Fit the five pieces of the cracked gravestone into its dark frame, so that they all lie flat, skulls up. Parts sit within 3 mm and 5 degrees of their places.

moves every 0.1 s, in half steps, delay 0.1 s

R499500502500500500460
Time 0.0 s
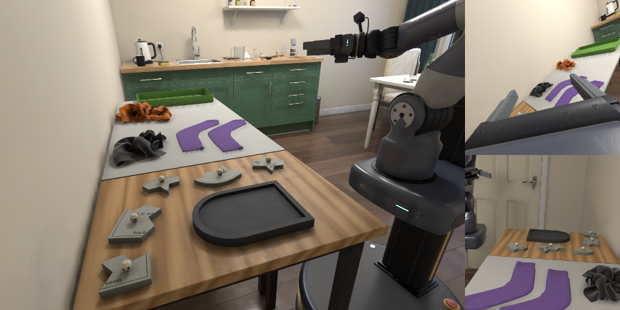C525 R557509465406506534535520592110e638468374

R497504505497502500460
R495510511492504497460
R487520518486506495460
R480528522480508493460
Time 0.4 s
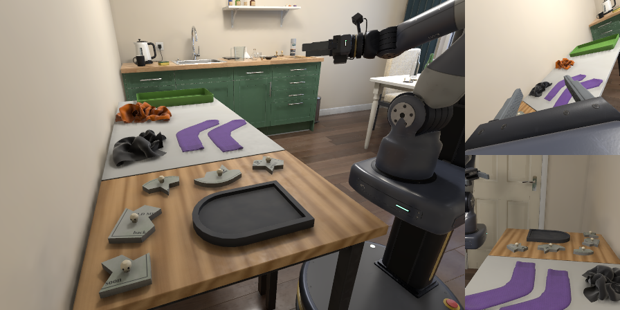C525 R556511467407510536538524589079e639467377

R470540523474508492460
R465548519471510489500
R459556513470510487500
R456560504473510483500
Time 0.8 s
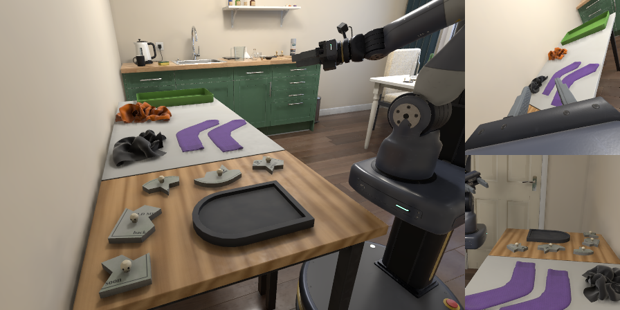C525 R549520471411522539545537581047e640463386

R452566496472510481500
R451570486473510479500
R452574474474510477500
R453578462477510474500
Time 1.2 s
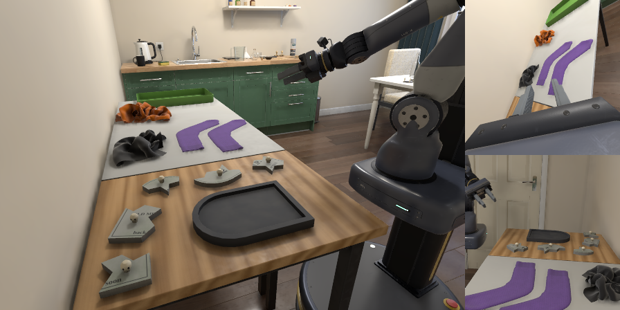C525 R539535469418543539557546569039e638460400

R458580451481508472500
R464578443485508472500
R471576436491510472500
R478572431495510469500
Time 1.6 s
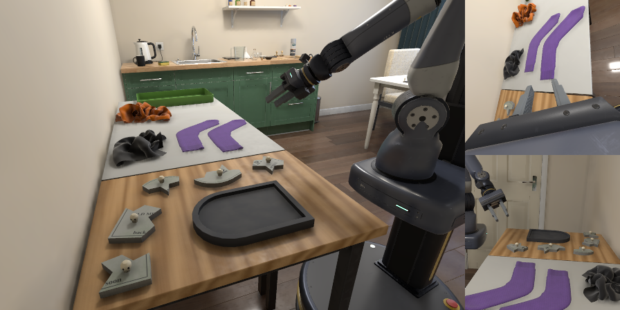C525 R530552458432564537570541558039e629457412

R487568425499508470500
R494562421505506472500
R504554417511506474500
R511548415516506474500
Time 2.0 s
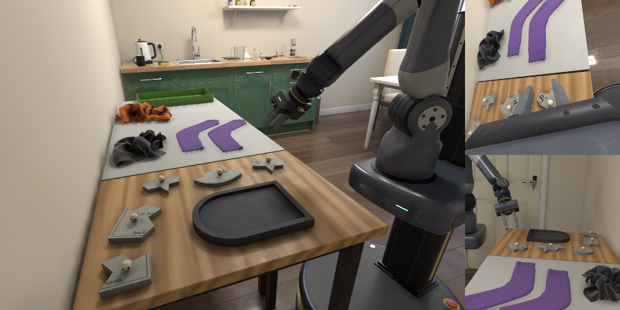C525 R527566441450576542581523554039e614457415

R517536424518504478500
R519526435517502483500
R518516454514502488500
R512508469509502494500
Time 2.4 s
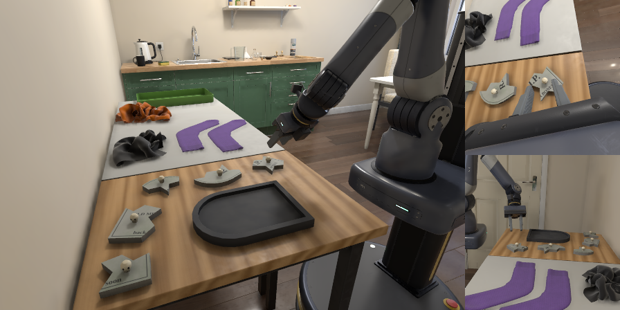C525 R531574425463576554585504553039e601460409

R507504483507500497500
R503502495
hold
hold
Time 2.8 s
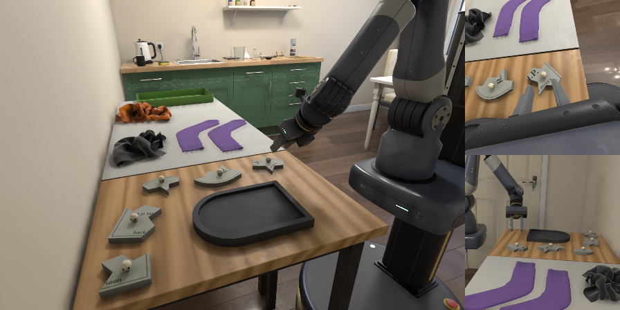C525 R532574421465574557585500552039e597461405

hold
hold
R490520518
R482538533
R481546538499500502500
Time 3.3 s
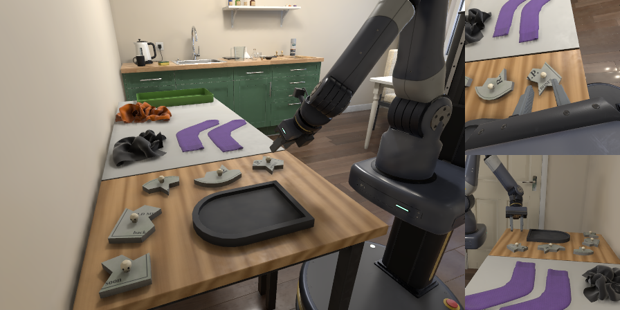C525 R532576423465574557585500552039e596462405

R483540532
R485534529
R486530524
R488524521
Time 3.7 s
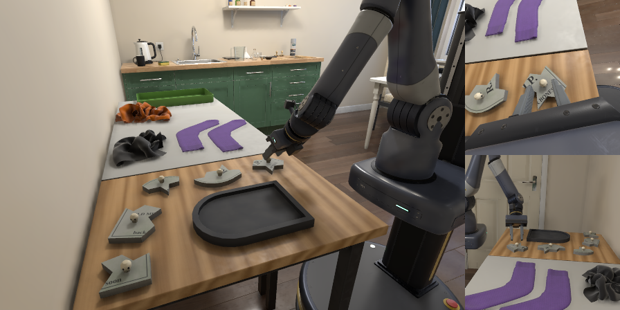C525 R527585430465574557585501552039e585466406

R492516514
R497508508
R499502502
hold
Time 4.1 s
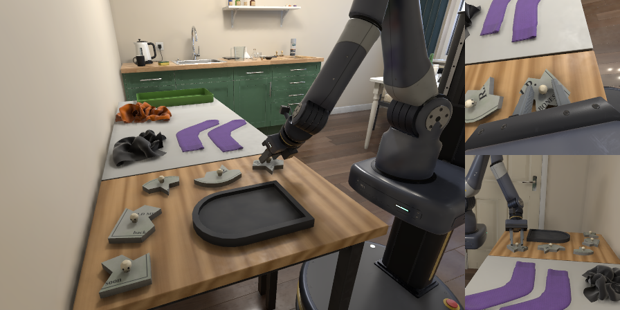C525 R526589433465574557585501552039e580468407

R500500500500500500461
hold
hold
hold
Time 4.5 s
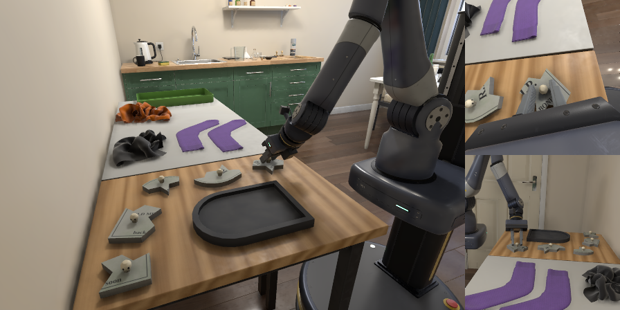C525 R525589433465574557585501552025e580468406

hold
hold
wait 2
R498484499
R497468493499496502500
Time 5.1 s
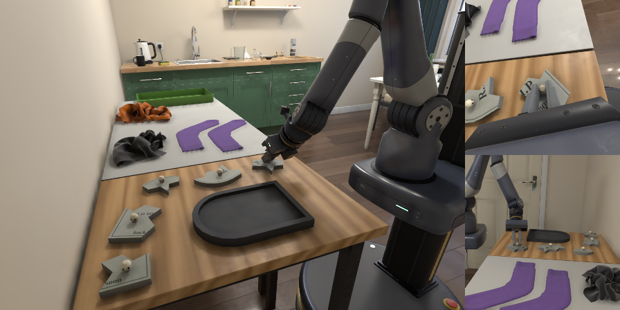C525 R525589433465574557585500552017e580468406

R492454477500488500500
R484446460500480500500
R475450441500474500500
R472460432500468500500
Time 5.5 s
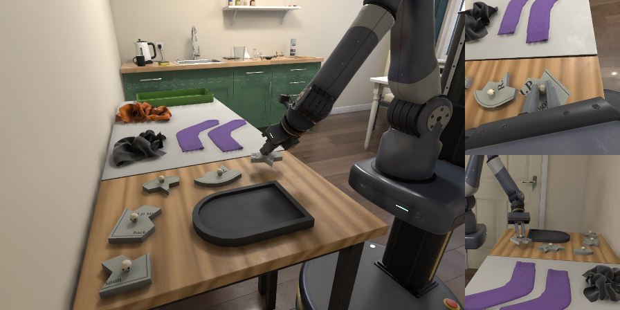C525 R523579427458574552579501561017e589464407

R468468427500464500500
R467476425498464499500
R467486425498464499500
R468490424500464500500
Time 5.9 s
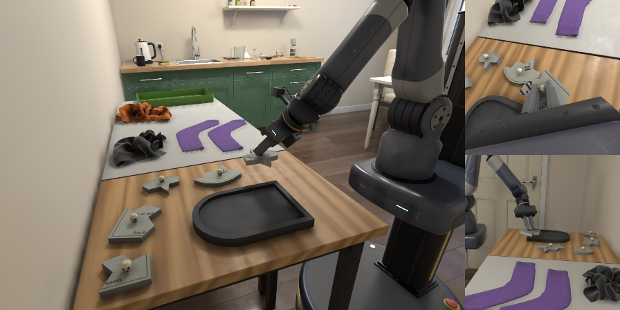C525 R516573410447575540560500580017e595462405

R469496425500464500500
R469500425500464500500
R468508424499464502500
R469516425499464502500
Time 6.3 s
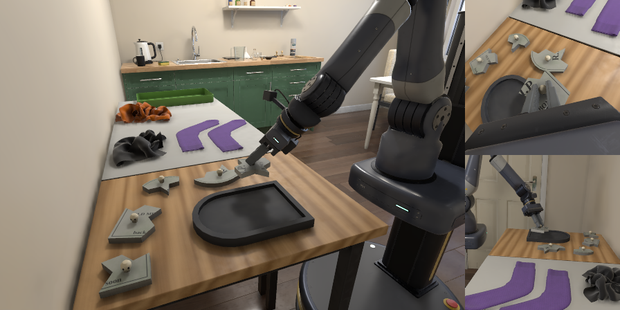C525 R509572393438574524536500593017e594463402

R476522437500470500500
R479528449500476500500
R487528469500484500500
R495524487
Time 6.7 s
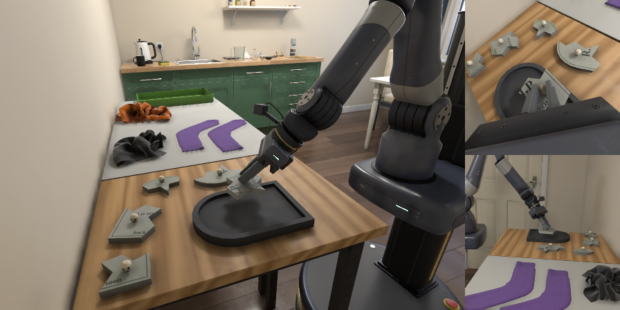C525 R503578380434574511517500599017e588466397

R501512496
hold
hold
hold
hold
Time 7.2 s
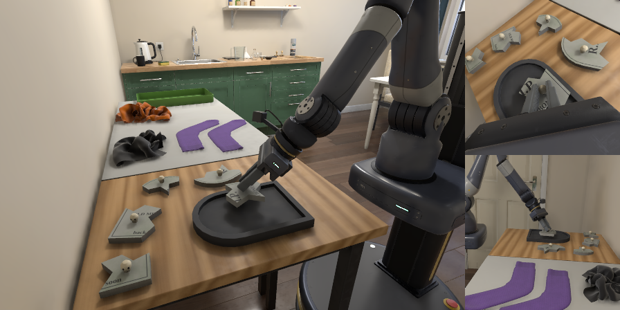C525 R503580379434574510515500599017e585467395

R500498503
R499496504
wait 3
R502502501499498502500
R503506500
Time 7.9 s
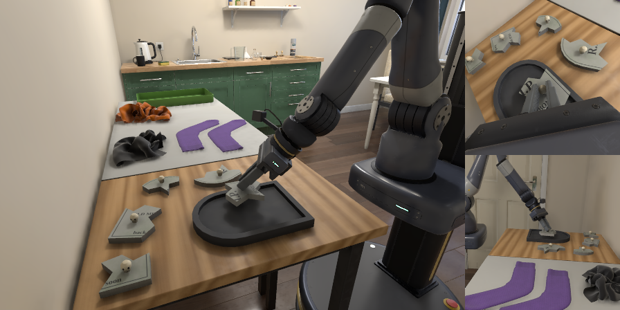C525 R503580380434574510515500599017e585467396

R504510501
R502512501
R502514501
R500514503
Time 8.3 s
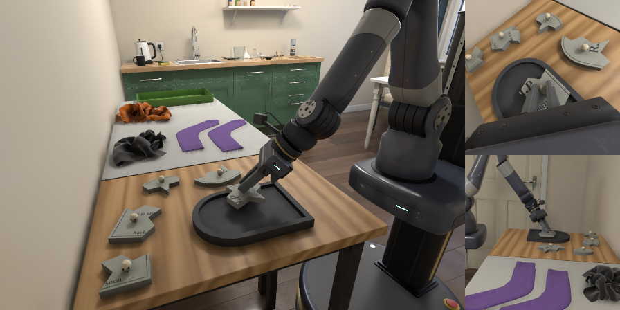C525 R503582379433574509514500599017e584468395

R500510503
R500508503
R500508503
R499508502
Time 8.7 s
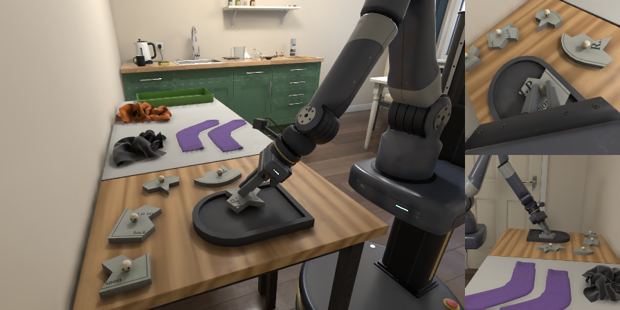C525 R503585380433574509514500599017e582469394

R500504500
hold
R502500501
hold
R502500501500500500521
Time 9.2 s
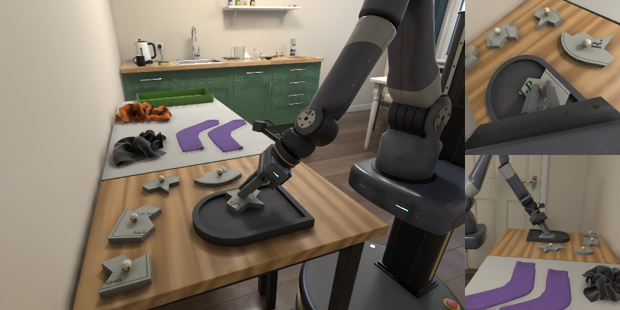C525 R503586380433574509514500599017e581470394

hold
hold
hold
R499496502
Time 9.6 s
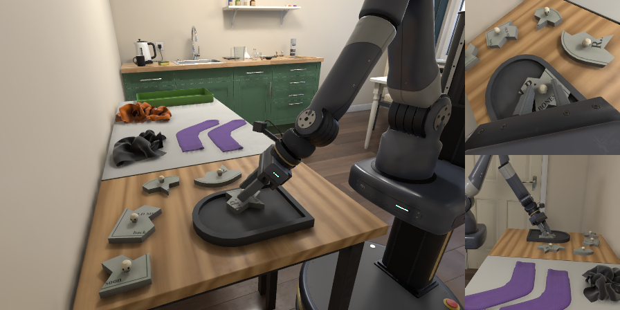C525 R503586380433574510514500599038e581470394

R499484502499500502500
R495468504499504502500
R476456513500512503500
R451452524501518506500
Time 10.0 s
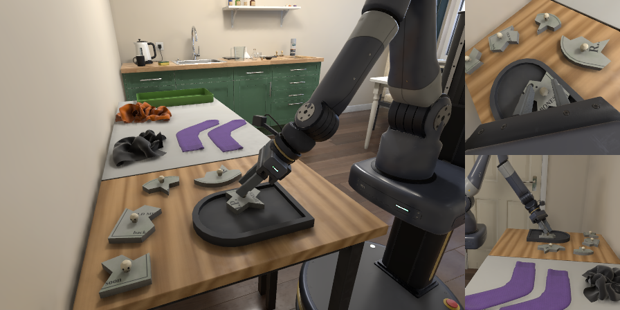C525 R502581380433573511517501599038e583469395

R425464533503524507500
R408478538502528504500
R401490541502530504500
R401498541502530504500
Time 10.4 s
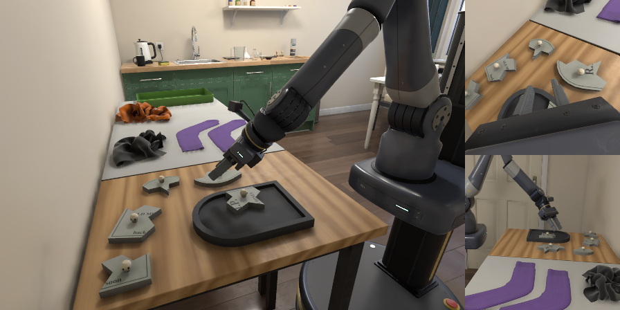C525 R485575387434571524535500594038e579471396

R399506539502528504500
R402512539500524503500
R416516534500520503500
R435516527500514503500
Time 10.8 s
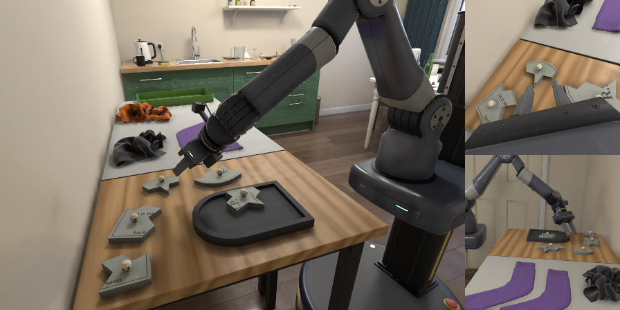C525 R463577396439570538553500585038e564482395

R455514520500508503500
R472510512500504503500
R487504505500502503500
hold
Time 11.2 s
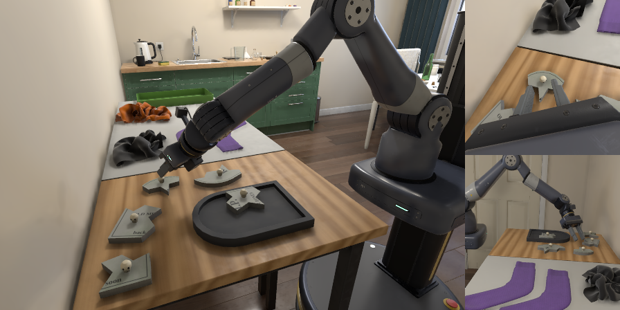C525 R454580399441569541558501582038e556490395

hold
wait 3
R503498500
hold
R503498500
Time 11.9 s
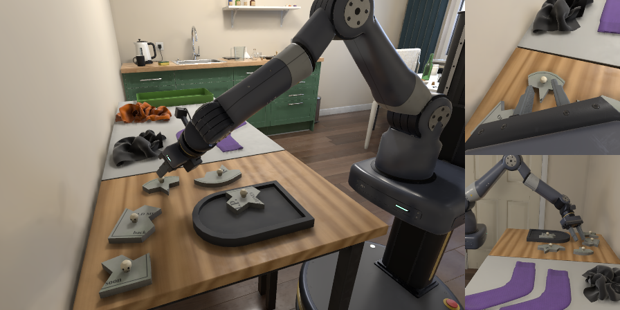C525 R454580399440569542558501582038e555490395

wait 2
R488514511
R476528520
R475532522
R477528518
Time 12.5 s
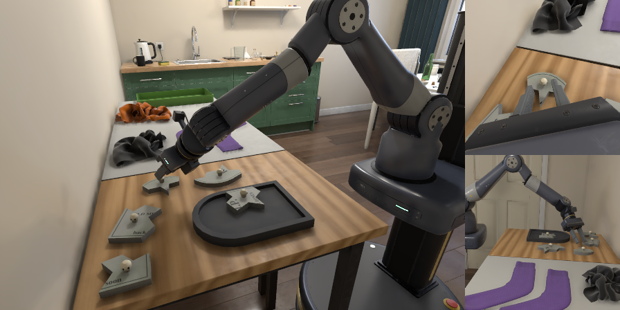C525 R451584402440569542558501582038e551495396

R482522515
R488514511
R494506508
hold
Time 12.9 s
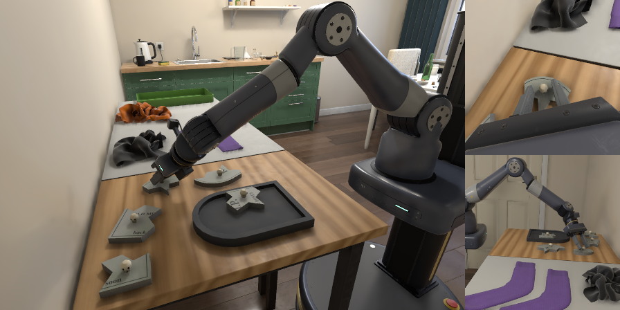C525 R447588404440569542558501582038e549498396

hold
R500498500500500500462
hold
hold
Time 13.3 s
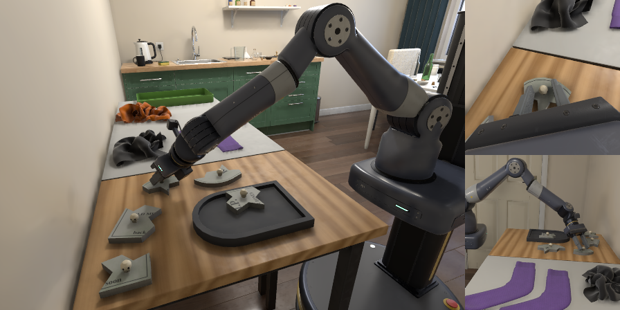C525 R447589405440569542558501582034e549498397

hold
hold
hold
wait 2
R506486499
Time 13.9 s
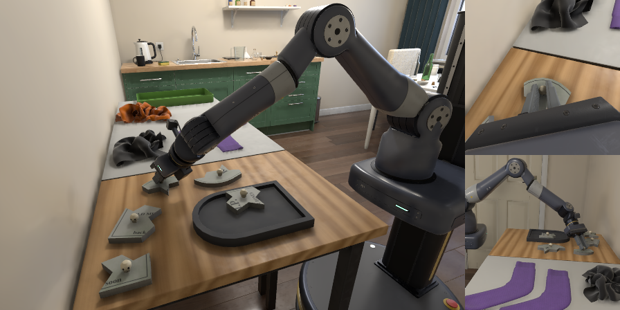C525 R447589405440569542558501582017e548498397

R508470496500498500500
R516454487500494500500
R529446479500490500500
R546444466500484500500
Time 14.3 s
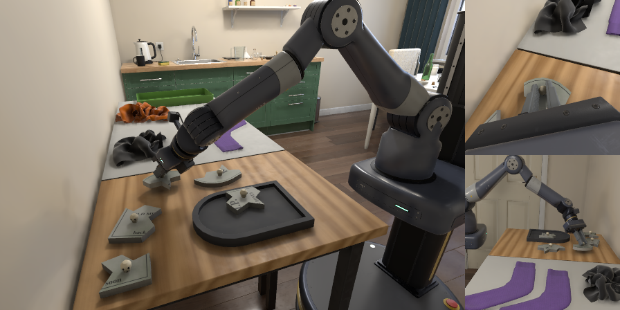C525 R449582403439569540555501583017e551494397

R559450454500478500500
R568462445500476500500
R571474444500476500500
R574484442500474500500
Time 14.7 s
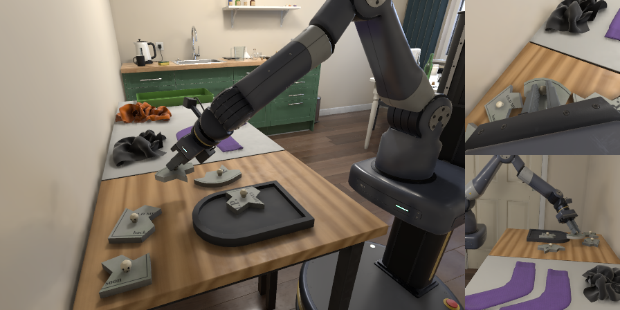C525 R462572392433568530541501591017e563482396

R573494444500472500500
R573506444500472500500
R571516444498474499500
R558526455498478499500
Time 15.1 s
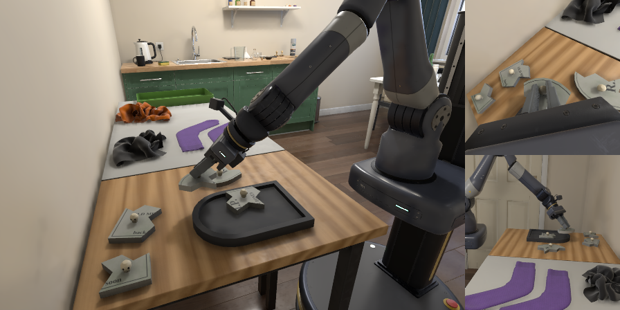C525 R478572379428568515521500598017e575473395

R542532468501482498500
R524530483501490498500
R510522492498496499500
hold
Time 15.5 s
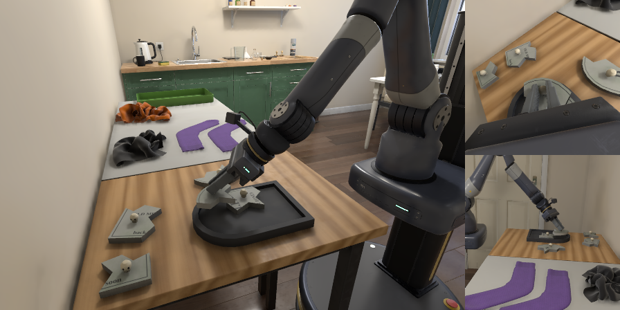C525 R486579373428569508511500599017e577473392

R502502501
hold
hold
R503502502
R503504502
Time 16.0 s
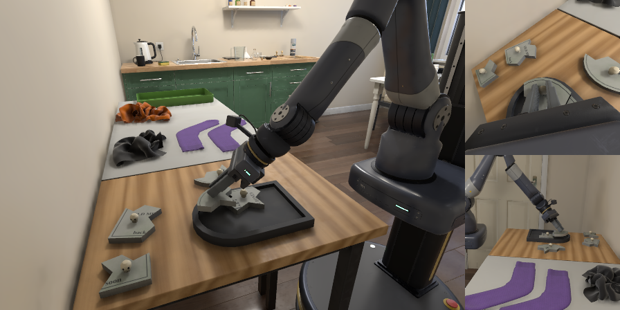C525 R486580373428569507510501599017e576473392

R503506502
R500508503
R500508503
R502506501
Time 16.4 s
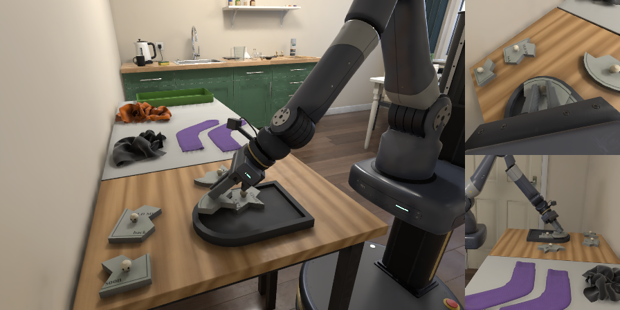C525 R486582373428569507510501599017e575474392

R503502500
R504502498
R503504500
R502506501
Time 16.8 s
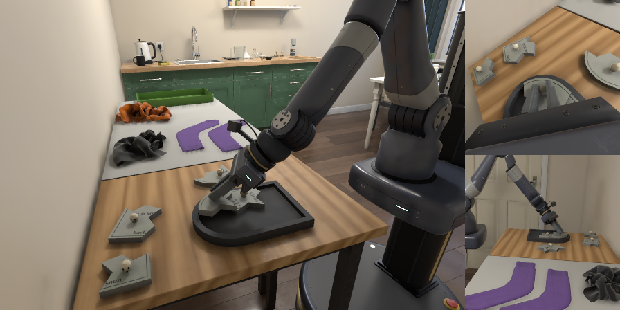C525 R487583373428569507510501599017e575474391

R499508504
R499510504
R498508503
R499506502
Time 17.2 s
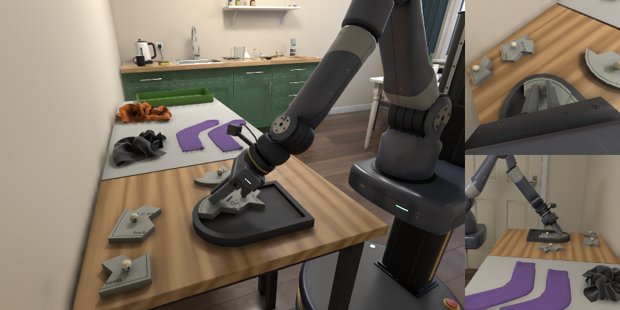C525 R486585373428569507510501599017e573476391

hold
hold
hold
R502500501500500500521
hold
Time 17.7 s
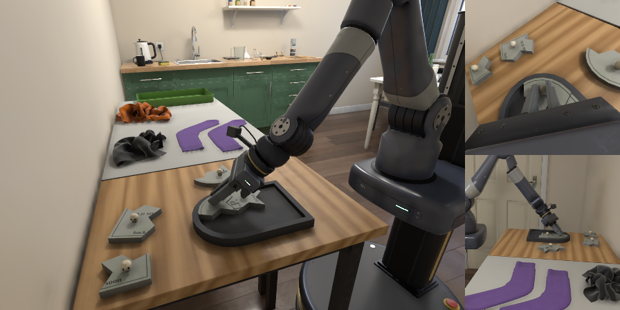C525 R486586373428569507510501599017e573476390

hold
hold
hold
hold
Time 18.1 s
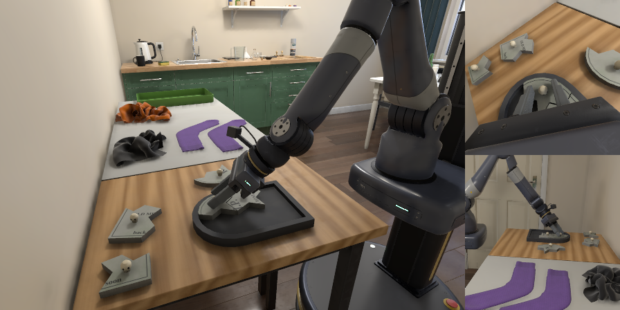C525 R486586373428569507510501599038e572476390

R502490501
R503476500500500503500
R500460490500502503500
R493446475500506503500
R479444456500508503500
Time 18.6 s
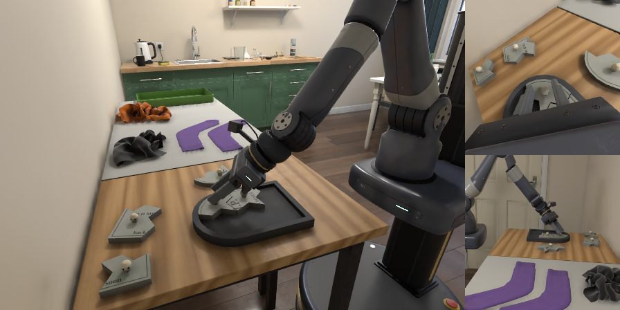C525 R486581372427568508511500599038e575474391

R466452437500512503500
R456468423500514503500
R452482418500516500500
R448494417500516500500
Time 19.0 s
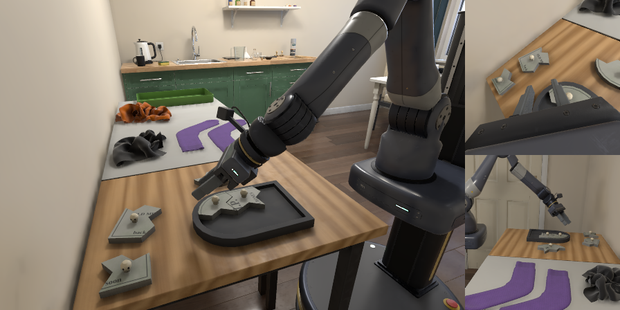C525 R480571359427567514519500598038e576476385

R448504417500514500500
R450514418500512500500
R448522420499512502500
R454526429499510502500
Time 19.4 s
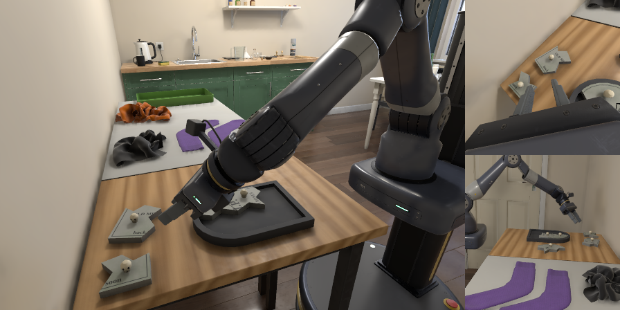C525 R468572341430567522530500595038e567490372

R462526442497506500500
R473522459499504502500
R483518476499502502500
R493512485
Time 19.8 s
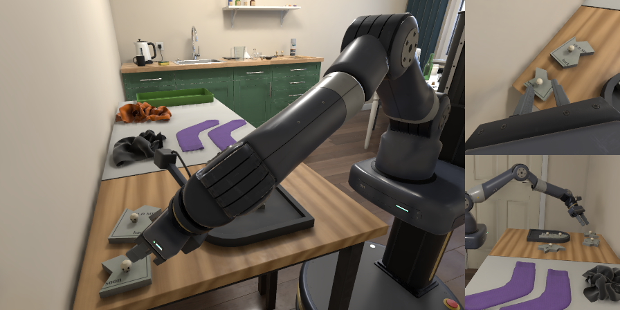C525 R460578328431567526536500593038e561507363

hold
R500498500
hold
hold
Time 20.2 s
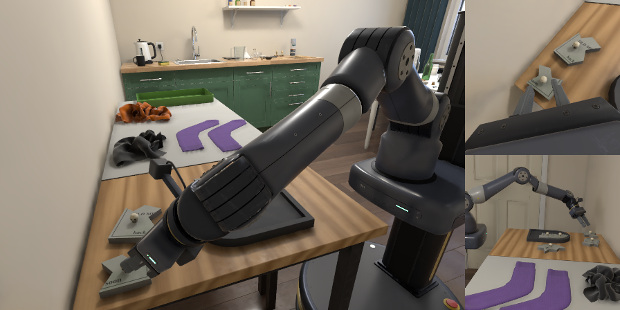C525 R459580325431567526536501593038e560510361

hold
R500498503
R499498504
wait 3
R485512507
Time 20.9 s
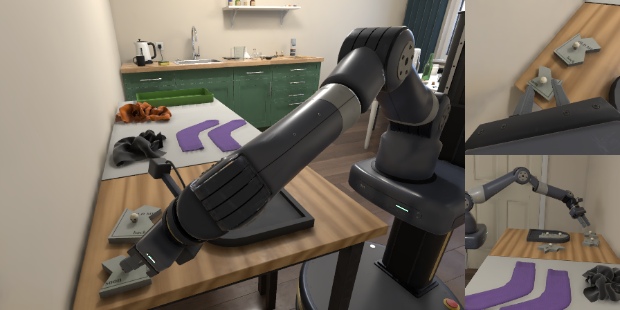C525 R459580326431567526536501593038e560510361

R472528512
R470532515
R475526514
R480520511
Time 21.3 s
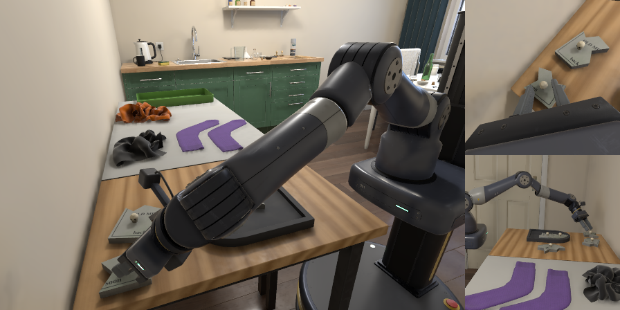C525 R453586328431567526536501593038e555517362

R485514507
R492508504
R498500503
hold
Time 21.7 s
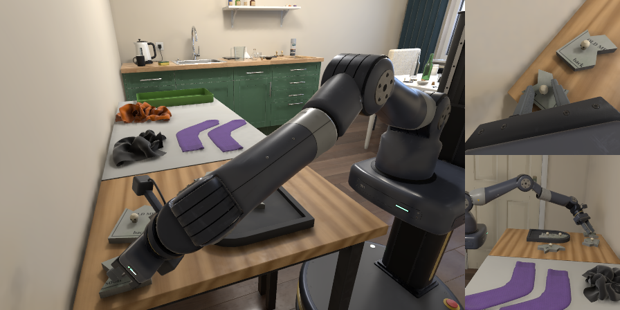C525 R450588329431567526536501593038e554519362

R500498503500500500462
hold
hold
hold
hold
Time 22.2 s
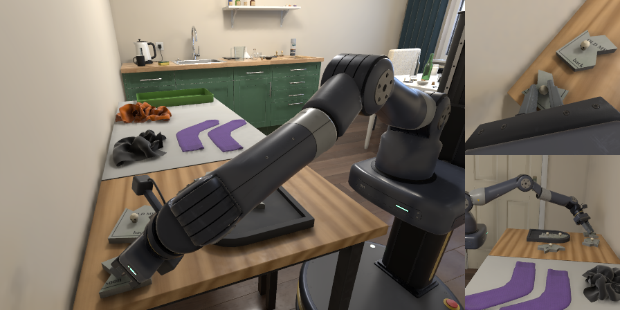C525 R450588329431567526536501593019e554520362

hold
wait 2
R505484503500498500500
R511468508500494500500
R520456517500486500500
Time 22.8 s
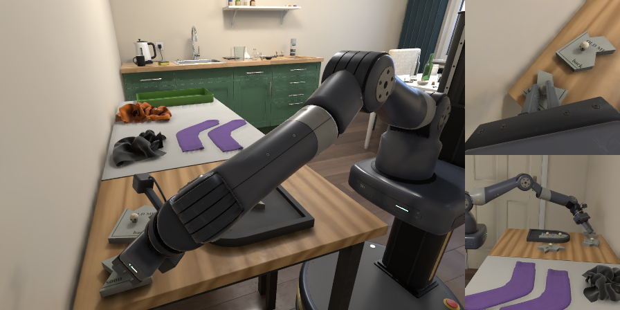C525 R451587329431567525535501594017e554518362

R532456527500480500500
R544458538500474500500
R555464543500468500500
R558472546500466500500
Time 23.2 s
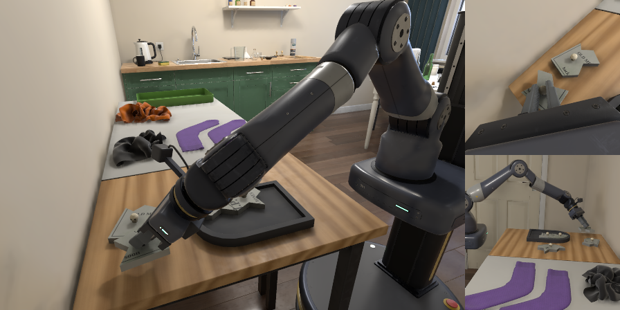C525 R458578335427567513518501598017e560500369

R557478547500466500500
R557482544500464500500
R555486543500464500500
R555488543501464498500
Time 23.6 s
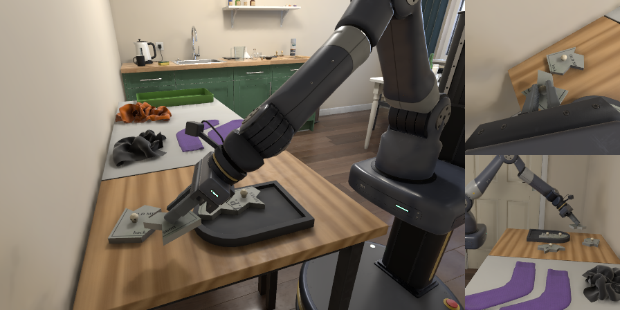C525 R471573345425566493491500600017e569482381

R555490543501466498500
R556492542500466500500
R556494542500464500500
R555496543500464500500
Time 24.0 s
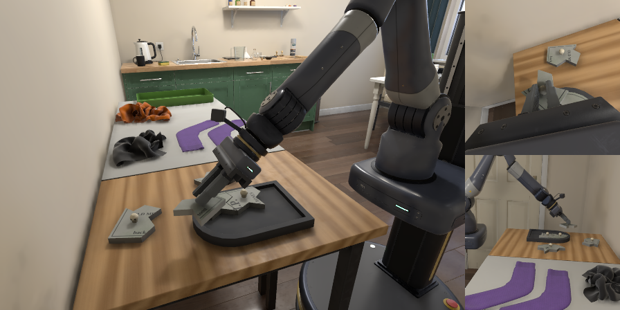C525 R483571354430566474465500594017e577473393

R555498543500464500500
R558500543500464500500
R560502544498464499500
R557504544498466499500
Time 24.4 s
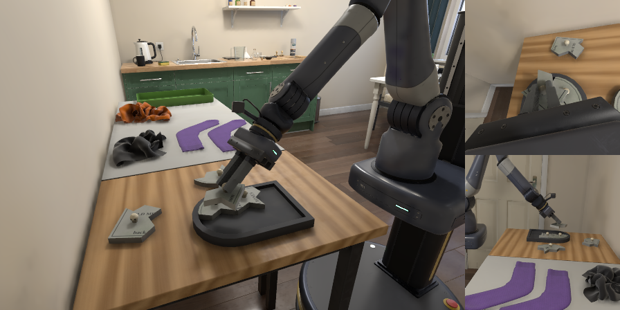C525 R495571363439566456441499581017e582467402

R557504544501466498500
R557506544501464498500
R555508543501464498500
R553512542501464498500
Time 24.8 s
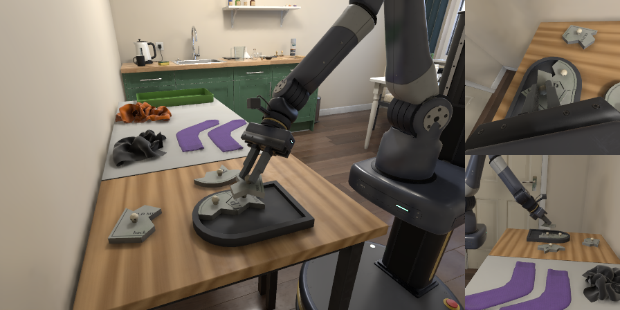C525 R508572373454567442422500562017e585465411

R552516541501466498500
R545520536501470498500
R534522528500474500500
R522524518500484500500
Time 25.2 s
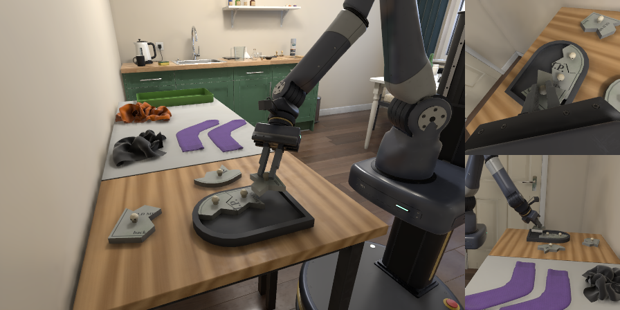C525 R519576381469568433409500542017e584466417

R512522511500492500500
hold
hold
R500500500
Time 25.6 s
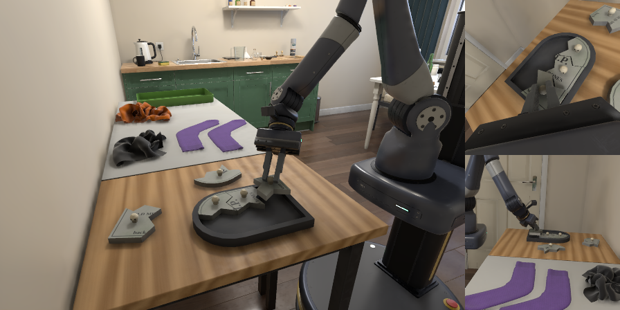C525 R521580383473568431407500536017e580468419

hold
hold
R500500503
R500504503
R500506500
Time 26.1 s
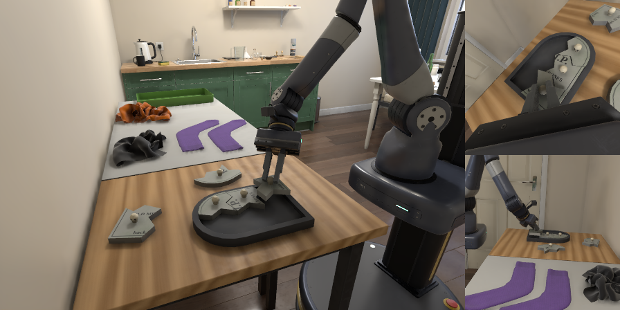C525 R521580383473568431407500536017e580468419

R500506500
R500506500
R500506500
R500504500
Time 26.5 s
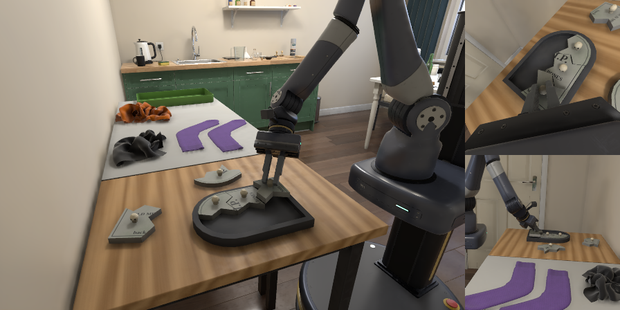C525 R521582383473568431407500536017e578469419

R499502502
R499504502
R500506500
R502508501
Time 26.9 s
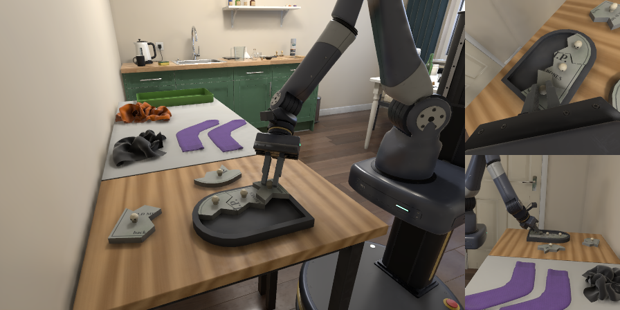C525 R520583383473568431407500536017e577469419

R503510502
R502512501
R502508501
R502504501
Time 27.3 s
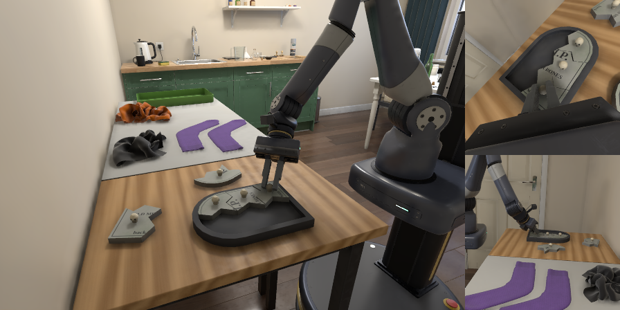C525 R520585383473567431407500536017e575471420

hold
hold
R502500501501500498521
hold
hold
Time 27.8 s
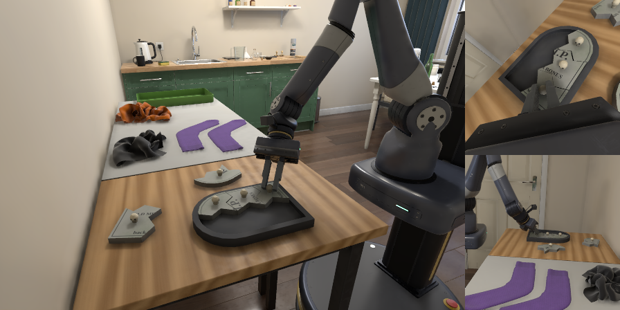C525 R520586383473568431407500536017e575471420

R502500501500500500500
hold
hold
hold
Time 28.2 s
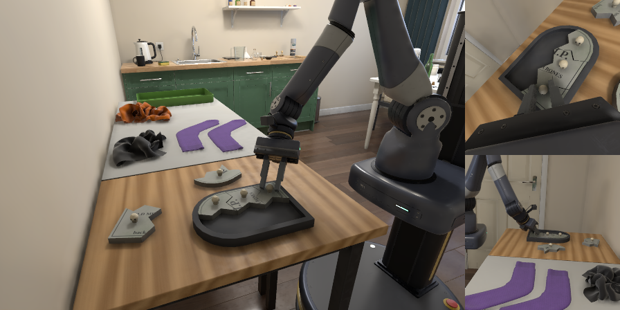C525 R521586383473568431407500536031e575471420

hold
R500496503
R499486504
R499472509500504500500
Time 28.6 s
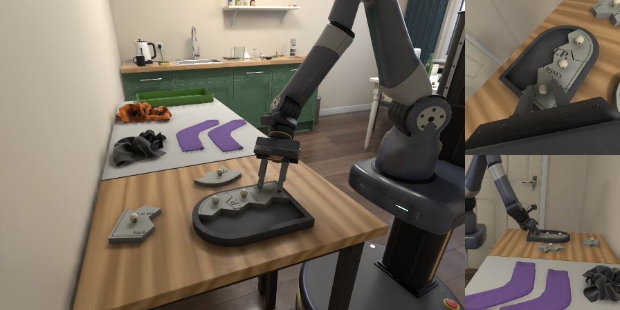C525 R521586383474568431407500536038e575471420

R491460520502512501500
R482456533503520500500
R473462542501526498500
R467474548501532498500
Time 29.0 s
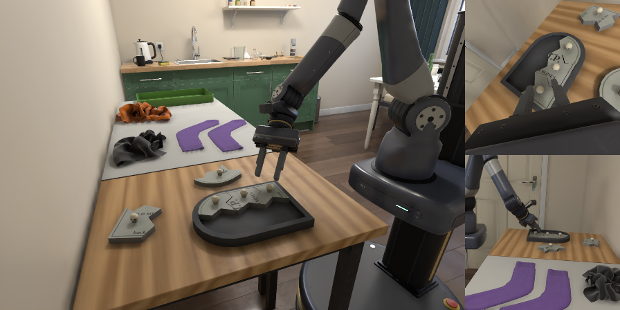C525 R518578388468569435410500544038e582467420

R461484549503534500500
R460492547503534500500
R461498546501534498500
R460504547501534498500
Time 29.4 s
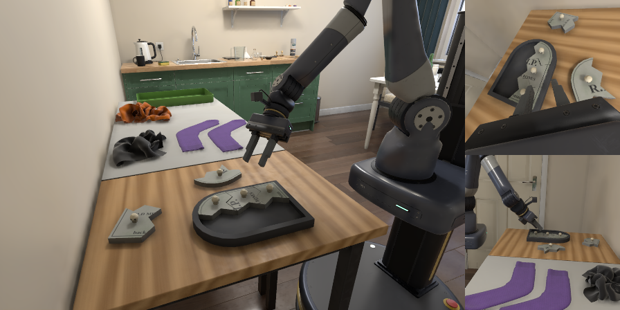C525 R510574398454570445423500564038e586465421

R458510549503534500500
R457514551503534500500
R460516547501530498500
R466516542500524500500
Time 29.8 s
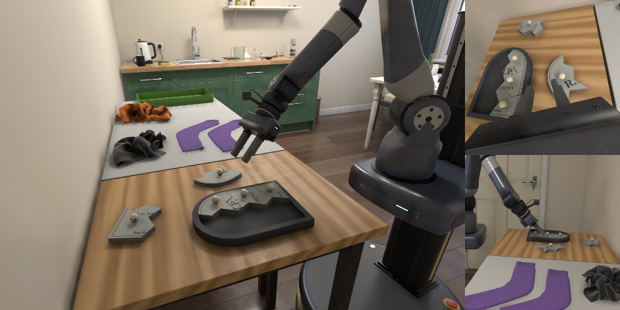C525 R501576409442571459442500582038e584466423

R477516530500514500500
R485512519500508500500
R491508509
R498502503
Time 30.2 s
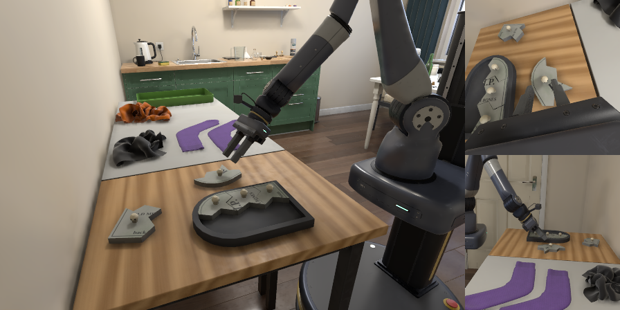C525 R495579416438571466453501588038e579469425

hold
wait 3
R501498498
hold
R501500498
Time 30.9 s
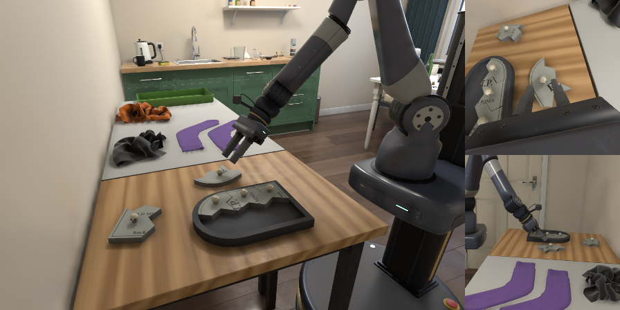C525 R495580416438571467453500588038e579469425

hold
hold
R487514494
R475530487
R471534485
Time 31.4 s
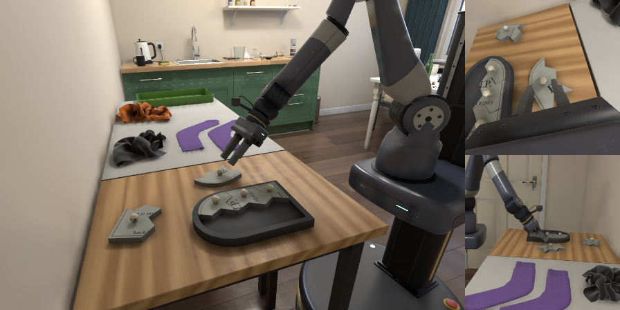C525 R493582415438571467453500588038e577470425

R476528486
R481520489502500501500
R486514492
R495508497
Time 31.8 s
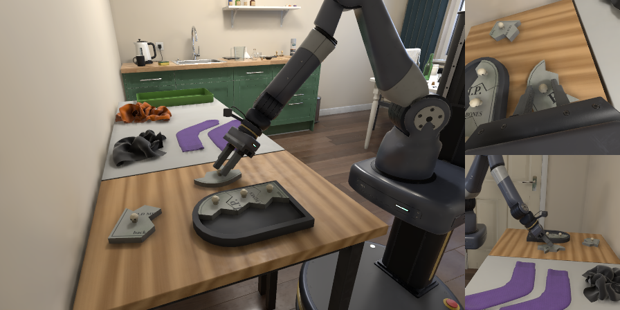C525 R488588412438571467453500588038e570475424

R500502500
hold
R500498500500500500462
hold
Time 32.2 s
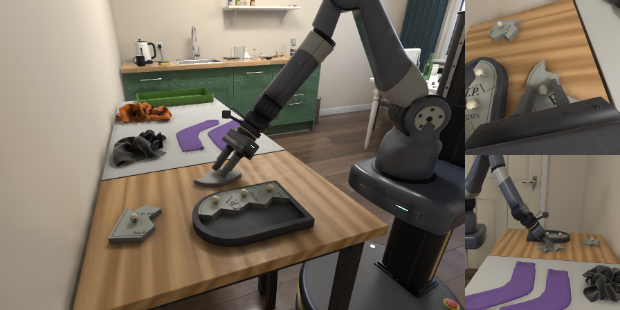C525 R487589412438571467453500588038e568476424

hold
hold
hold
hold
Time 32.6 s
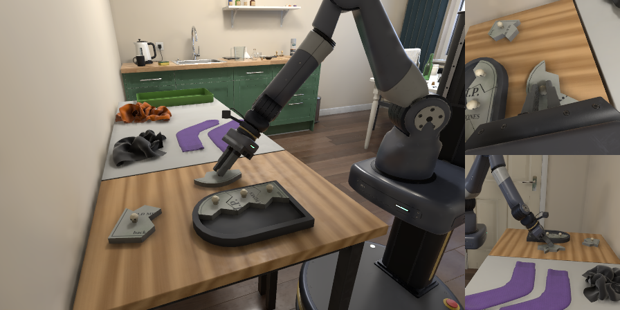C525 R487589412438571467453500588017e568476424

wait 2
R503484500
R503468495500502500500
R503452485500506500500
R505442472499510502500
R509438452499514504500
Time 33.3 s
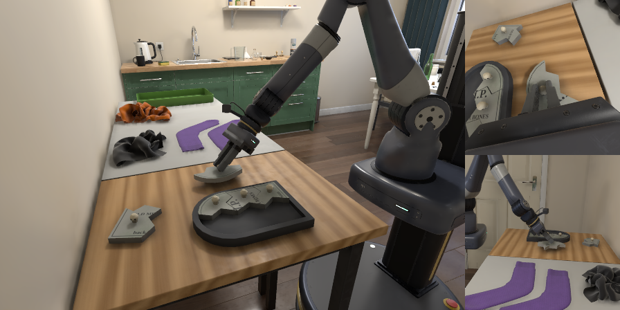C525 R487581409437571469456500590017e576470420

R512440438499518504500
R514452424499522504500
R513464419498522503500
R515478415499522502500
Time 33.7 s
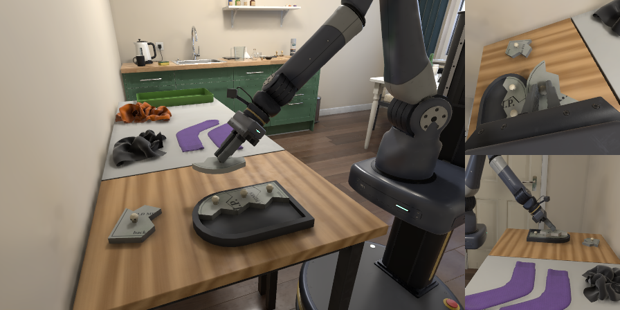C525 R490571397431569477467499595017e584465413

R516486414500522500500
R516496411498522499500
R516504411498522499500
R515518415500522497500
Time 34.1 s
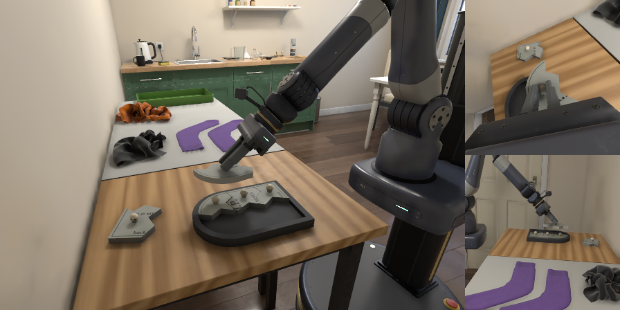C525 R493568378428569488484500599017e589464403

R514528420500522497500
R510538436500516497500
R507542459500510497500
R505534479500506497500
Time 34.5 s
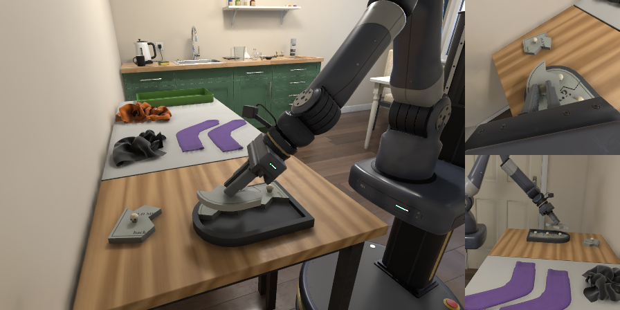C525 R496574361429571499500500600017e585469391

R503524492
R500512500
hold
hold
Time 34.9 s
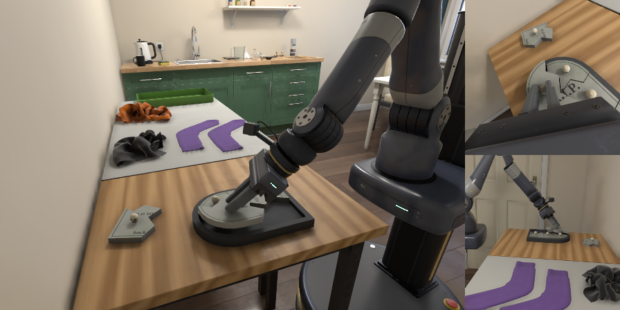C525 R496580357430572501502501600017e581472387

R502496501
R502498501502502501500
R502502501
R502506501
R502506501
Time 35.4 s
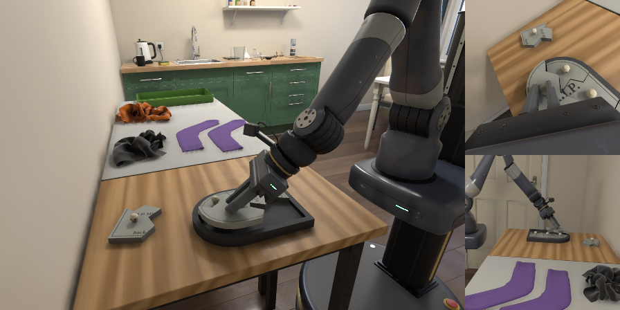C525 R496580357430571502503500600017e581472386

R502506501
R502506501
R500504503
R500502503
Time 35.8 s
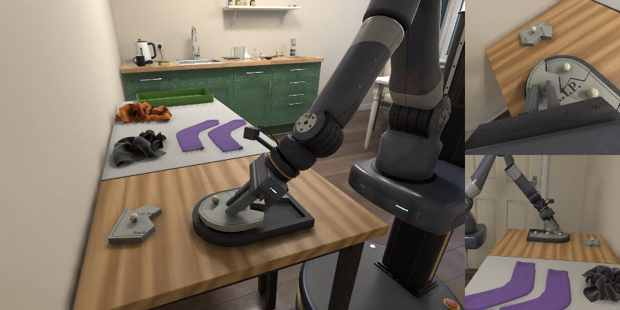C525 R496582357430571502503500600017e580473385

R499502504
R499502504
R500504503
R500508500
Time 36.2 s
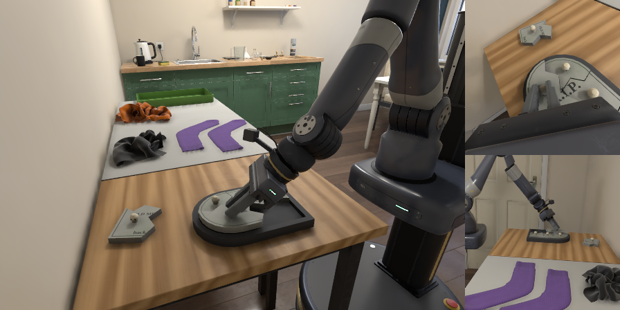C525 R496583358430571502503500600017e579474385

R500510497
R498508499
R500506500
hold
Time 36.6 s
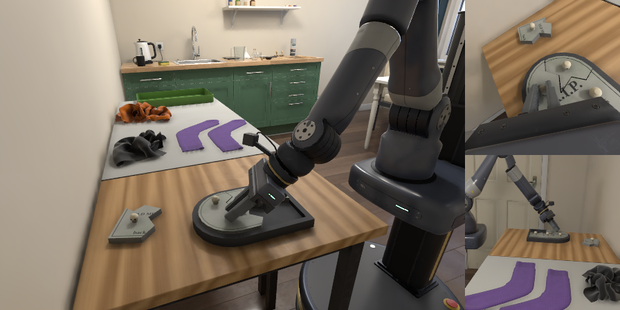C525 R496585358430571503503500600017e578475384

hold
R500500500
hold
R500500500500500500521
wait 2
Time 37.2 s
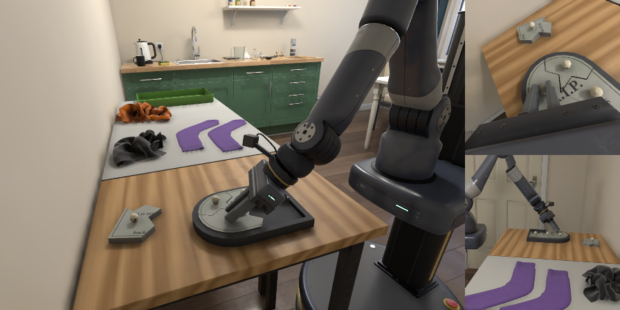C525 R496586358430571503503500600019e578475384

hold
hold
hold
R502496501
R502484501
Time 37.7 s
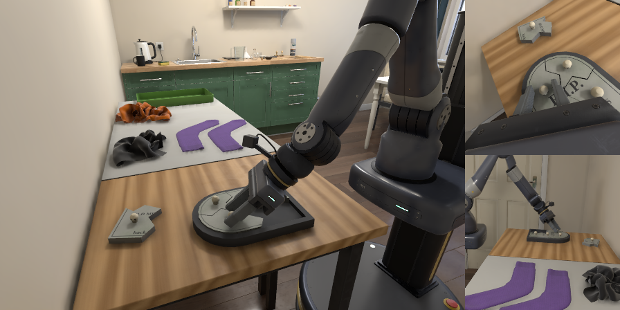C525 R496586357430571503503500600038e578475384

R499470502499504502500
R482456502498510503500
R460452501500518503500
R433460502500526503500
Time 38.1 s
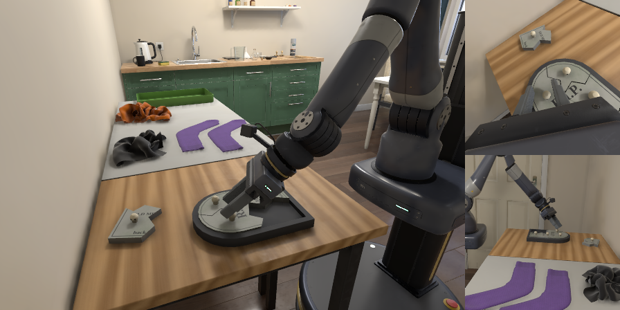C525 R493579357429570506509500600038e580473385

R417476500500532503500
R407490501500534503500
R404500501500532503500
R406508502500530503500
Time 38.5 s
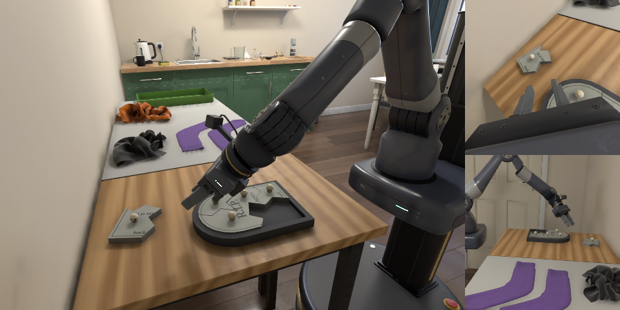C525 R472575357432569525534500594038e569483380

R406514502502528504500
R420518503499522504500
R437518503499516504500
R456512501500510503500
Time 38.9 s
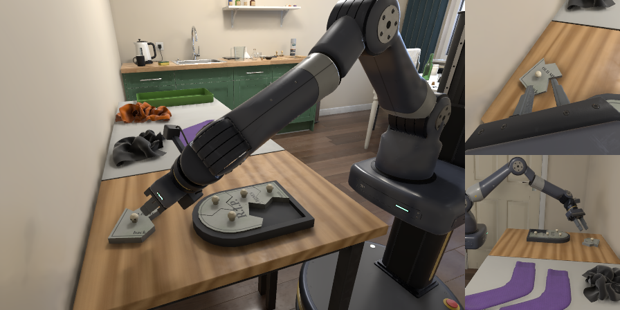C525 R456578358436568535549501587038e559496376

R474510499
R489504502
hold
hold
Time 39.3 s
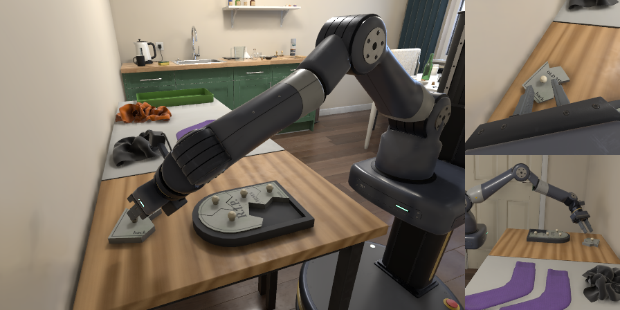C525 R450580357437568538552501586038e554504374

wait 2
R488514511
R475528519
R471532521
R475526514
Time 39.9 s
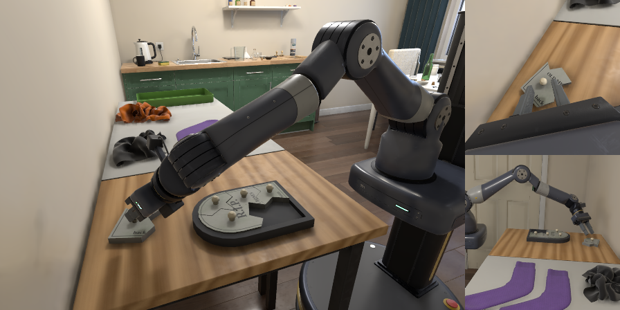C525 R448583359437568538552501586038e552507375

R481520513
R486514512
R493506507
hold
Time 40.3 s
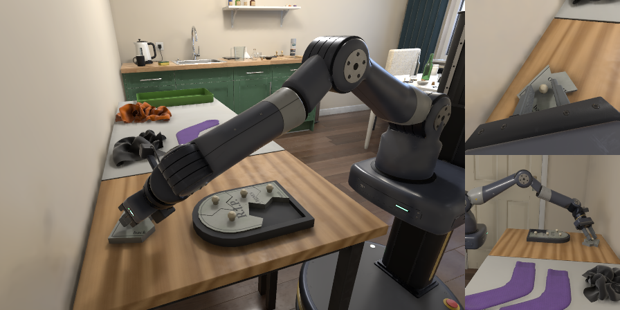C525 R443588362437568538552501586038e548513376

hold
R502498501500502500462
hold
hold
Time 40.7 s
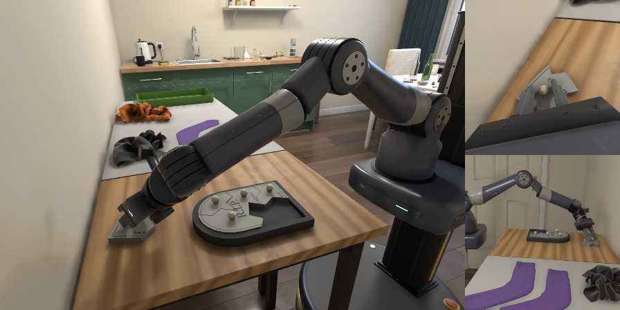C525 R443589362437568538552501585032e548513376

hold
hold
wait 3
R504484501500496500500
R512468501500492500500
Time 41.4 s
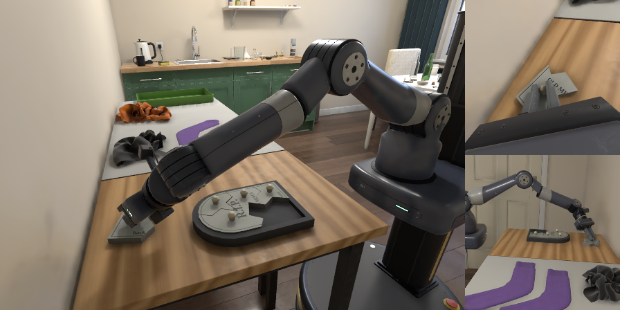C525 R443589362437568538552501585017e548514376

R525456503499484502500
R538456502500476500500
R548460502500470500500
R552468502502466501500
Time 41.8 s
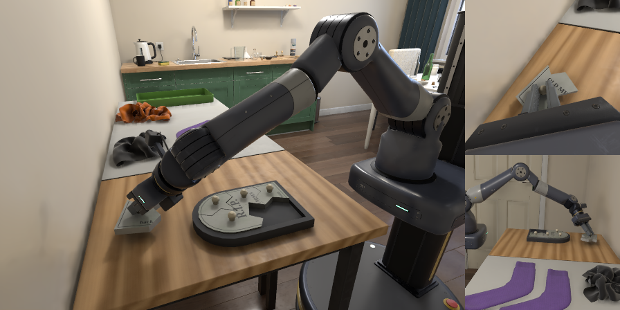C525 R447581362433567530542501591017e553501379

R555474505502466501500
R554478503500466500500
R555482502500464500500
R553486501500464500500
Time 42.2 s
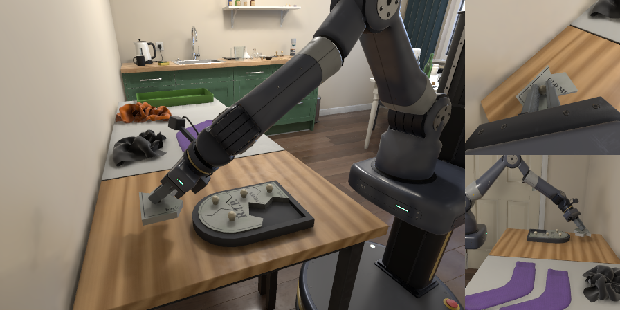C525 R459575362426566512517500599017e563486385

R553488501500464500500
R554488503500464500500
R554490503500464500500
R552492502500464500500
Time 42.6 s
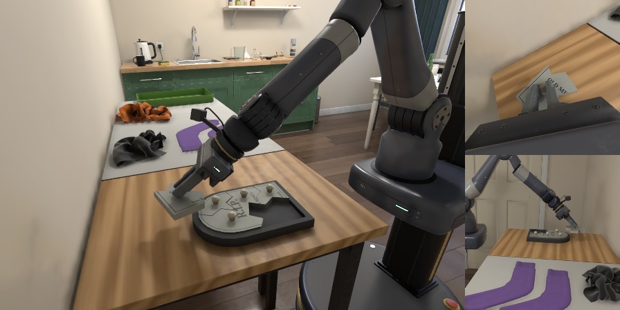C525 R470573363425566492489500599016e571476392

R552494502500466500500
R555494502500466500500
R555496502500464500500
R555498502500464500500
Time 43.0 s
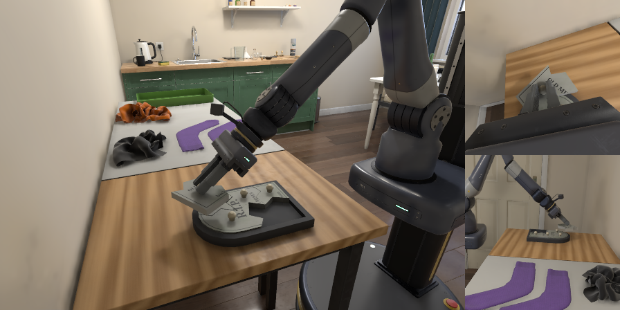C525 R482571363430566473464499593016e577471398

R555500502500464500500
R554500503500464500500
R552500502500464500500
R555502502500464500500
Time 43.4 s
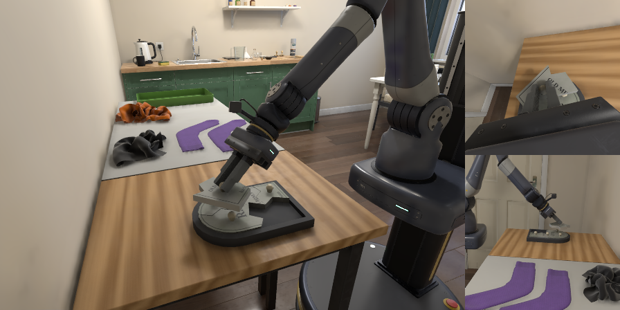C525 R493571363440566455440499580016e581468404

R555502502500464500500
R554504503500464500500
R552506502501464498500
R552508502501466498500
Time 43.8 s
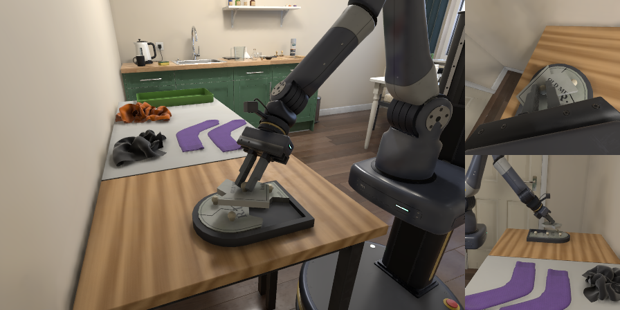C525 R505572363454566441420498560016e583466408

R552510502501464498500
R549514503501464498500
R542518503501470498500
R535520502498476499500
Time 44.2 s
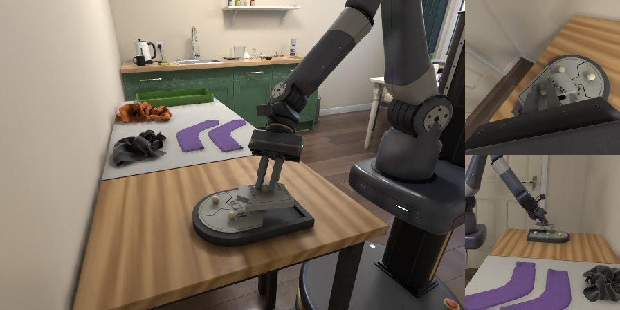C525 R516575364472567432407499537016e582467410

R523520502498484499500
R514518500500490500500
R507510500
hold
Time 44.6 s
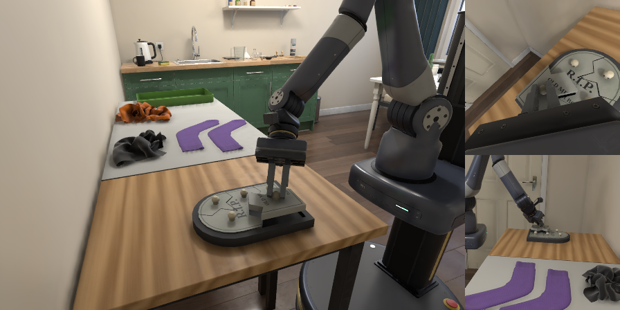C525 R522579364482567428403499524016e578469410

hold
R502504501
R502508501
R502508501
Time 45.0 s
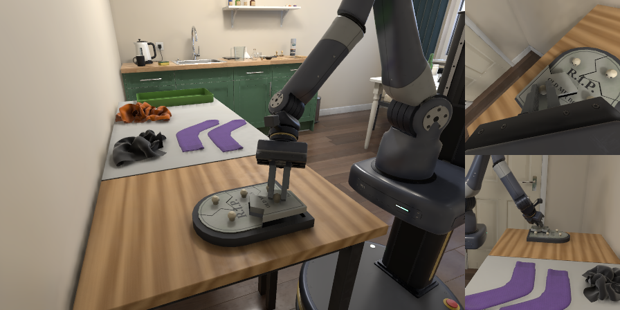C525 R522580364482567428403499524016e578469410

R502508501
R502508501
R500506500
R499502502
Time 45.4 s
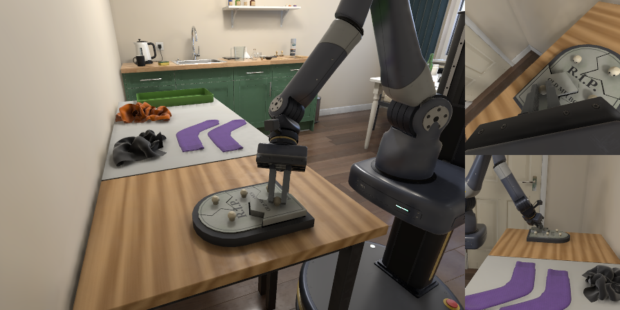C525 R522582364482567428403499524016e576470410

R498500503
R500502503
R502506501
R502510501
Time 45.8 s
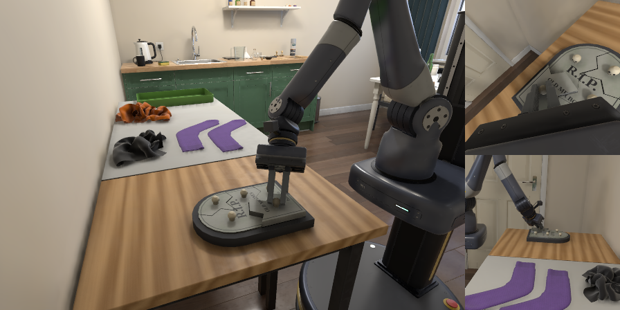C525 R522583364482567428403499524016e575470410

R502510501
R502508501
R500506500
R500504500
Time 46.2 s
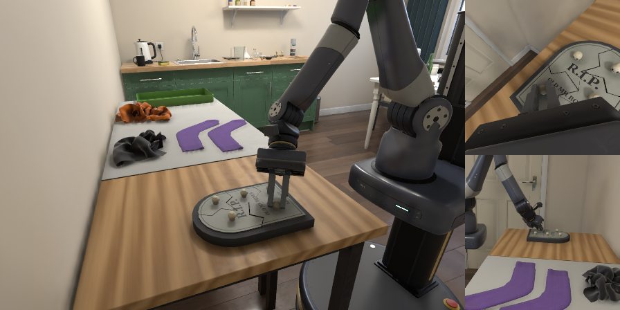C525 R522586364482567428403499524016e573472410

hold
hold
R502502501500500500521
hold
hold
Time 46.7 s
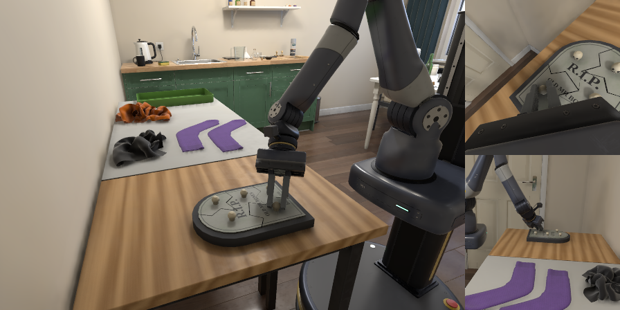C525 R522586364482567428403499524023e573472410

hold
hold
hold
R500490503
R503474507
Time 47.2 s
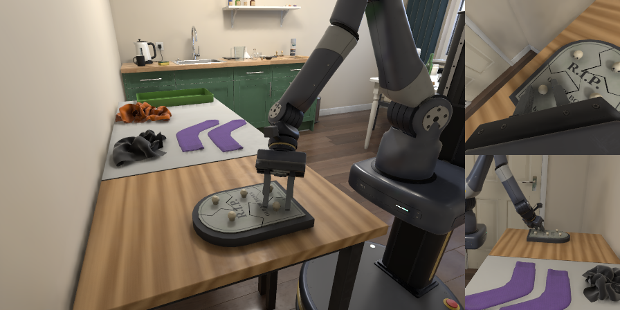C525 R522586364482567428403499524038e573472410

R510454514500500500540
R519434525500500500540
R529422532500500500540
R537424538500500500540
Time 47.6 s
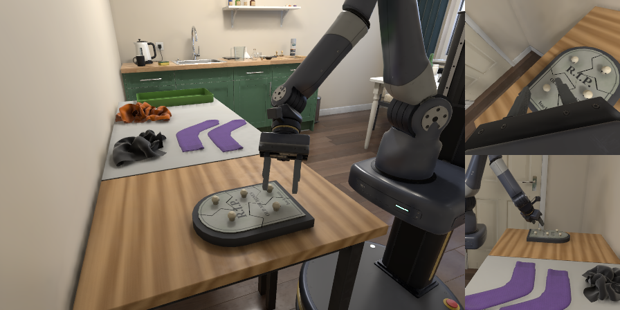C525 R525574368482567428403499524057e582467412

R545430541500500500540
R549438542500500500539
R544448535
R532464527
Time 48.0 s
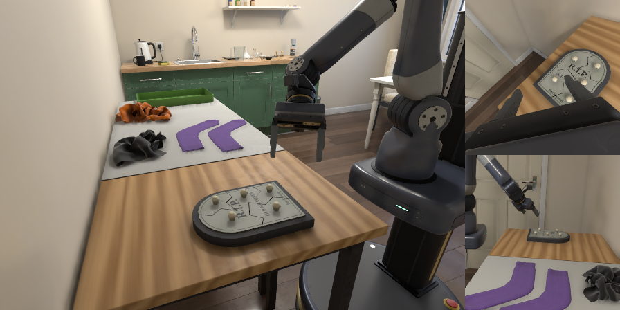C525 R534560377481567429403499524093e602459416

R520480517
R510492507
hold
hold
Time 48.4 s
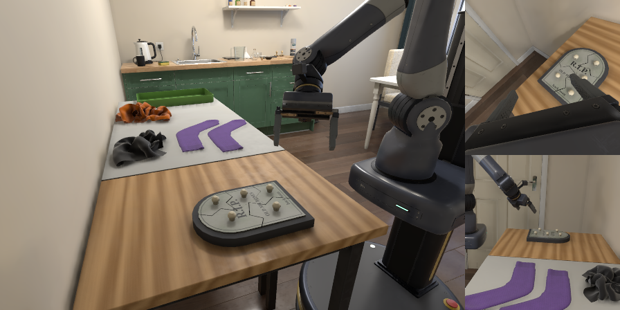C525 R538556380481567429403499524110e610458416

hold
hold
R499500502
hold
R499500502
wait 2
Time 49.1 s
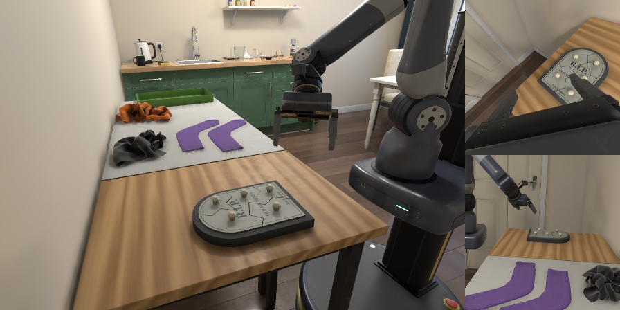C525 R538556380482567429403499524110e609458416

hold
hold
hold
hold
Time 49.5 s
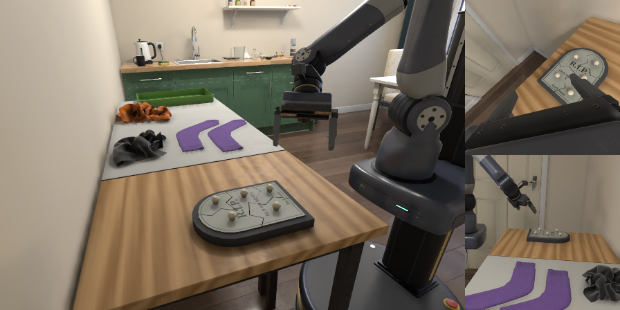C525 R538556380482567429403499524110e609458416

hold
hold
hold
hold
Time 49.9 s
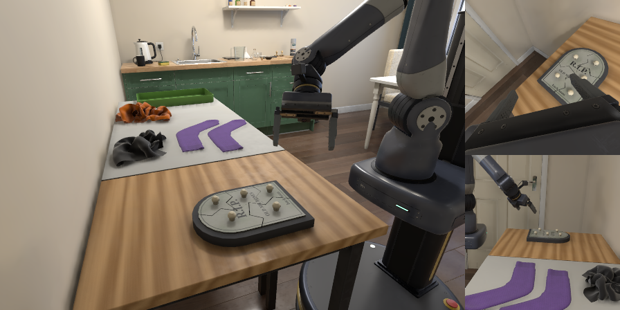C525 R538556380482567429403499524110e609458416

done
